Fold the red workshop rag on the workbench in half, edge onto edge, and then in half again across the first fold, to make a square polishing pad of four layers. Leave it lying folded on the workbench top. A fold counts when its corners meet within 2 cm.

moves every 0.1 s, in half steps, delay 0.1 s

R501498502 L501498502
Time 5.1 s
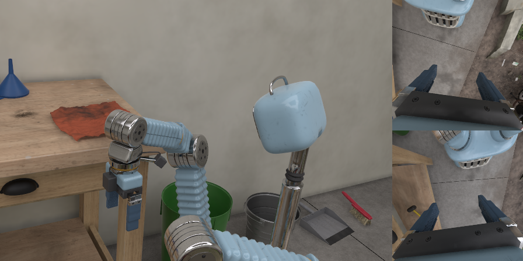C524 R473661476500600500557500418094e511641535 L510661379500600500557500418094e575642402

R501492502 L501492502
R501482502e500484500 L501480502e500484500
R502464499e500466500 L500464500e500466500
R502448499e500452500 L503450500e500452500
R503438500e496450495 L503440500e493452500
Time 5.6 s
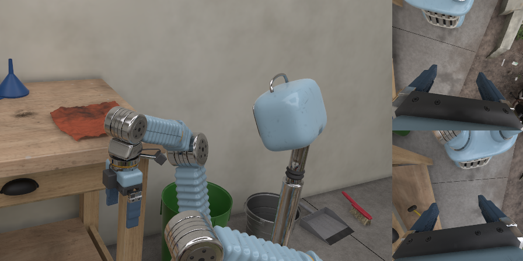C524 R473658476500600500557500418094e511638535 L510658379500600500557500418094e575640402

R501440502e496452495 L503438500e492454499
R501446502e498452497 L500444500e494454499
R501452502e500454500 L500450500e499454498
R501452502e500454500 L501452502e500454500
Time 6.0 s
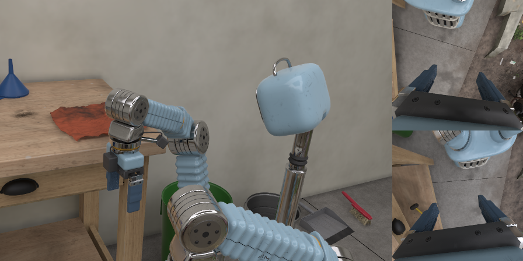C524 R473647476500600500557500418094e510629534 L510647379500600500557500418094e574631402

R501452502e500454500 L501454502e503454500
R500452500e500454500 L501452502e503452500
R503458500e502452503 L501458502e506452501
R503470500e504460505 L503468500e510458500
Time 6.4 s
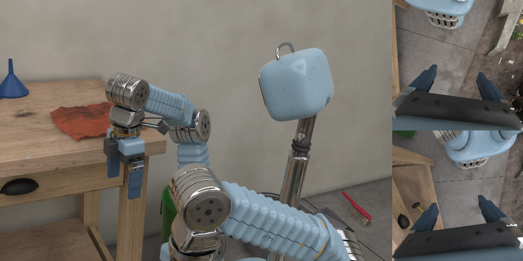C524 R473638476500600500557500418094e510620534 L510639379500600500557500418094e574622402

hold
hold
hold
hold
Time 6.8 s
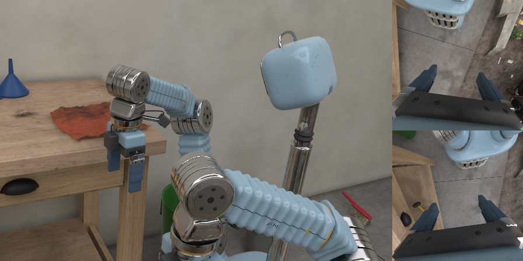C524 R473635476500600500557500418094e511615535 L510635379500600500557500418094e575616402

R501496502
hold
R499494516498502501500
R495490534498506504494
R488486564496512508500
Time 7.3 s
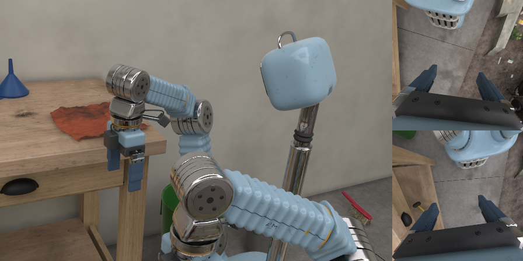C524 R473635478500600500557500418094e511615536 L510635379500600500557500418094e575616402

R483482588496516511494
R480480607494518512500
R480478614494520512495
R477478620495522514500
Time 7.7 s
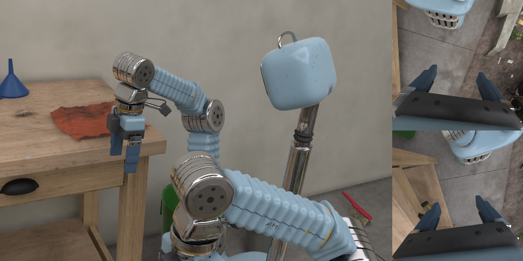C524 R470632494493600496548500412078e519616543 L510635379500600500557500418094e575616402

R477478620495522514495
R477482620495520514500
R477484620495520514496
R478486621495522514500
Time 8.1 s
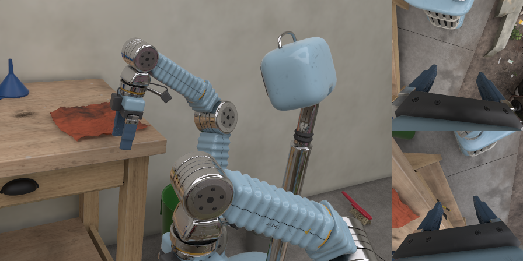C524 R465629517484599494535500406068e529619551 L510635379500600500557500418094e575616402

R478490621498522514495
R478494621498522514500
R478496624501522514496
R476498622501522514500
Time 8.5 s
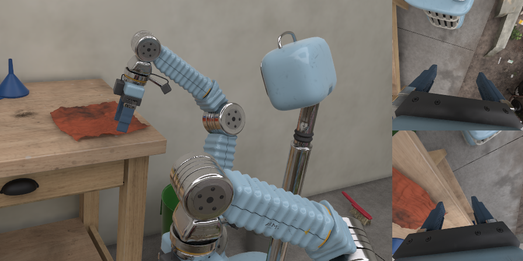C524 R461628540475597494522500402059e535622555 L510635379500600500557500418094e575617402

R478500624504522515496e512512519
R476502622504522515500e507512520
R476504622504522515496
R478506621501522514500
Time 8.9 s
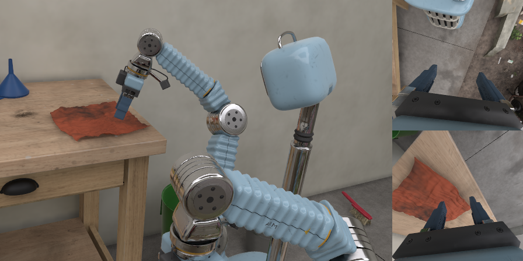C524 R457628564466594500508502400051e538624559 L510635379500600500557500418094e575616402

R478506621501522514496
R478504621501524514500
R476504622504524515496
R475504621504522515500
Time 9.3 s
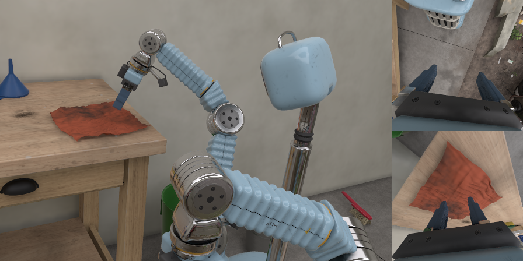C524 R453630587458591505493502400043e537626561 L510635379500600500557500418094e575616402

R476506622504522515496e470512523
R476504622502522516500
R476504622502522516496
R477504617502522513500
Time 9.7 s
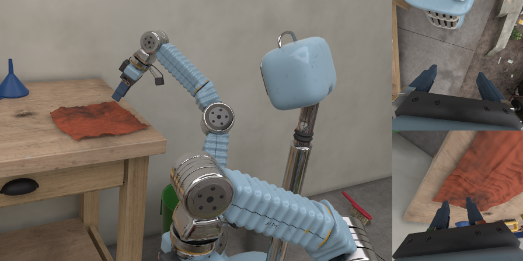C524 R449632610452587512479502402035e532628565 L510635379500600500557500418094e575616402

R476504612502522513500
R482502593503518510500
R486498568503514510500
R491494539
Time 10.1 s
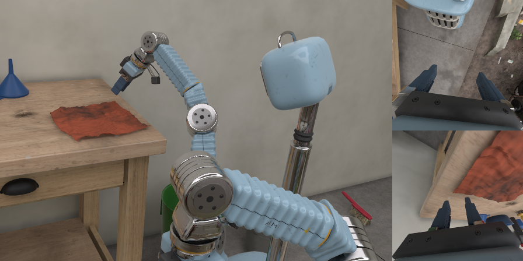C524 R446634630448583519467500406036e521632571 L510635379500600500557500418094e575616402

hold
R500494503
hold
hold
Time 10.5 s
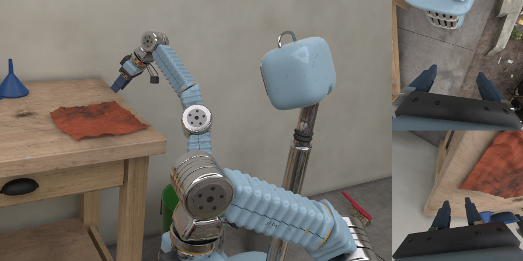C524 R445634633446582520464500407036e517634572 L510635379500600500557500418094e575616402

hold
hold
R504492499
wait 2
R502496499
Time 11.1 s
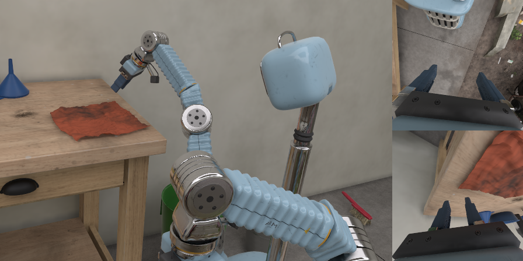C524 R445633633446582521464500407036e517634572 L510635379500600500557500418094e575616402

hold
hold
R496508498498500497500
R491522494496500491500
R484536492495500486500
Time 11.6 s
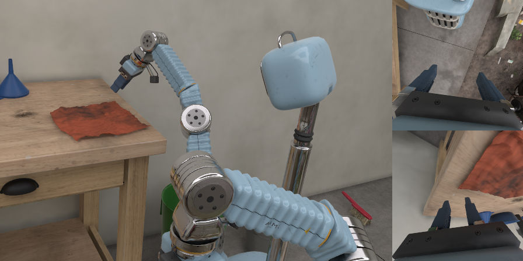C524 R444634633447583520464500407036e516634572 L510635379500600500557500418094e575616402

R484540492494500485500
R489536496496500488500
R496532498
R502526499
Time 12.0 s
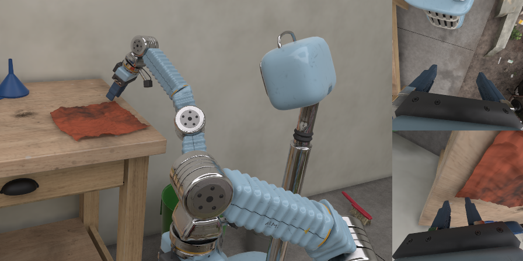C524 R441642632455588517464500407036e512636573 L510635379500600500557500418094e575616402

R503522498
R502514499
R502504499498500501491
R500506497
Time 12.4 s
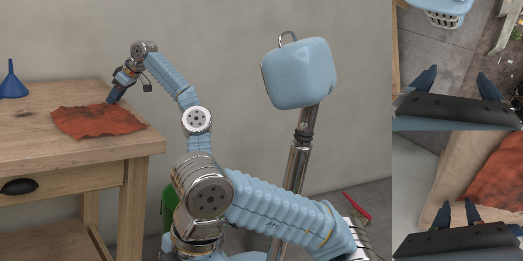C524 R441646632454587517464500407035e517636574 L510635379500600500557500418094e575616402

R499504496500500500487
R498504491
R497504492502500499491
R497506490
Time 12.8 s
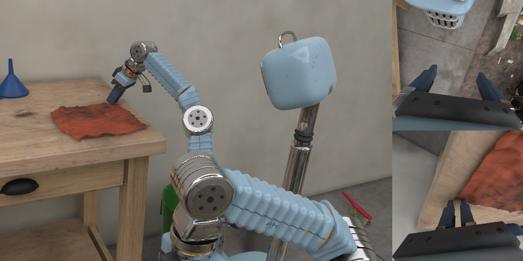C524 R441646630454587517465499406010e518635574 L510635379500600500557500418094e575616402

R497506492500500497495
R497506490499500498500
R498506491
R497504492
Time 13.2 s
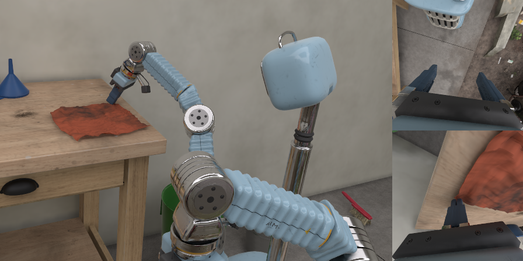C524 R440646628454587518464500407001e519634573 L510635379500600500557500418094e575616402

hold
R499506498
hold
hold
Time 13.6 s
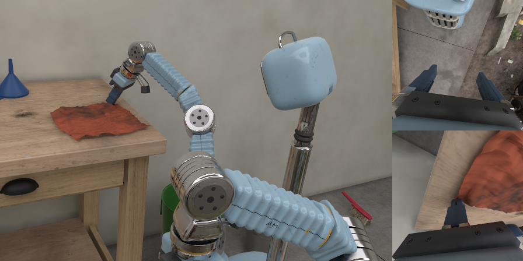C524 R440646628454587517464500407001e519634572 L510635379500600500557500418094e575616402

hold
R498492491
R498476481498500497500
R495454464498500494500
R496438448498498491500
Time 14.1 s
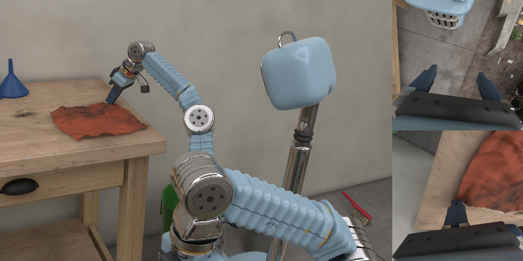C524 R440644626455588517464499407001e518634572 L510635379500600500557500418094e575616402

R493444430496498488500
R495460419494496482500
R500480410493494480500
R508492407493492480500
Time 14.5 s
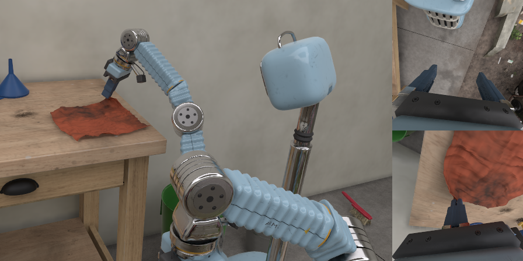C524 R438635615462591514465500406001e509630566 L510635379500600500557500418094e575616402

R522508409494490482500e541478485
R532520416495488486500e563486498
R547526425496488491500e586494511
R557524435495488494500
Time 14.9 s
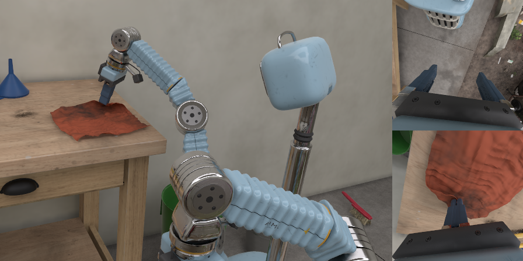C524 R440636598472596509471501404001e514626562 L510635379500600500557500418094e575616402

R566520448496486495500
R571516462499486498500
R570512470500488500500
R565510477498490501500
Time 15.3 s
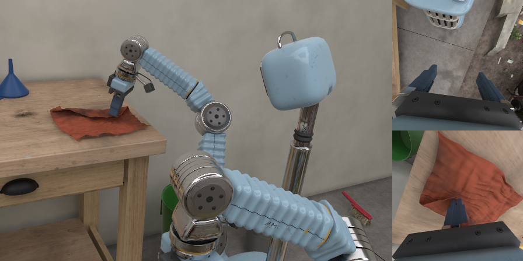C524 R451641587475597506479500402001e530628565 L510635379500600500557500418094e575616402

R557510483498492501500
R546508488498494501500
R530504493499496498500
hold
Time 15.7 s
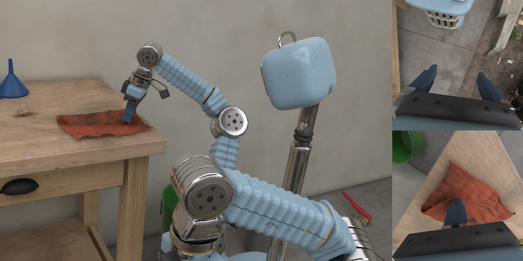C524 R462643583474596504484500401001e542631567 L510635379500600500557500418094e575616402

hold
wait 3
R500498500
hold
hold
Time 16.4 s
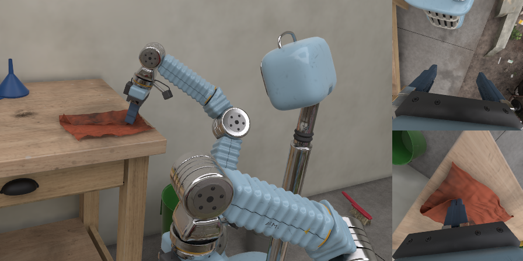C524 R463644583475597503485500401001e543631568 L510635379500600500557500418094e575616402

R503498500
hold
hold
R502500499
R502504499501500502513
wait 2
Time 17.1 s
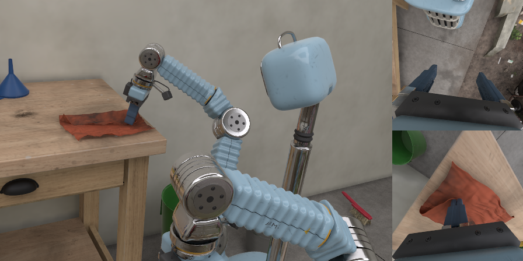C524 R463645583474597504485500401004e543632568 L510635379500600500557500418094e575616402

hold
R503498500500500500508
hold
R503494500
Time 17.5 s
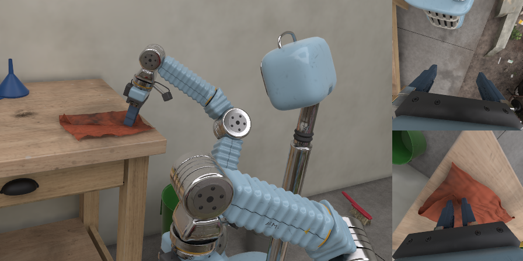C524 R463645583474597504485500401022e544632568 L510635379500600500557500418094e575616402

R500478500499500498500
R493460498499500496507e470472473
R464450492499504496500e440460460
R433450487500510497504
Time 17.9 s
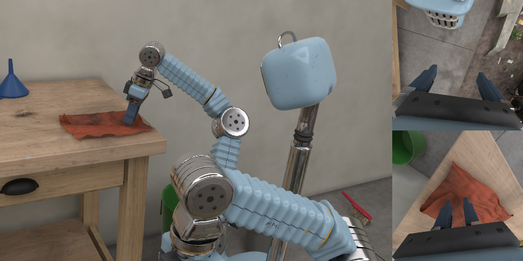C524 R463642583475597503485500401029e541630566 L510635379500600500557500418094e575616402

R404462482501516502500
R388472481501518504500
R383484480501518504500
R383492480501518504500
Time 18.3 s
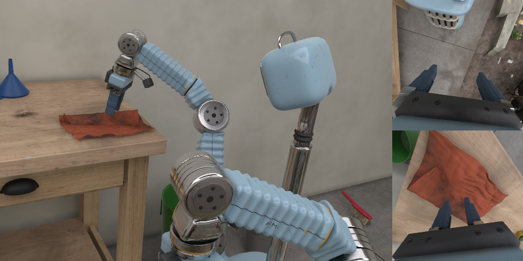C524 R446635580476597505476500403033e523622557 L510635379500600500557500418094e575617402

R389496478501518504500
R394496482502518506500e361498384
R413496487504516505500e374518414
R434502495502512503500
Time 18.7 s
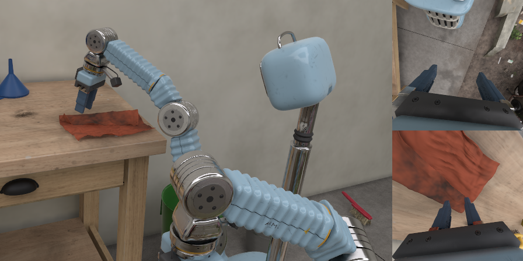C524 R425634576475597508466499406033e499619539 L510635379500600500557500418094e575616402

R462502499
hold
hold
hold
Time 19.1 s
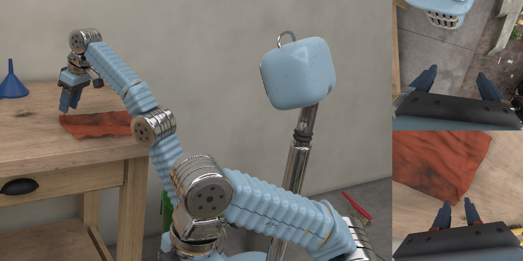C524 R416635576475596510461500408033e486624534 L510635379500600500557500418094e575616402

hold
R488500501502500503500
R477504502504500505500
R476512501504500505500
R484518502
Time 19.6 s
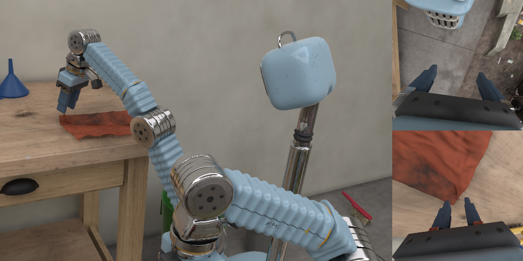C524 R413635576473596511461500408033e485624534 L510635379500600500557500418094e575616402

R496522501500500503500
R500522500
R503514498
hold
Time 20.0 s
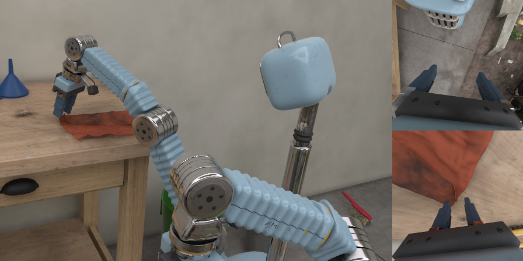C524 R411640576472595512461500408033e488622533 L510635379500600500557500418094e575616402

R503498500
hold
R503496500500500500488
hold
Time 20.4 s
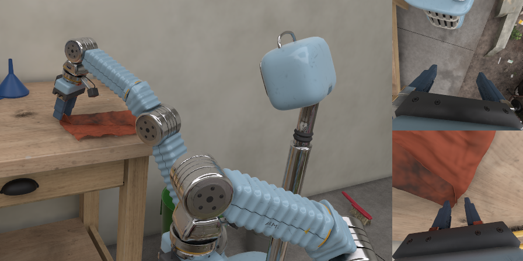C524 R411641576472595512461500408033e489622533 L510635379500600500557500418094e575616402

hold
hold
R502496499501500502489
hold
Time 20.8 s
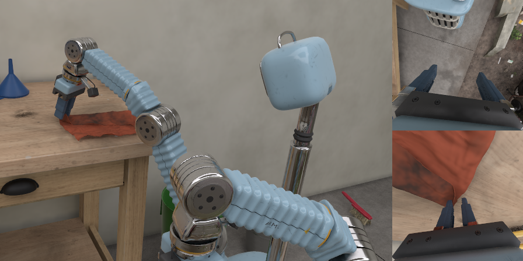C524 R411641576472595512461500408015e489622533 L510635379500600500557500418094e575616402

hold
R503496500500500500500
R503496500500500500490
hold
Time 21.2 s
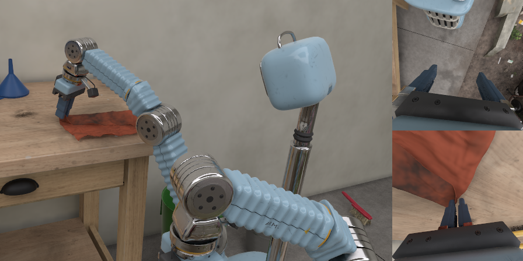C524 R411641576471595512461500408004e489621533 L510635379500600500557500418094e575616402

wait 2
R504494499
R506486495
R507476490
R509468486
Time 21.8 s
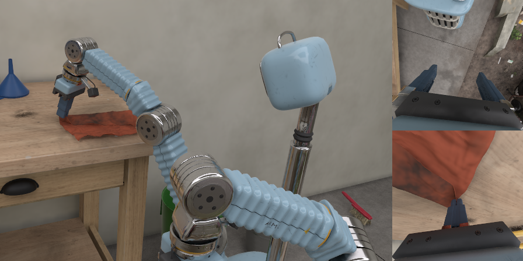C524 R411640576471595512461500408001e489621533 L510635379500600500557500418094e575616402

R509470486
R507478490
hold
hold
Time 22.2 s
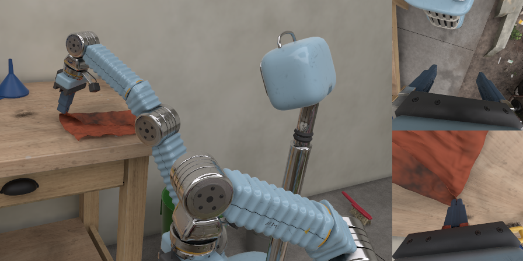C524 R413636574471595512461500408001e488622533 L510635379500600500557500418094e575616402

hold
R510488490499496498500
R518478477499492498500
R531466457499488496500
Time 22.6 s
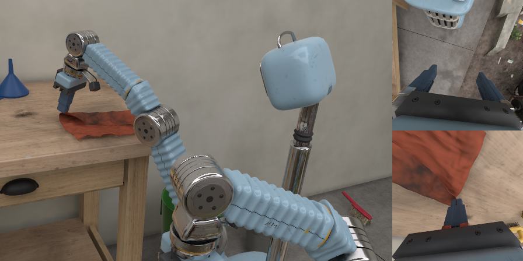C524 R413635572472595512462500407001e488622533 L510635379500600500557500418094e575616402

R538464444498484494500
R543476441498484494500
R541496445498486497500
R536512448498488497500
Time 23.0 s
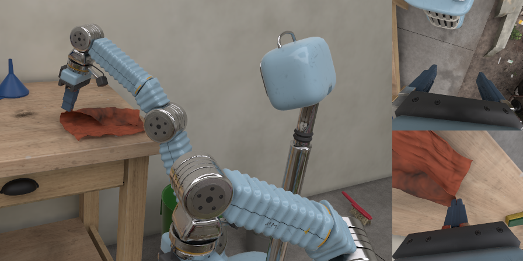C524 R420630562474596508471500404001e494619533 L510635379500600500557500418094e575616402

R535524444498486497500
R537530443500486497500
R534536455502488499500
R526540468500492500500
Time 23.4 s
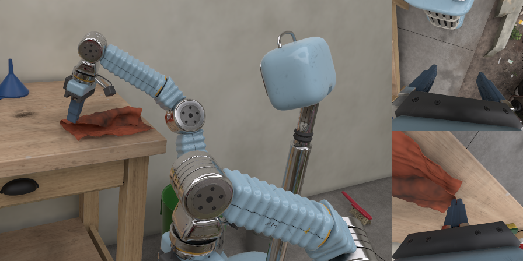C524 R426635552475597506479500402001e507621549 L510635379500600500557500418094e575616402

R516540481500494500500
R510536487
R505520494
hold
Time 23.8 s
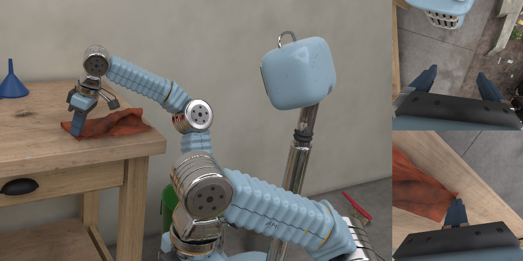C524 R428643548474596505482501402001e513624557 L510635379500600500557500418094e575616402

R504498499
hold
hold
hold
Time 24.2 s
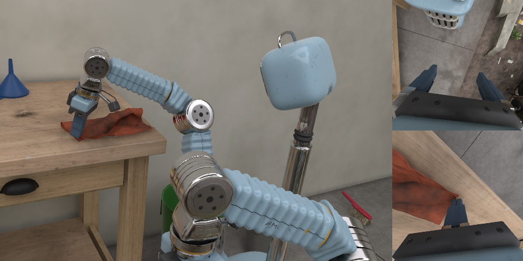C524 R429644548474597505482501402001e513624558 L510635379500600500557500418094e575616402

R504500499
R506502498500498500513
R507502500
hold
R503498500
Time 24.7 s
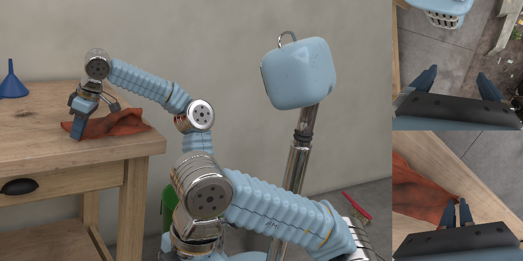C524 R429644548475597505483501401014e514624559 L510635379500600500557500418094e575616402

hold
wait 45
R503496500498500501508
hold
hold
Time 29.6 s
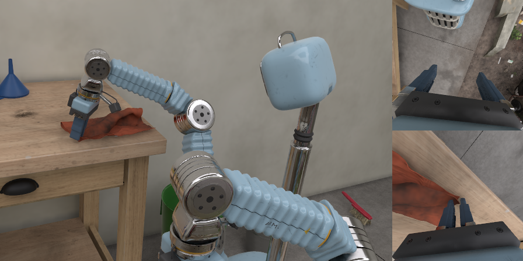C524 R429644548474597505483500401022e514624559 L510635379500600500557500418094e575616402

hold
R502494499
R503480500502500499500
R508466504500502497506
R527454520499508496500
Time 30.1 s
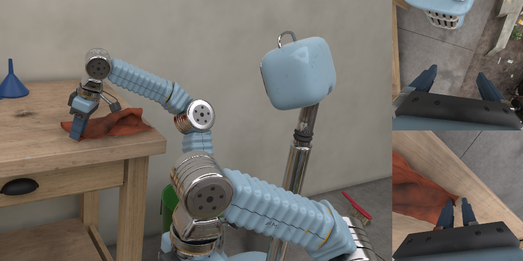C524 R429644548474597504483500401022e514624558 L510635379500600500557500418094e575616402

R549452539498514494510
R570458557498520494500
R582470566498524494503e545504517
R590482570498526494500e562498509
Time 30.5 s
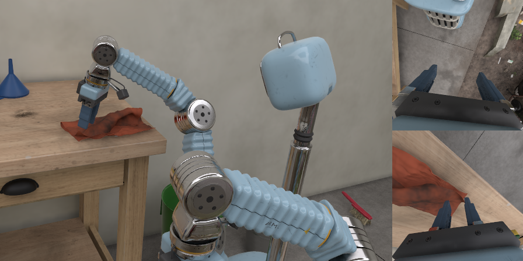C524 R437635554478597505476500403033e515624558 L510635379500600500557500418094e575616402

R594488572500528493500e571492495
R594498572500528493500e575490487
R591506572498528494500e574490479
R587512567498526494500e570488473
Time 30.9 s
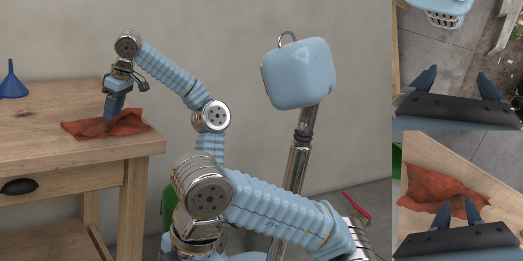C524 R454633568483598508459500409036e528623558 L510635379500600500557500418094e575616402

R581512562498524494500e560488467
R563510548498518494500e542492476
R547506537498512497500e529498488
R526504518499506498500e513502498
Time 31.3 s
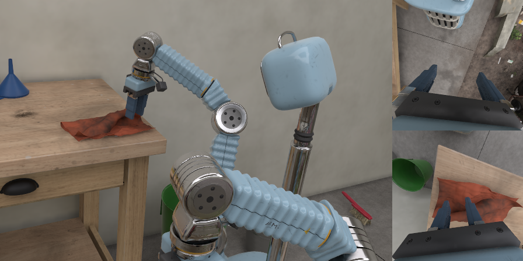C524 R469636579487599508445500416036e540621553 L510635379500600500557500418094e575616402

hold
R503498500
hold
hold
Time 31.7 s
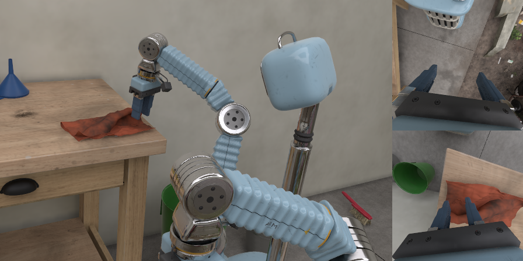C524 R472637582488599508443500418036e542622553 L510635379500600500557500418094e575617402

R494508505498500497500
R486518511496500495500
R486526511496500495500
R492528509
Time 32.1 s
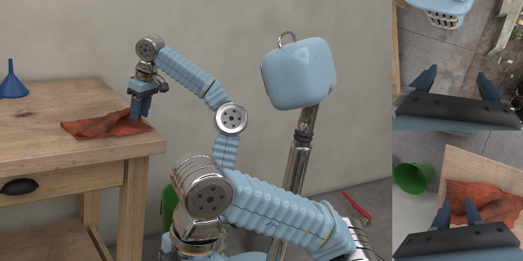C524 R470639583491599506443500418036e540621553 L510635379500600500557500418094e575617402

R498528504
R501526502500502500500
R502516499
R502506499500500500500
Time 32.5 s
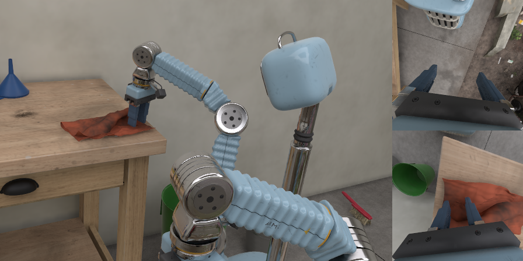C524 R469645584492599506442500418036e541622554 L510635379500600500557500418094e575617402

hold
R503496500
hold
R503496500500500500491
hold
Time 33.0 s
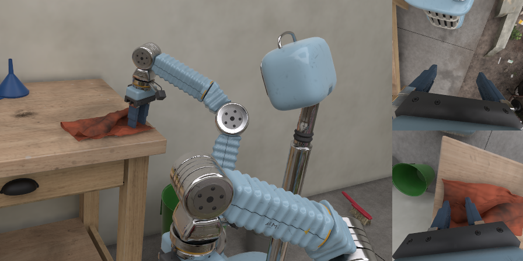C524 R469646584492599506443500418036e541622554 L510635379500600500557500418094e575617402

hold
hold
R502498499500500500491
hold
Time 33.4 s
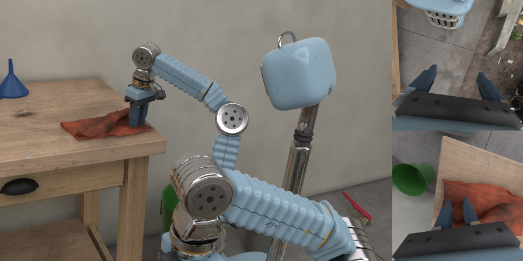C524 R469646584492599506443500418020e541622554 L510635379500600500557500418094e575617402

hold
R503496500
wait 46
R502496499500500500491
hold
hold
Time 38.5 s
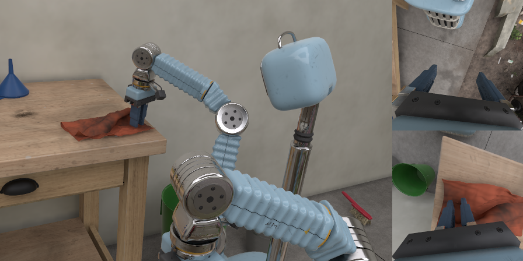C524 R469646583492599506443500418013e541622554 L510635379500600500557500418094e575617402

R503498500
R503498500500500500495
hold
hold
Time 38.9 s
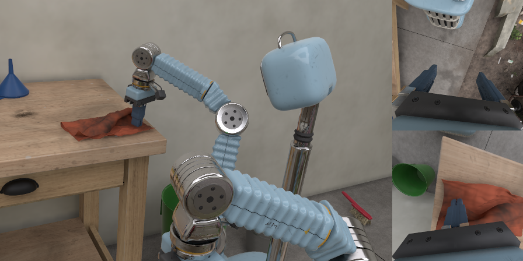C524 R469646583492599506443500418000e541622554 L510635379500600500557500418094e575617402

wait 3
R504492499
R508482497
R512474496
R514470495
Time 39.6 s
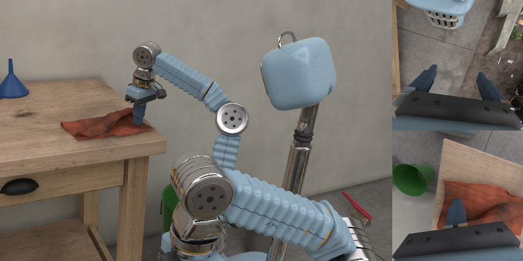C524 R470644583492599506443500418000e541622553 L510635379500600500557500418094e575617402

R512476496
R508486497
hold
hold
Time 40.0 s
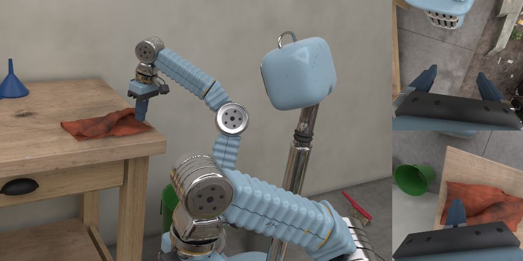C524 R471641582492599506443500418000e541621553 L510635379500600500557500418094e575617402

hold
R503496500500500500536
hold
hold
hold
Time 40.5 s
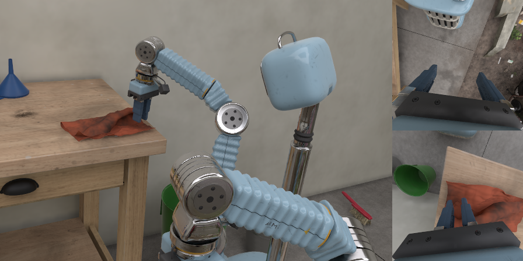C524 R471641582492600506443500418028e541621553 L510635379500600500557500418094e575617402

hold
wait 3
R497498512499500498497
R494502522498500497496
R492510523496500495500
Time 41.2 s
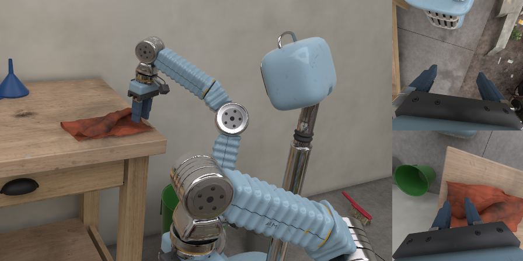C524 R471641583492600506443500418033e540621553 L510635379500600500557500418094e575617402

R496520515
R500524507
R501524502
R503514500
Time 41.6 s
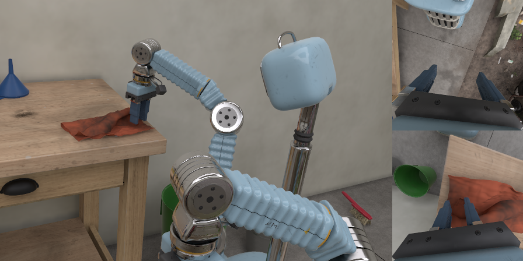C524 R470644586495600504443500418032e538621554 L510635379500600500557500418094e575617402

R502504499500500500492
R500496497
R498496494500500500490
R497496492500500500490
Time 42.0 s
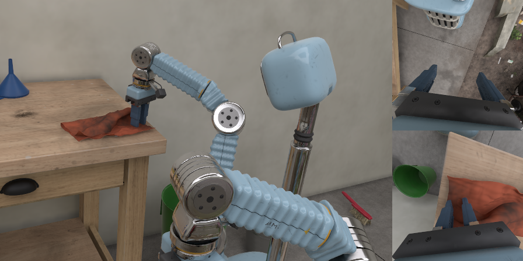C524 R470647586495600504443500418024e539622554 L510635379500600500557500418094e575617402

R496498491500500500489
R496496491
R496496491500500500495
R497496492
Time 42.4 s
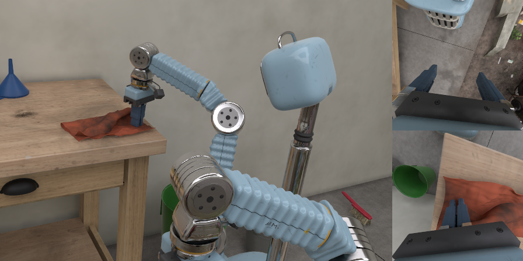C524 R469646585495600504443501418007e538621553 L510635379500600500557500418094e575617402

R497498492
R498498494
R502496496
R508488497
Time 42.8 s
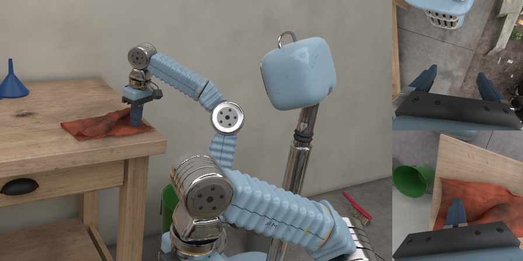C524 R468646583495600504443501418000e538621553 L510635379500600500557500418094e575617402

R512478496
R514472495
R514472495
R509480496
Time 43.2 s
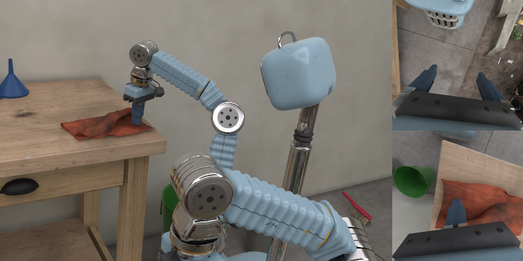C524 R469644582495600504443500418000e538621553 L510635379500600500557500418094e575617402

hold
hold
hold
R503498500500500500532
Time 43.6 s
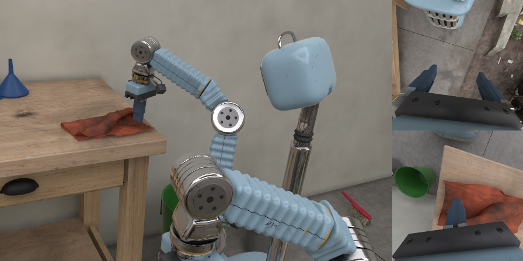C524 R470641582495600504443500418000e538621552 L510635379500600500557500418094e575617402

hold
hold
hold
hold
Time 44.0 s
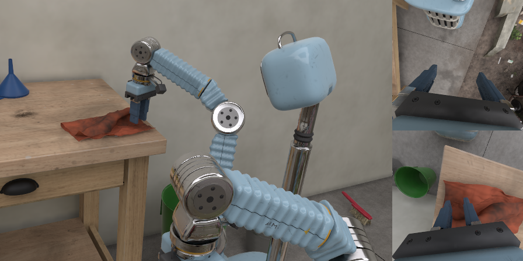C524 R470642582495600504443501418032e538621552 L510635379500600500557500418094e575617402

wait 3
R501500512
R498504521
R499510526
R499516518e504506512
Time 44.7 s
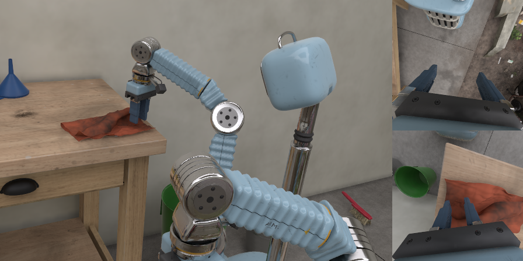C524 R470642584495600504443500418032e537621553 L510635379500600500557500418094e575617402

R501520512
R501520504
R501512502
hold
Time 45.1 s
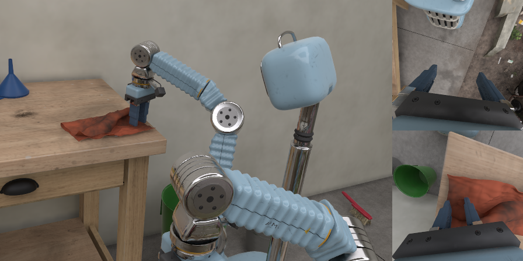C524 R469646587495600504443501418032e538622554 L510635379500600500557500418094e575616402

hold
hold
R500498497501500502490
R498498494501500502490
R496498491500500500490
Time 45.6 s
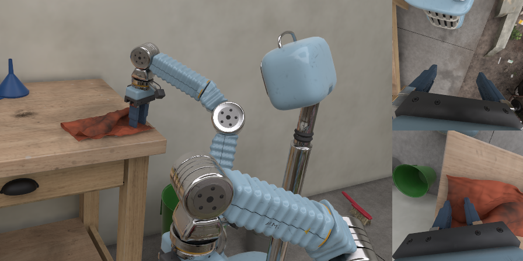C524 R469647586495600505443501418032e539622554 L510635379500600500557500418094e575616402

R496498491
R496498491
R497498492498500501490
R496498491498500501490
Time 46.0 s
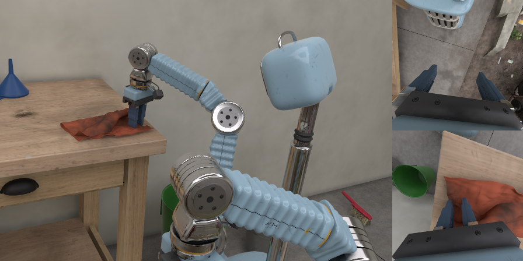C524 R468647585495600504443501418015e538621554 L510635379500600500557500418094e575616402

R497498492500500500494
R498498494501500502494
R500496497
R506488498
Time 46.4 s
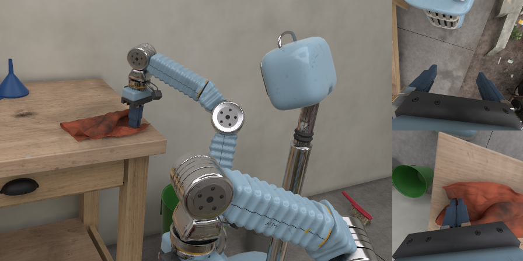C524 R467647583494600504443500418006e538621554 L510635379500600500557500418094e575616402

R512478496500500500500
R515472494500500500490
R515472494
R509480496
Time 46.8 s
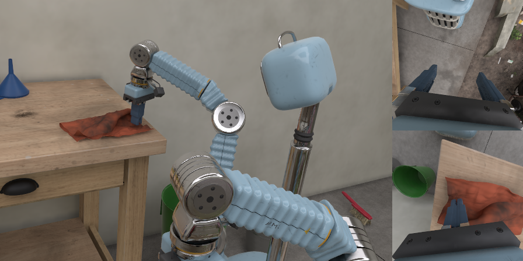C524 R469644582494600504443500418002e538621553 L510635379500600500557500418094e575616402

hold
hold
hold
R508492497500496500500
R515486494500490500500
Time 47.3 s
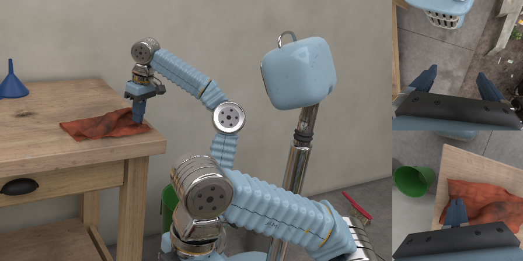C524 R470642582494600504443500418002e538621553 L510635379500600500557500418094e575616402

R524478489500484500500e514500495
R528476487500480500500e515496486
R529482486500478500500e518496484
R528492487500478500500e522500489
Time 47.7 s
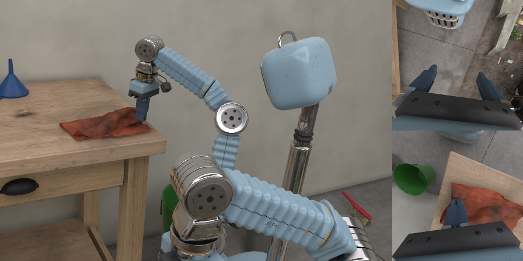C524 R473639580494600504450500413002e540621552 L510635379500600500557500418094e575616402

R526506488499480498500e527500490
R523514488499484498500e531504494
R520522490500486500500e533508500
R517522492500488500500
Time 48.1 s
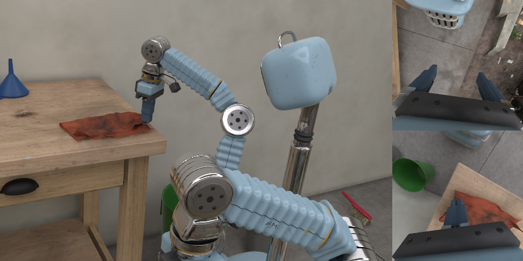C524 R477640578494600503462500408002e545621550 L510635379500600500557500418094e575616402

R512514496500492500500
hold
hold
hold
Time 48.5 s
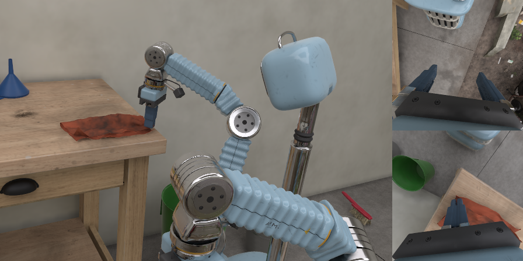C524 R480643577494600503467500406002e549622551 L510635379500600500557500418094e575616402

R504502495
R504506492500500500512
R504506492
hold
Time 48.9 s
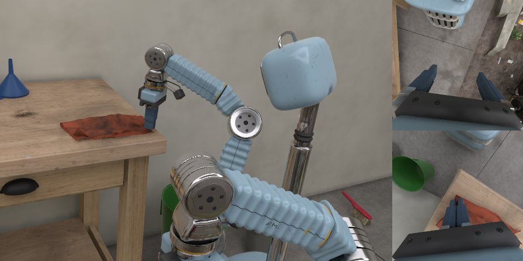C524 R480644576494600503467500406013e550623551 L510635379500600500557500418094e575616402

hold
R502496499500500500508
hold
R502494499
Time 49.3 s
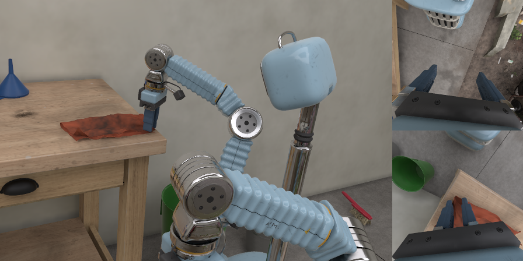C524 R480644575494600503467500406022e551623551 L510635379500600500557500418094e575616402

R500482500
R493466498499498498506e475486486
R468456484500498500500
R440456470501498502503
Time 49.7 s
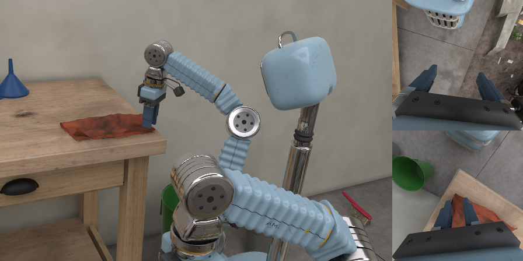C524 R479641575495600502467500405028e549622550 L510635379500600500557500418094e575616402

R416464458502498506500
R407472452502498509503
R401480447502498509500
R399486448502498509500
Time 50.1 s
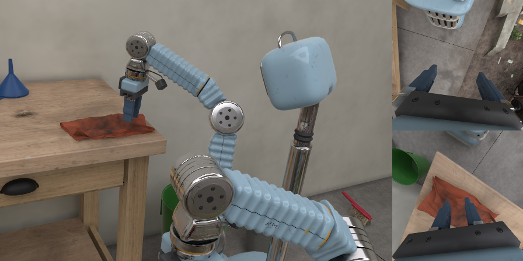C524 R463634567491600503469500405034e536618547 L510635379500600500557500418094e575616402

R396494448503498508500
R399502448503498508500
R403506450502498506500
R411508454500498507500
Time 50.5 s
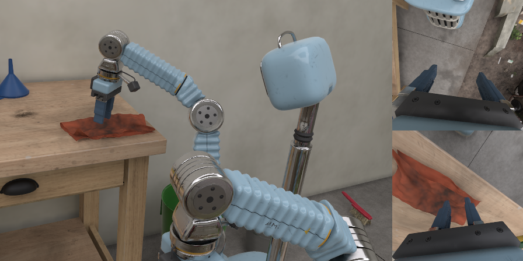C524 R443634558487599505470501405034e521616543 L510635379500600500557500418094e575616402

R428508464
R451506474
R475500486500500503500
R491498494
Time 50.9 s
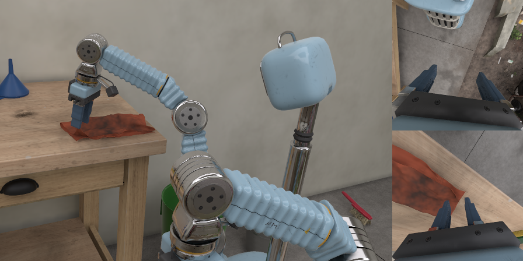C524 R430636551485599505470500404034e509617540 L510635379500600500557500418094e575616402

hold
hold
hold
R504510502499500496500
R504522502498500491500
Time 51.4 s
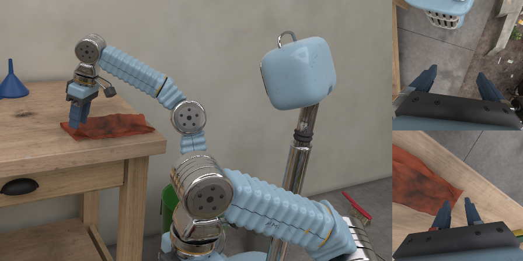C524 R429636551484599505470500404034e509617540 L510635379500600500557500418094e575616402

R502532499497500490500
R501534492
R498532484
R497526480499498498500
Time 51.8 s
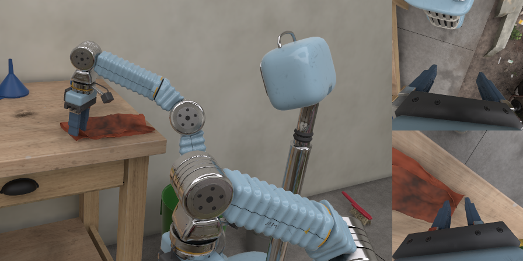C524 R429643550489599504470500404034e508617540 L510635379500600500557500418094e575616402

R495516476
R495508474500500500500
R495496474
R495484476
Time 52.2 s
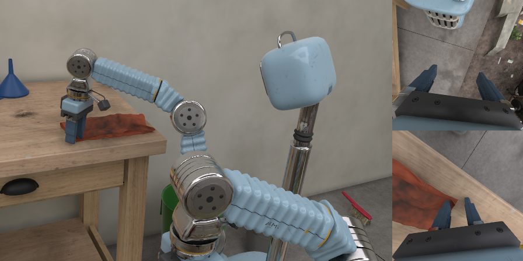C524 R428646546490599503471500404034e509617540 L510635379500600500557500418094e575616402

R500466487
R507452500
R512444509
R511450512
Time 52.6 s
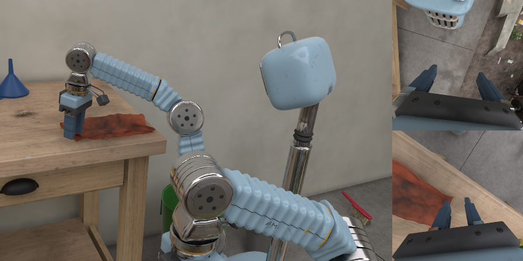C524 R428640544489599503471500404034e506617539 L510635379500600500557500418094e575616402

R507468510
hold
hold
hold
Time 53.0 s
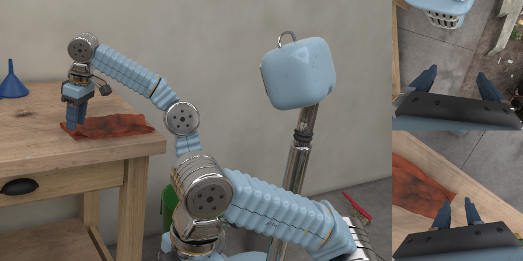C524 R429635545489599503471500404034e504617538 L510635379500600500557500418094e575616402

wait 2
R513496508500506500500
R529494518500512500500
R550494533500522500500
R565492544500530500503
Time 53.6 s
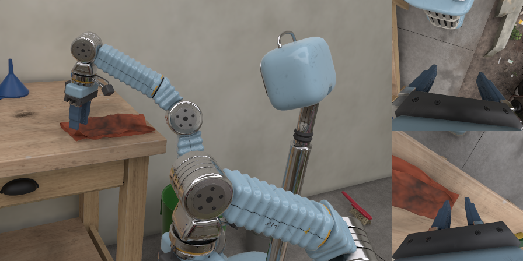C524 R432635547490599504466500406034e506617538 L510635379500600500557500418094e575616402

R577494550500536500500
R582494553500538500500
R583496555500538500500
R583498555500540500500
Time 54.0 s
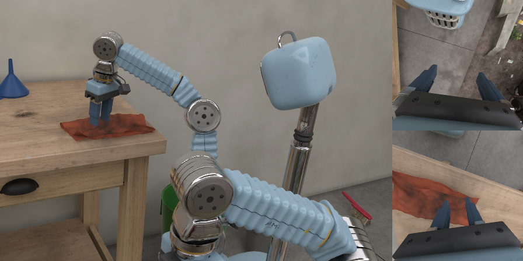C524 R446634557491599506445500416037e518616542 L510635379500600500557500418094e575616402

R583500555500540500500
R586504555503540500500
R586506555503538500500
R585510554503538500500
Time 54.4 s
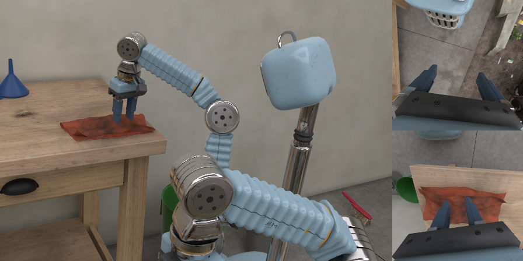C524 R462635567492599509425500434037e532616544 L510635379500600500557500418094e575616402

R581510552503536500500
R576510548503536500500
R561508539501528502500
R545504527501520502500
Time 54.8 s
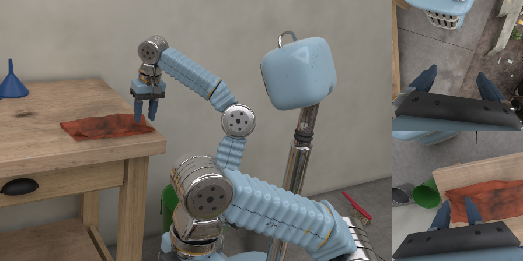C524 R477638577494599512412500453037e544618543 L510635379500600500557500418094e575616402

R524500515
R512498506502504499500
hold
hold
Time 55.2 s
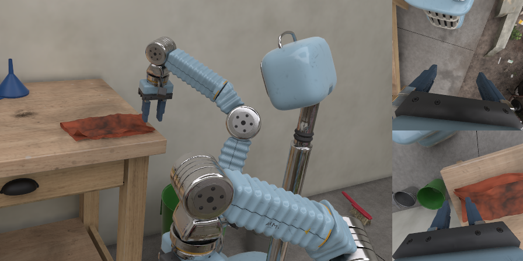C524 R481638579494599513409500459037e548618542 L510635379500600500557500418094e575616402

R500498500
hold
hold
R500498500
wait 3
R497508502497496500500
R490520503496492501500
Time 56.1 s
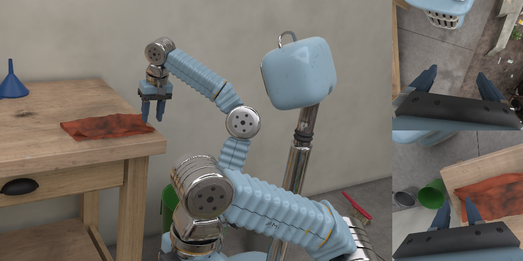C524 R481639579495599513409501459037e548618542 L510635379500600500557500418094e575616402

R486530505494488499500
R488532504494488499500
R492530503e504508515
R497526500497496500500
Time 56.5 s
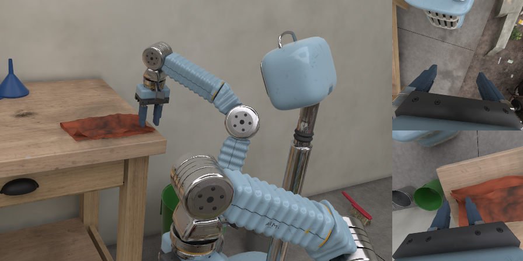C524 R479644580494599510412500453037e548619544 L510635379500600500557500418094e575616402

R500516500500498500500
R502504499500500500490
R499504498
R495504496502500499484
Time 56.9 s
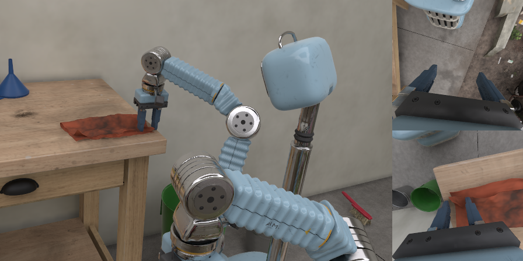C524 R478647580494599509413499452033e549620545 L510635379500600500557500418094e575616402

R493504498
R492504496502500499491
R491504494
R491504494500500500495
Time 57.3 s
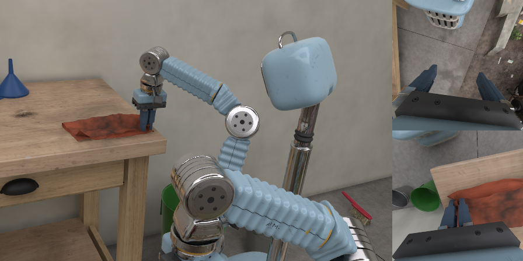C524 R476647579494599509412499452008e548620545 L510635379500600500557500418094e575617402

R488506494
R488506494
hold
R496504498
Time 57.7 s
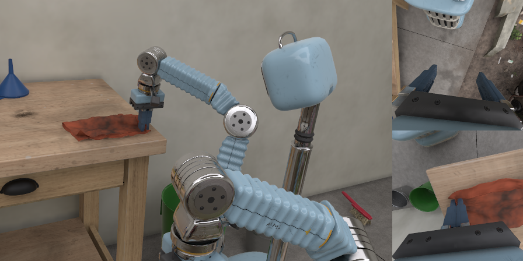C524 R475647578494599509412499452004e546619545 L511635379500600500557500418094e575616402

R496496498
R493484498
R491468494
R491456494
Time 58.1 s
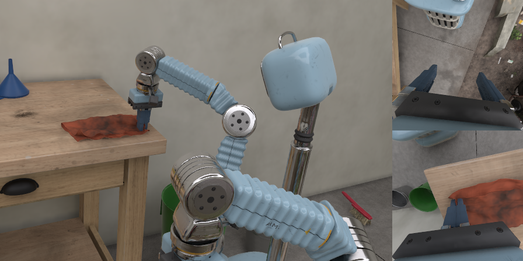C524 R474646578494599509413499452003e545619545 L510635379500600500557500418094e575617402

R491456494
R494466495
R498480497
hold
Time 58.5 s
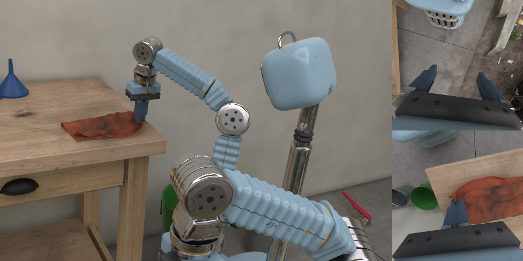C524 R472639576494599509412499452003e540618544 L510635379500600500557500418094e575617402

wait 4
R503496500
hold
hold
hold
R492482496
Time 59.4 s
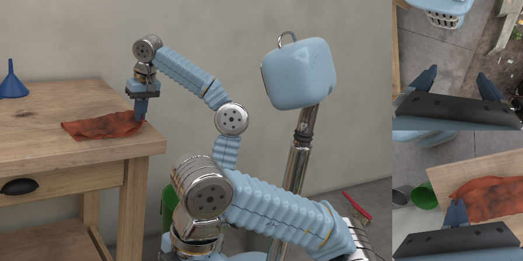C524 R472638576494599509412499452003e540617544 L510635379500600500557500418094e575617402

R482462489500498500500
R460442477503496500500
R444432469507494502500
R425436459512494506500
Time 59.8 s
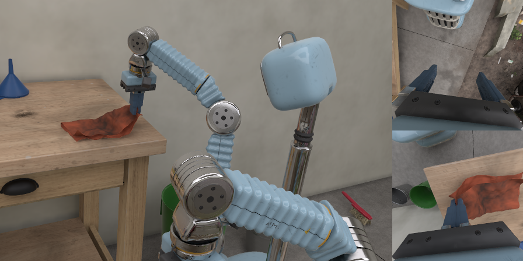C524 R467630574494599510413499450003e534617544 L510635379500600500557500418094e575617402

R413452453514494509500
R407486449506494505500
R410514450497494500500
R421536457492494496500
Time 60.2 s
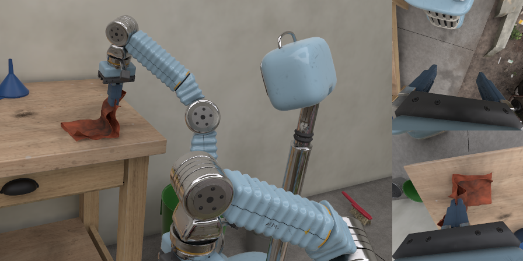C524 R450624565490598516415500447003e518616541 L510635379500600500557500418094e575617402

R437544465493496498500
R456548475
R467548480497498500500
R476546485
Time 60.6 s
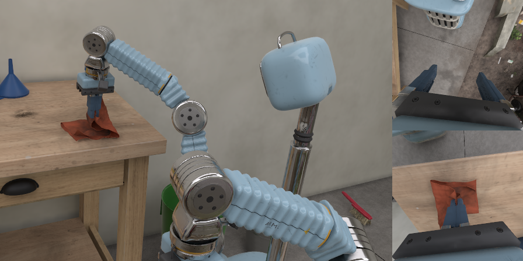C524 R438633559492599512416500445003e510616539 L510635379500600500557500418094e575616402

R479538488500498500500
R490522493
hold
hold
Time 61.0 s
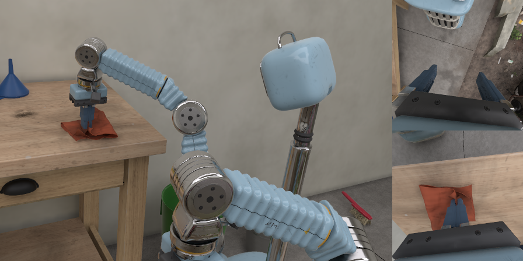C524 R434640557492599512417500444003e510616539 L510635379500600500557500418094e575617402

R503496500
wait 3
Re500496487
hold
Re500494483
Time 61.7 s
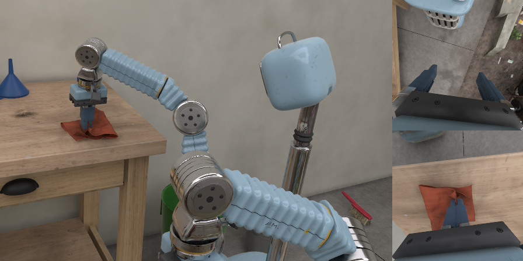C524 R434640557492599511417500444003e510616539 L510635379500600500557500418094e575616402

hold
Re499496486
hold
Re498496484
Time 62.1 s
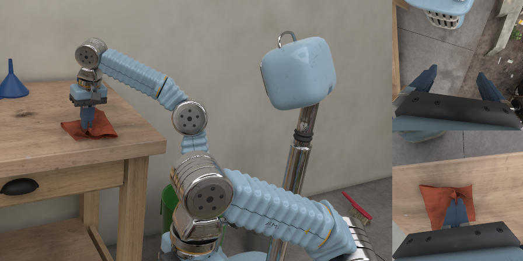C524 R434640557492599511417500444003e510615536 L510635379500600500557500418094e575616402

hold
Re497496480
hold
Re496496478
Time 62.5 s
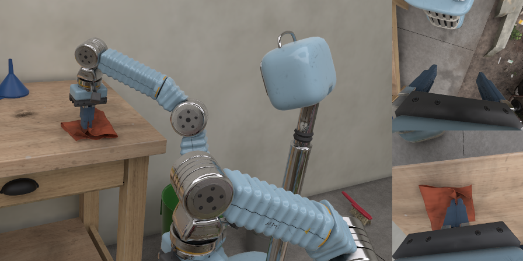C524 R434640557492599511417500444003e510615534 L510635379500600500557500418094e575616402

Re496496478
Re494496475
R502498499e495498476
Re492498473
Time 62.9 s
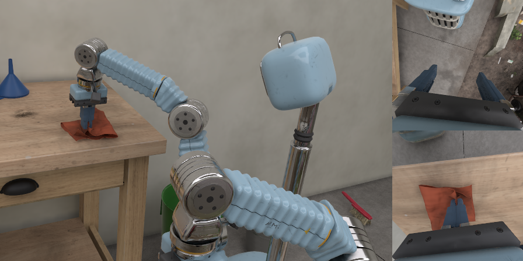C524 R434640557492599511417500444003e509614530 L510635379500600500557500418094e575616402

Re490498470
Re488498467
Re485498464
R503494500503498498500
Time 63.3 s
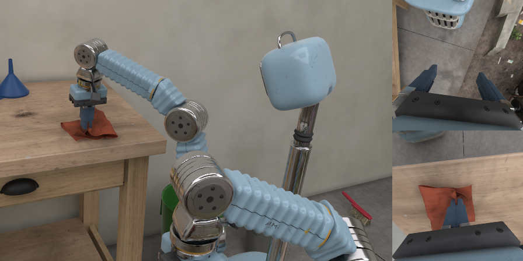C524 R434640557492599511417500444003e507614524 L510635379500600500557500418094e575616402

R504488502509496496500
R507482502514494492500e496502511
R510478503519494488500e494504519
R510476503520492487500e493504520
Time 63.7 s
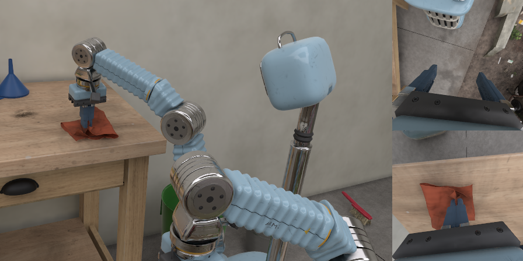C524 R435638557495599516418505443003e506614521 L510635379500600500557500418094e575616402

R510476503522492486500
R510476503522492486500
R510476503522492486500
R510476503522492486500
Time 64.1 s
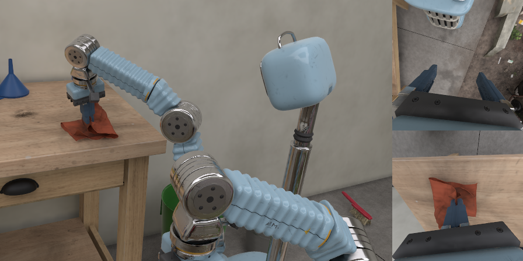C524 R436634558502596529422520440003e504614524 L510635379500600500557500418094e575616402

R510478503522492486500e487502480
R507482500521492484500e487500470
R503484498522492486500e488500467
R499488496520490487500e493500470
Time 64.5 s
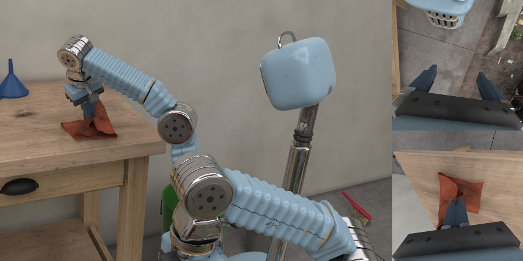C524 R437631558509590543428536440003e502615521 L510635379500600500557500418094e575616402

R496492495522488489500e500500470
R494498492521486492500e504498469
R492502489521486492500e507498470
R489506486521486492500
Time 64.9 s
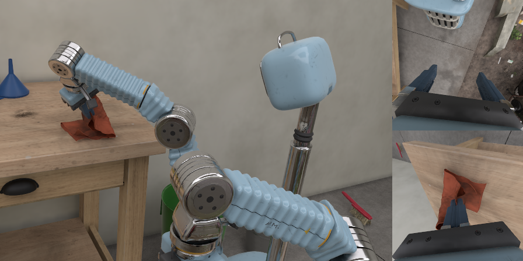C524 R436630557513582556436550441003e501615516 L510635379500600500557500418094e575616402

R488508487521486492500
R486512485517488492500
R486518485514490495500
R488526487509494496500
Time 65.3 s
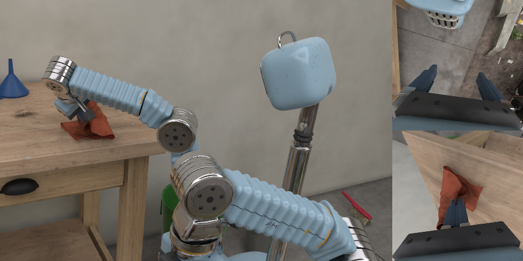C524 R434632554512573567444561443003e502614510 L510635379500600500557500418094e575616402

R490532490
R494526495
R498512497
hold
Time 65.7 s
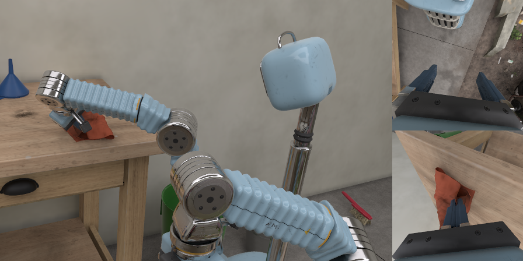C524 R431638552511570570447564445003e502615508 L510635379500600500557500418094e575616402

hold
hold
R502502499500502503500
R499508498500504507500
R499512498500504510500
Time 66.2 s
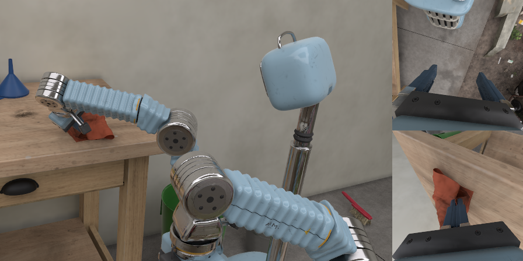C524 R431638552511570570446564445003e502615507 L510635379500600500557500418094e575616402

R499512498498504511500
R500510497497504510500
R499510496499504508510
R500506497499504506507
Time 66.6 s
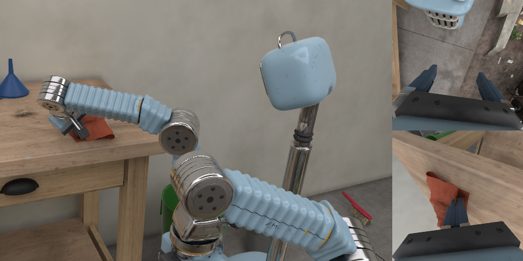C524 R430641551508571569441560446003e504614507 L510635379500600500557500418094e575616402

R502500499500502503505
hold
hold
hold
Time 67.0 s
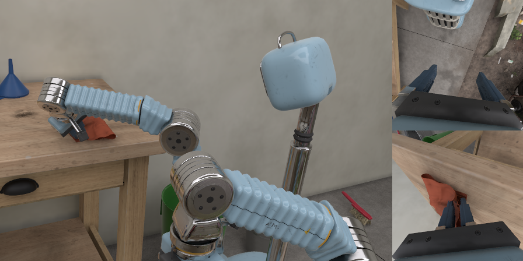C524 R430642551508572569439558447018e504614507 L510635379500600500557500418094e575616402

R502496499
R501488492
R500478483500500500504
R499470476
R498464471500500500507
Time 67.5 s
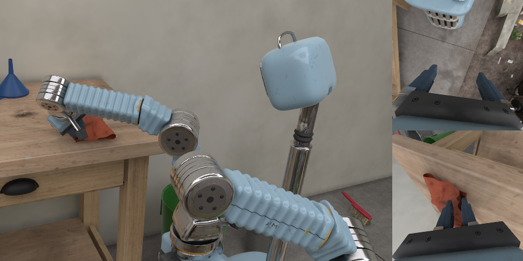C524 R430640549508572569439558447022e504614506 L510635379500600500557500418094e575616402

R498456467
R499454468
R499466478e484504499
Re493500520
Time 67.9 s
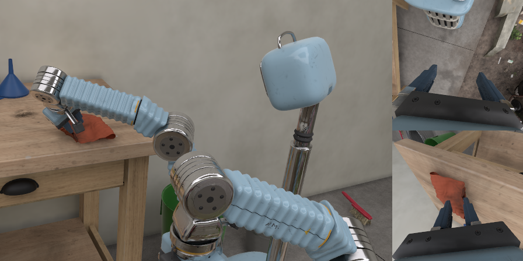C524 R429632543508572569439558447029e500616503 L510635379500600500557500418094e575616402

R501494502500500500505e496498531
R502488496e494502509
R504478489e494504495
R503478488501500502500
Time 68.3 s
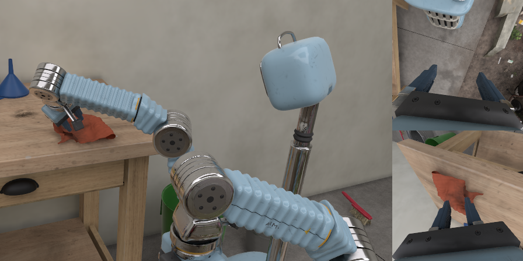C524 R429630542508572569439558446034e499616506 L510635379500600500557500418094e575616402

R504488495
hold
hold
hold
hold
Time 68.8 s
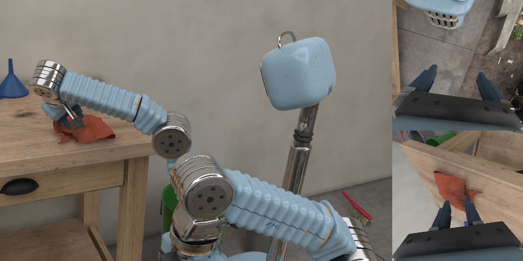C524 R429628541507572569438558447034e499616505 L510635379500600500557500418094e575616402

R497500500495498504500
R493502498489498506500e499500496
R489506496483496510500
R487508492479496516500
R485510494474494519500
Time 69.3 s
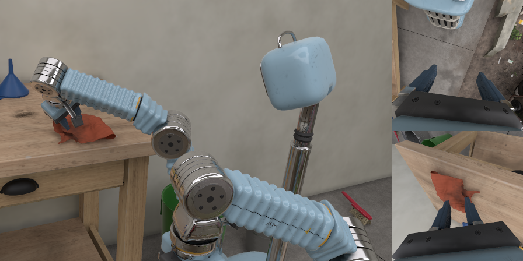C524 R428629540504575565437553443034e499616505 L510635379500600500557500418094e575616402

R485512494476494521500
R485512494474494522500
R485512494476494521500
R485510494473494520500
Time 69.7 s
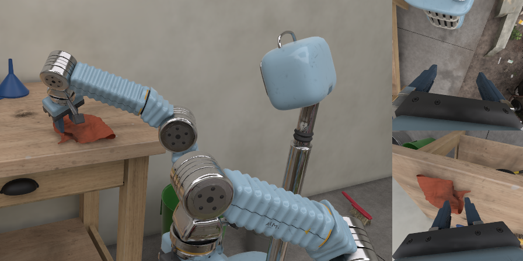C524 R425632539491585553434535434034e503614512 L510635379500600500557500418094e575616402

R484512492474494519500
R484512492474494519500
R487512492476494518500
R491508494479496516500
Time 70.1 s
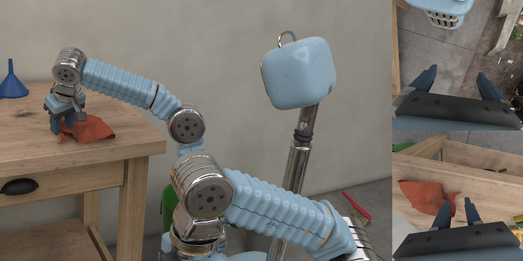C524 R421635537478590537433514427034e507613521 L510635379500600500557500418094e575616402

R494504495484496512500
R496502498
hold
hold
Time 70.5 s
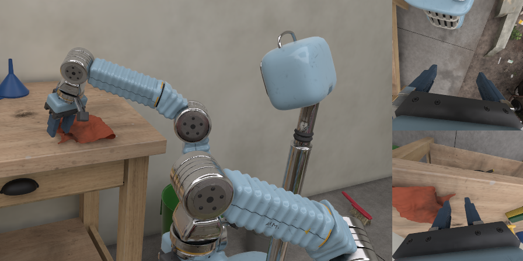C524 R419637536470592527435501424034e511612522 L510635379500600500557500418094e575616402

R503496500
hold
R501500502499500498500
R501508504494500495500
R499518508488500487500
R498526511483502480500
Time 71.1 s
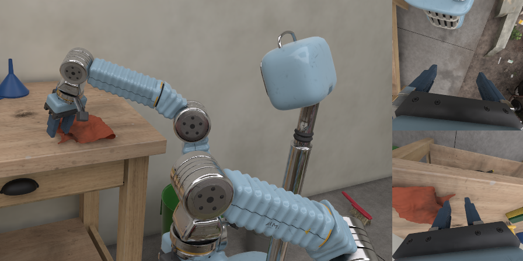C524 R419637537471592525435500424034e510613523 L510635379500600500557500418094e575616402

R498530514480502477500
R498528514483502480500
R500526510488500487500
R501526504
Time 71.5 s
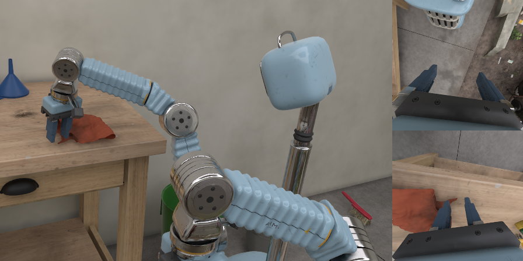C524 R418643539484598515434500425034e501617536 L510635379500600500557500418094e575616402

R503522500498500497500
hold
R504502502500500500492
R506502505
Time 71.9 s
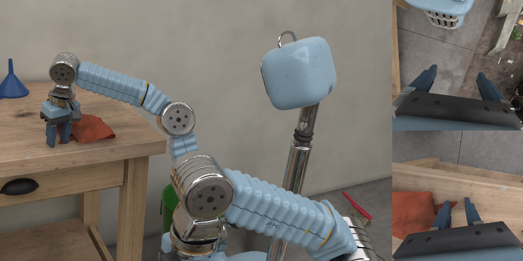C524 R418647539487598512434500425034e500618537 L510635379500600500557500418094e575616402

R508502507498500501490
R509500508
R507502510498500501491
R508502511
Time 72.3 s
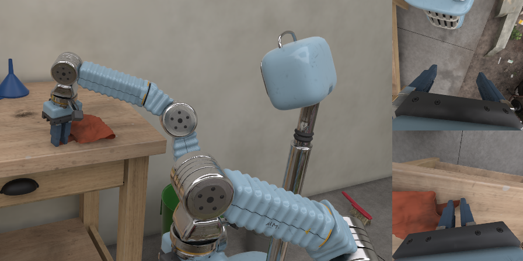C524 R419647540487598511434500425017e502617534 L510635379500600500557500418094e575616402

R508502511500500500495
R510502513
R509502508
hold
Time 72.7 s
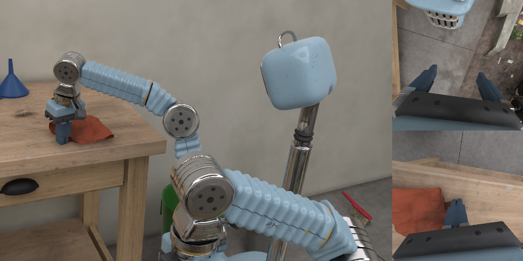C524 R420647542486598511434499425002e504615531 L510635379500600500557500418094e575616402

R506496505e502498489
R512484509
R518468514
R524452515
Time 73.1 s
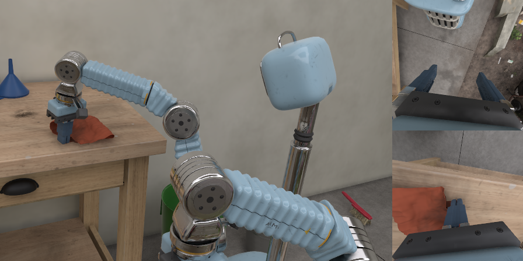C524 R421646543487598511434500425002e504615529 L510635379500600500557500418094e575616402

R526448515
R524454515
R517468510
hold
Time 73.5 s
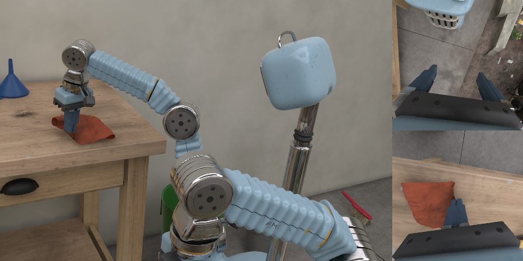C524 R426638546486598511434499425002e505615529 L510635379500600500557500418094e575616402

hold
hold
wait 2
R504502502499506498500
R506508505498512497520
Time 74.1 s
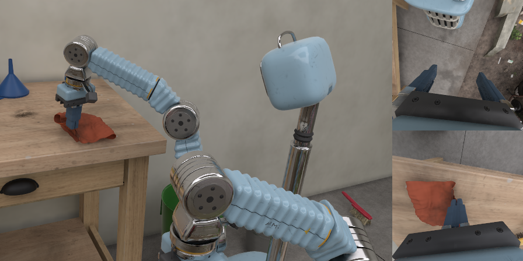C524 R426636546487598511434500425002e505615529 L510635379500600500557500418094e575616402

R507514510498518497500
R510518513498520497532
R508522511496520498500
R508524511495520496500
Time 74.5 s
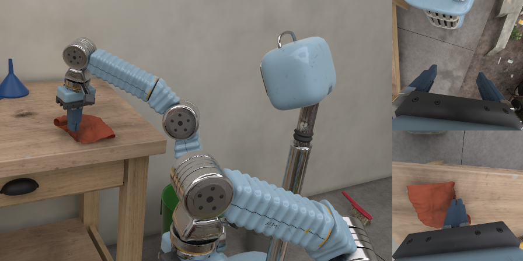C524 R427639548490599511427500432002e505615529 L510635379500600500557500418094e575616402

R506524508495516496500
R504522505498510497500
R503512500499504498500
hold
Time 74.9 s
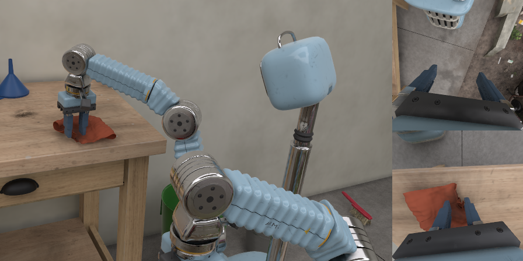C524 R428644550493599509420500440034e505615529 L510635379500600500557500418094e575616402

R503498500
hold
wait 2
R494494502500500500510
R488492504500500500512
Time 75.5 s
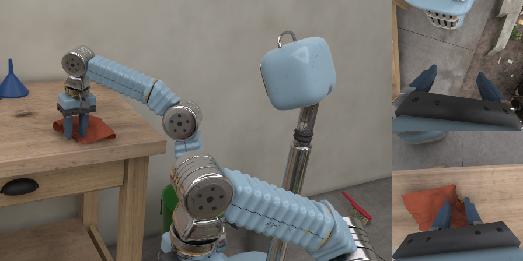C524 R428645549494599509420500440034e505615528 L510635379500600500557500418094e575616402

R483496508497500500500
R484500509496500498500
R490502507
R498502504499500498489
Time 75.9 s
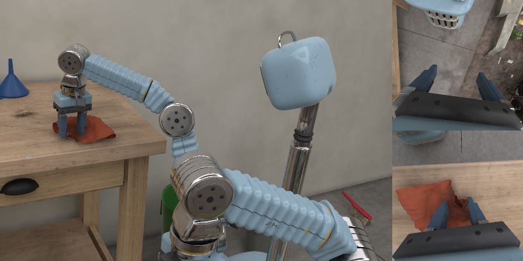C524 R425645551495600507420500440046e501617536 L510635379500600500557500418094e575616402

hold
R506498501500500500490
R504498502501500502490
R504496502501500502490
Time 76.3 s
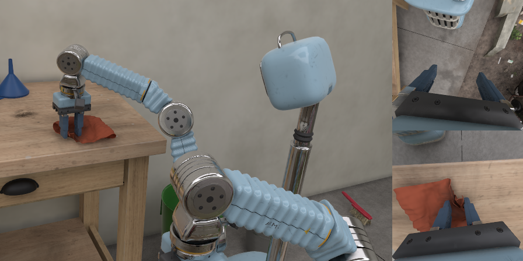C524 R425645551495600507420500440026e500618538 L510635379500600500557500418094e575616402

hold
R503496500
hold
R504498499500500500490
hold
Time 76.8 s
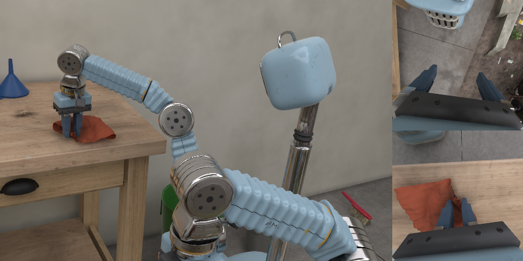C524 R425645551495600508420500440022e501618537 L510635379500600500557500418094e575616402

R504496502
R504496502500500500497
hold
R503498500500500500503
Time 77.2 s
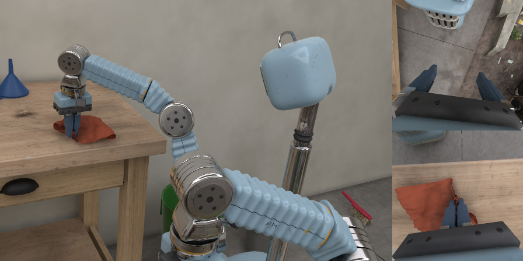C524 R425645551495600507420500440008e501618537 L510635379500600500557500418094e575616402

R503498500498500501495
R503498500498500501494
hold
hold
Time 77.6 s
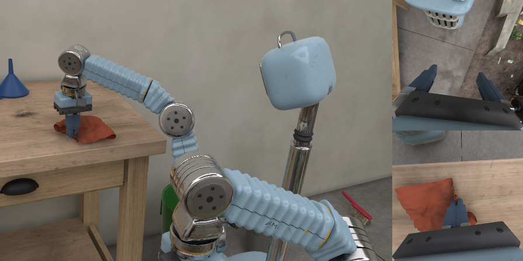C524 R425645552494600507420500440004e502617536 L510635379500600500557500418094e575616402

R506488501
R511476504503500500500
R513466508
R516462508
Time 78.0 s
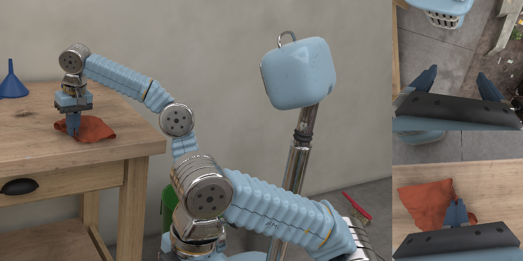C524 R426644552494600507420500440004e501617536 L510635379500600500557500418094e575616402

R513470508501500502500
R509482506
hold
hold
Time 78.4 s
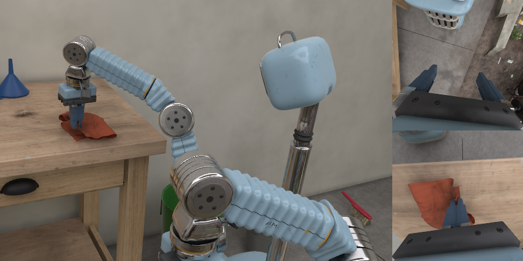C524 R428638553494599509420500440004e501618537 L510635379500600500557500418094e575616402

hold
hold
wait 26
R512486509e506502511
R524472519501502502500e510502520
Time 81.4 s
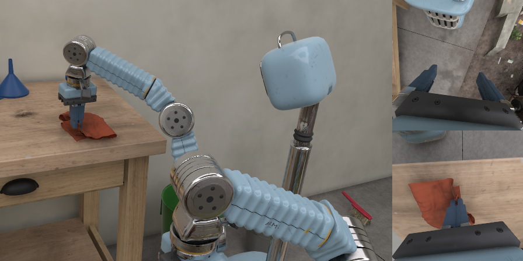C524 R428638553494599509420500440004e501618537 L510635379500600500557500418094e575616402

R541452532504504505500e515504526
R558440544504508505500e525504536
R580434567502512509500e546504555
R600438587497516512500e568506574
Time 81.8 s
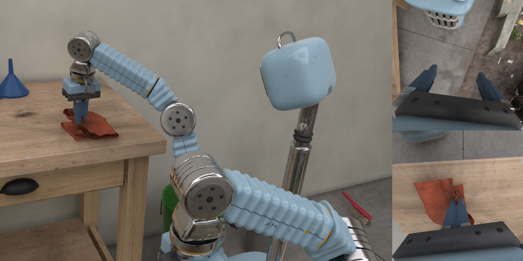C524 R431634554493599511420500441004e502618537 L510635379500600500557500418094e575617402

R613460605492520513500e592514596
R613490615487520512500e602524613
R602524613484518509500
R577548590488514504500
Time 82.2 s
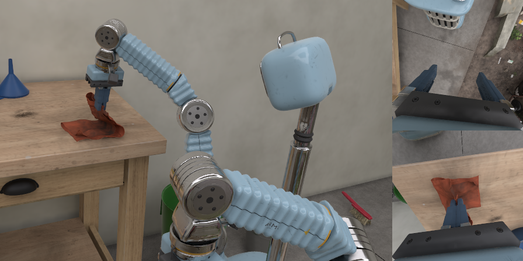C524 R446627565486598511415493447004e514617543 L510635379500600500557500418094e575616402

R535536541500506497500
R504504499511502492500
R484490485518500484500
R474482479520500480500
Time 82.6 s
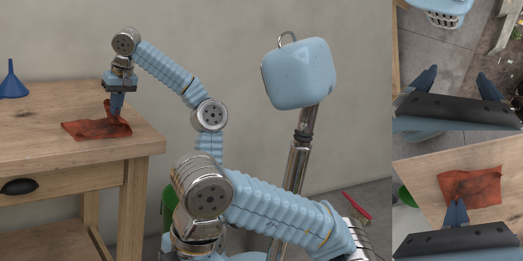C524 R452633573489599512413496451004e524621555 L510635379500600500557500418094e575616402

R476482481517500482500e444480445
R482486483512500489500e460484450
R490488487510500490500e471486454
R490490487510500493500e472490456
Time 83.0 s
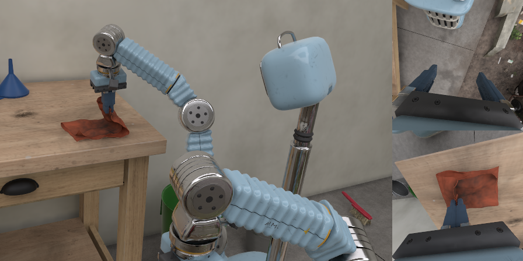C524 R448631570499598521413510452004e514618545 L510635379500600500557500418094e575616402

R487494490508500491500e470492460
R487498492508500491500e474496469
R488498494510500493500e478498477
R491498492511500494500e483498480
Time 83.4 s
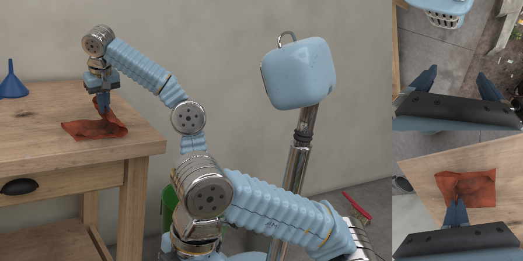C524 R445630568505596527414518452004e509616538 L510635379500600500557500418094e575616402

R491498492511500494500e484500482
R491498492510498493500e482498483
R488500491511498492500e482500483
R487502490514498492500e482500483
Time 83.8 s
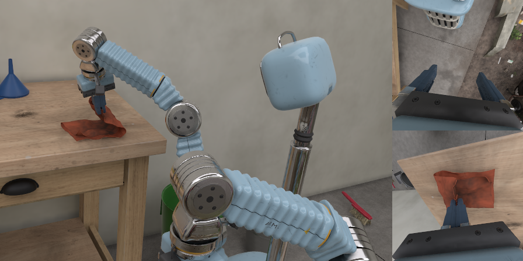C524 R443630566509594534415525453004e506616535 L510635379500600500557500418094e575616402

R486504488516498491500e482502483
R485504486517498492500e482502483
R484506485518498491500e483502478
R484508485520498490500e483498460
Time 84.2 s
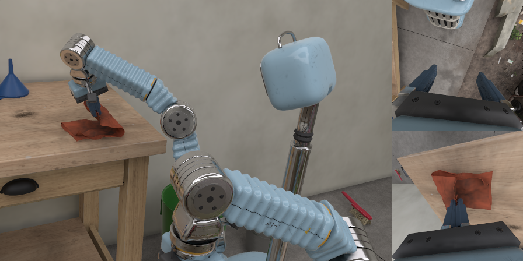C524 R440631564514589543417534455004e502616532 L510635379500600500557500418094e575616402

R484514485517498490500e485496439
R482522483511498494500e489494436
R485530484e497498462
R486534485501498502500e500500497
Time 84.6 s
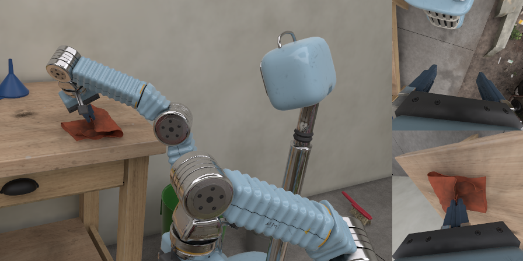C524 R436635561518583552420543458004e499616522 L510635379500600500557500418094e575616402

R490530490e501500502
R494516495
R499504498500500500500
R503498500
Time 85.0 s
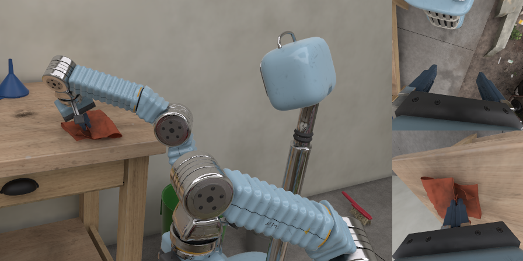C524 R434640559517583553420543458004e500615521 L510635379500600500557500418094e575616402

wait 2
R503496500
hold
R500496500498500501500
R498498501497498502500
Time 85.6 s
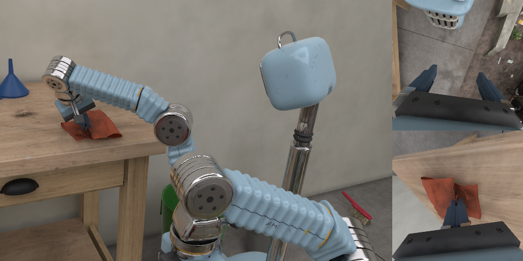C524 R434640559518583552420543458004e500615521 L510635379500600500557500418094e575616402

R498500501494496505500
R500502500490494507500
R501502502490494507500
R501502502492492509500
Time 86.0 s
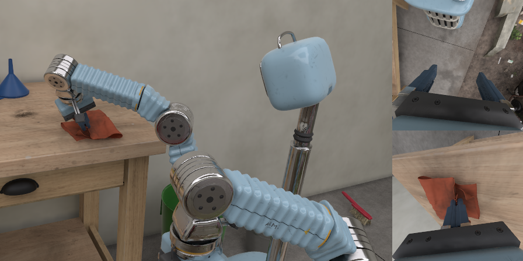C524 R433641560514586550420540455004e501615523 L510635379500600500557500418094e575616402

R501504502492492509500
R500504500490492507500
R500502500490494507500
R500502500490494507500
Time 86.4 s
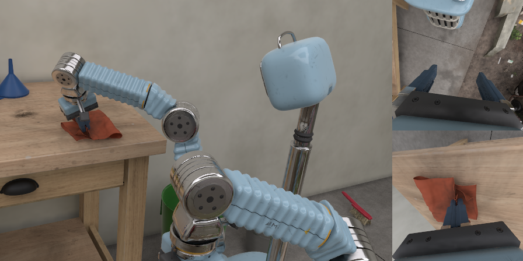C524 R433642560507589545421532448004e504614525 L510635379500600500557500418094e575616402

R501502502492492509500
R501502502492492509500
R500500500492490509505
R499500496492478506500
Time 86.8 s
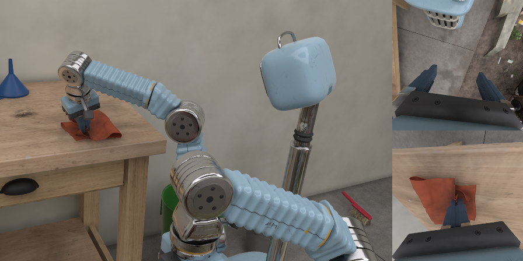C524 R432643560500592540422525443004e507613523 L510635379500600500557500418094e575616402

R498498494495468504511
R496498491498462504500
R493498488496460505510
R494500485495462504500
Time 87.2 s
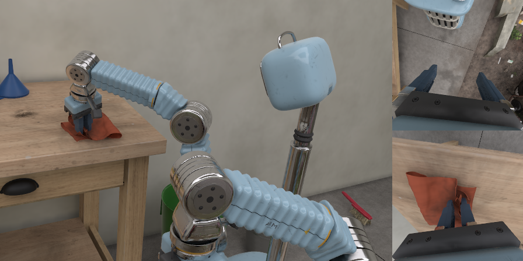C524 R432644559491593535432520429019e511612520 L510635379500600500557500418094e575616402

R496500485497468502500
R498500491498480501500
hold
hold
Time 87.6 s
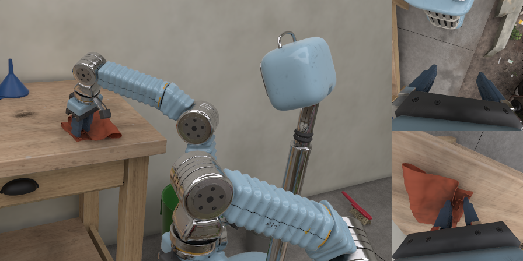C524 R430644556482593531449518416029e515612519 L510635379500600500557500418094e575616402

R500498497497502502509
R498498494494502505518
R497498490491500504500
R497498490492500503505
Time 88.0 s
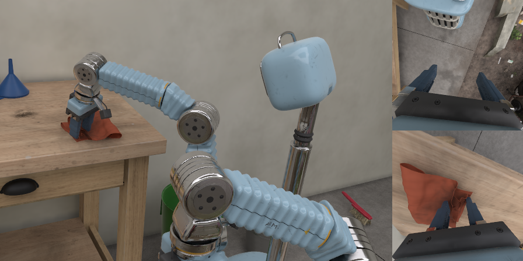C524 R430644556481594529449515416047e516612519 L510635379500600500557500418094e575616402

R497496492495500504500
R498492494497500502500
R500478497494504502500
R505464496491508502497
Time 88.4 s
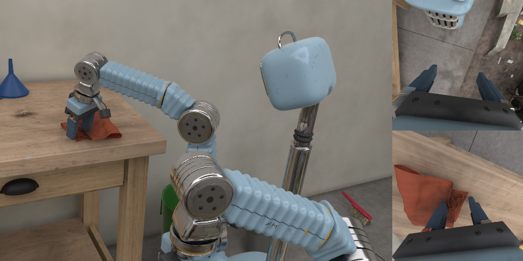C524 R429644554479594525448511415052e516612520 L510635379500600500557500418094e575616402

R512454493490514503500
R522452483490518503489
R538464471488524501500
R550478460489526498496
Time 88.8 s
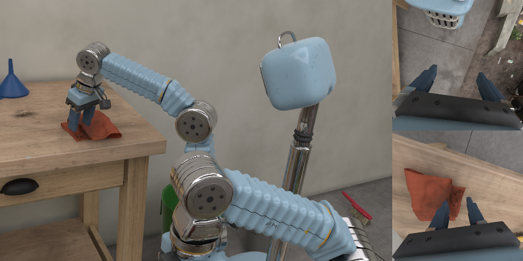C524 R431637552479596521442505419038e514612521 L510635379500600500557500418094e575616402

R550488460490524500500e529494458
R539490469493518500500e521496464
R524494485
hold
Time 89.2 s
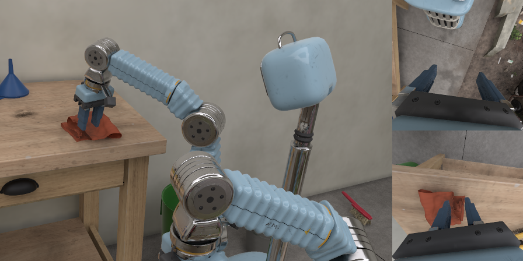C524 R439634545482597518430500428034e519611515 L510635379500600500557500418094e575616402

R503498500499500498500
hold
hold
hold
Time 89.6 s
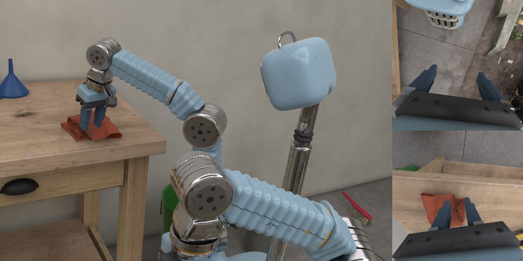C524 R440634545483597517429500429034e519611514 L510635379500600500557500418094e575616402

R501504504499504498497
R502512509498510497500
R501522514494516495496
R502526516494518495497
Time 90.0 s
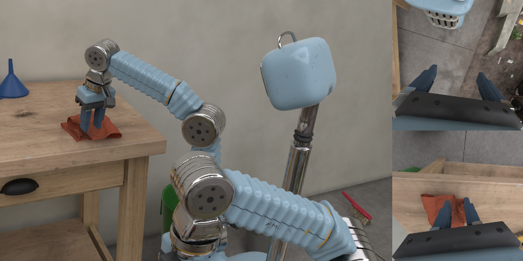C524 R440636546485597517426500432029e519611514 L510635379500600500557500418094e575616402

R502528516494516495500
R501526512495510496500
R502526506
R502524503500502500500
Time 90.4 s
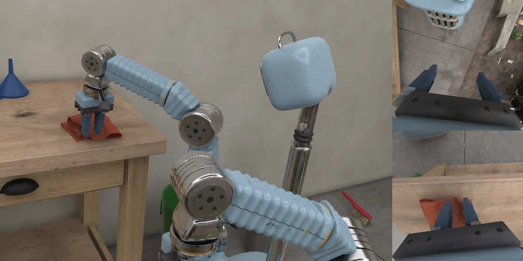C524 R440641548489598514421500439028e517611516 L510635379500600500557500418094e575616402

R503514500
hold
R503498500
R503498500500500500489
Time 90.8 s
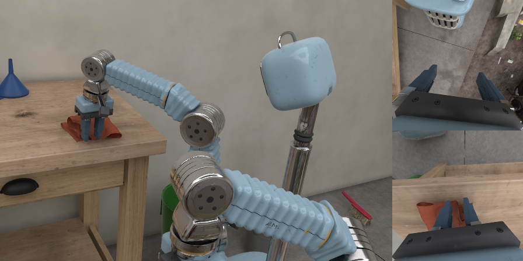C524 R440644548489598514420500440028e518611515 L510635379500600500557500418094e575616402

hold
hold
hold
R503496500500500500491
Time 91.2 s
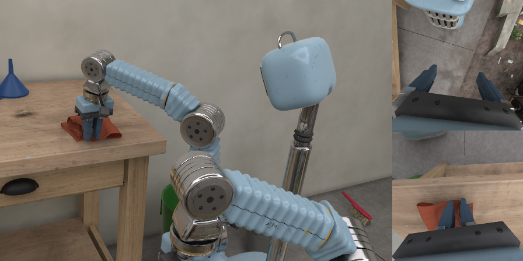C524 R440645548489598514420500440017e518611515 L510635379500600500557500418094e575616402

hold
R501496502500500500495
hold
hold
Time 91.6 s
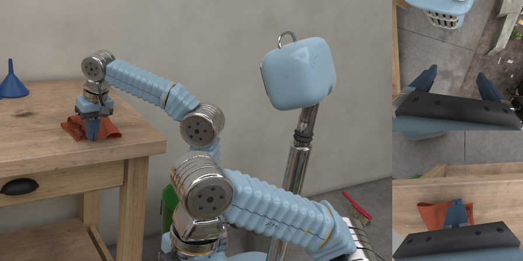C524 R440644548490598514420500440001e518611515 L510635379500600500557500418094e575616402

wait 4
R500492500503500498500
R496484501509498496500
R493480500514498492500
R491478502517498490500
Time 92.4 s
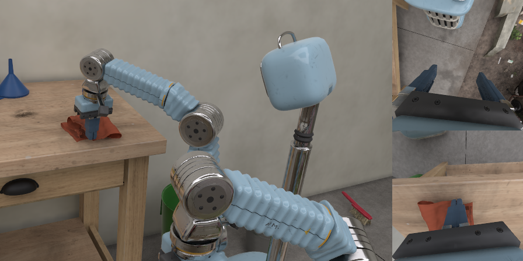C524 R439643548491598516420503439001e517611516 L510635379500600500557500418094e575616402

R491480502518498487500
R490482503517498490500
R488486501517498490500
R490490500516496491500
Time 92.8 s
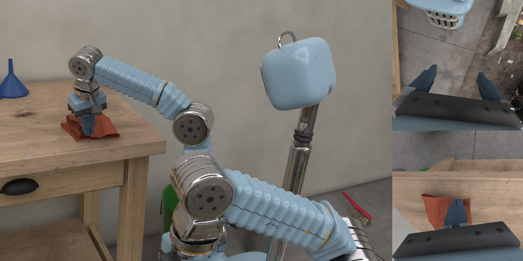C524 R437640549498596527422516439001e512612518 L510635379500600500557500418094e575616402

R490496500514496489500e474506509
R493498500513496490500
R490498500513496490500
R490498500513496490500
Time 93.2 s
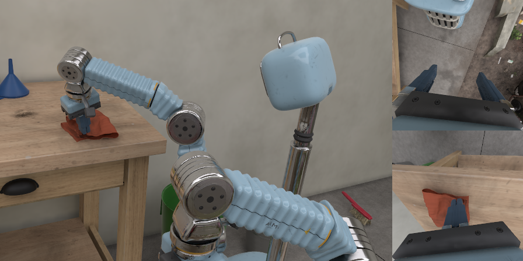C524 R435639549504593537425527440001e507613520 L510635379500600500557500418094e575616402

R490500500513496490500
R491502502513496490500
R492502499513494490500
R492502499513496490500
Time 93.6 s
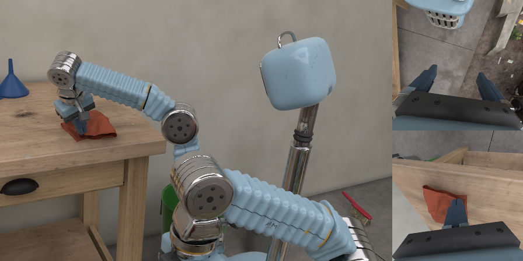C524 R433640549509589544428536440001e503614521 L510635379500600500557500418094e575616402

R492500499512496493500e483504450
R493498500511496494500e485504439
R497496500508496497500
R500496500
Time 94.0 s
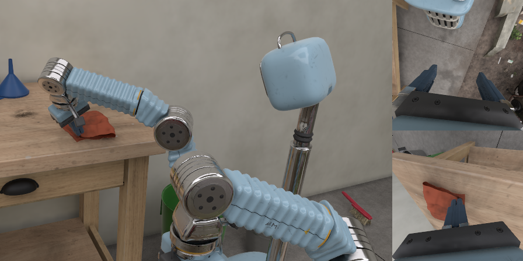C524 R431640548512585552432545442001e500615513 L510635379500600500557500418094e575617402

hold
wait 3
R501500502
R501504502503498500500
R500506503504496502500
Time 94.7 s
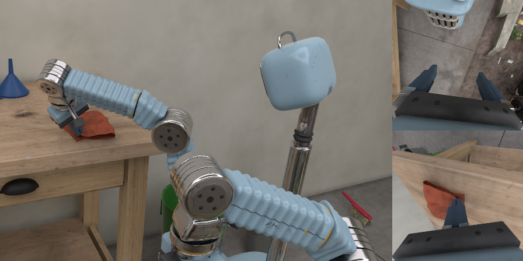C524 R430640548512584553433546442001e499615511 L510635379500600500557500418094e575616402

R501506502504494502510
R501502502501496502509
hold
hold
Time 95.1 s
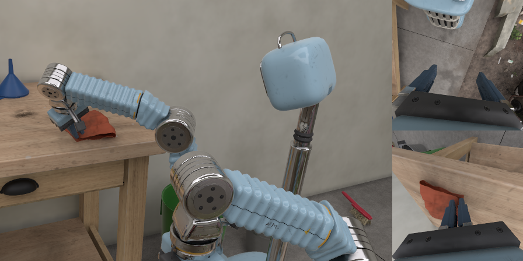C524 R430642549510583555435547441010e501615512 L510635379500600500557500418094e575616402

hold
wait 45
R503496500500500500506
hold
hold
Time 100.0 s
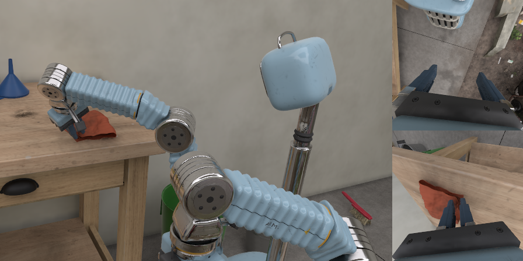C524 R430642549510583555435547441016e501615512 L510635379500600500557500418094e575616402

hold
R502496499
R501486492
R500472483501500502505
R498464474500498503500
R499462468499496506506
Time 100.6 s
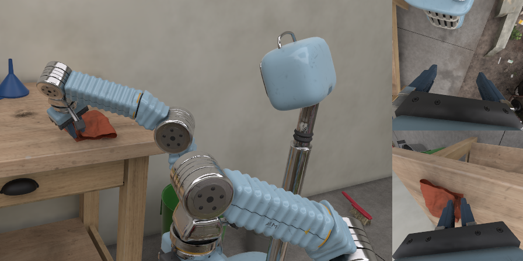C524 R430640547510583555435547441021e500615510 L510635379500600500557500418094e575616402

R500466463500492513500
R500470460500488520503
R501476464500486520500
R502484473498490514500
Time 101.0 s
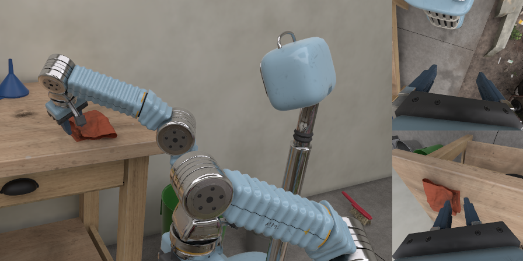C524 R429634540501583555434542438030e503614509 L510635379500600500557500418094e575616402

R502490486500496507500
R502494496500498503500
hold
hold
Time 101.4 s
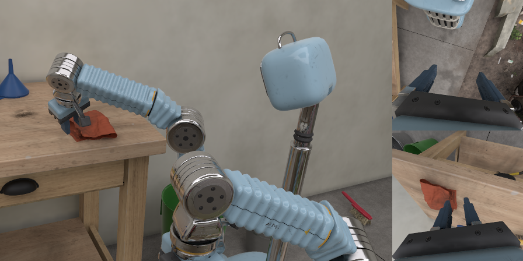C524 R429632537493583555434538435030e507613509 L510635379500600500557500418094e575616402

R503498500
R504496495498500501509
R508490487495496506500
R515484474490492510526
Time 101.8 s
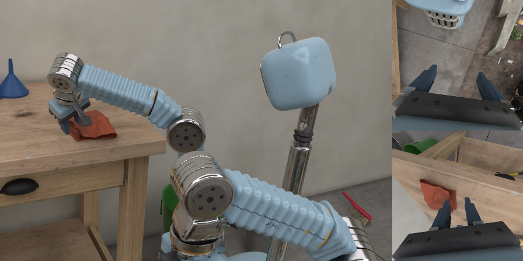C524 R429632536492584554434537434039e507613509 L510635379500600500557500418094e575616402

R521476462484488515500
R525472454479488516527
R526468448479486518500
R524472455480488517516
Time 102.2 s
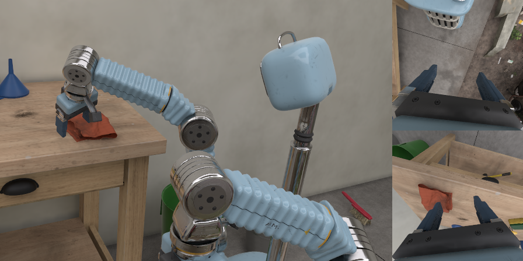C524 R433627529480588544437523426080e514612511 L510635379500600500557500418094e575616402

R520478463485490514500
R513486480489494508500
R507492490
hold
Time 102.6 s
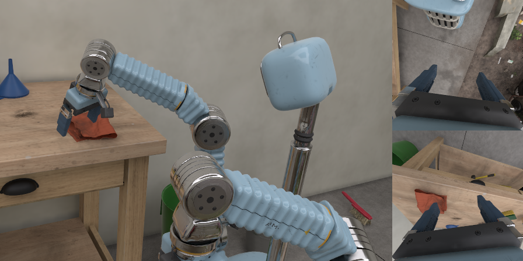C524 R436624522470589534440511421090e522611512 L510635379500600500557500418094e575616402

hold
hold
hold
hold
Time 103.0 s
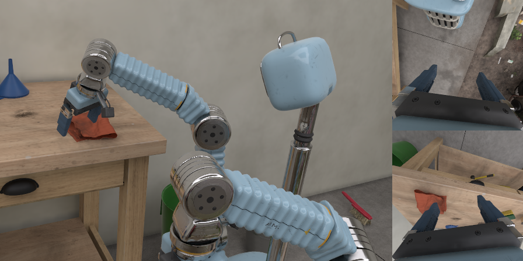C524 R436624522470589534440510420090e522611512 L510635379500600500557500418094e575616402

R501498502
hold
hold
hold
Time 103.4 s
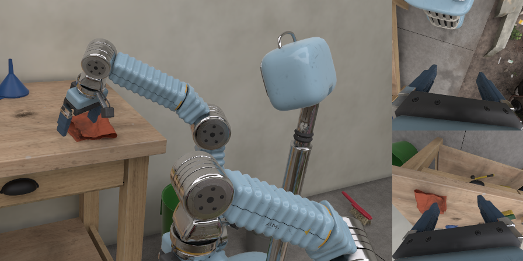C524 R436624522470589534440510421090e522611512 L510635379500600500557500418094e575616402

done
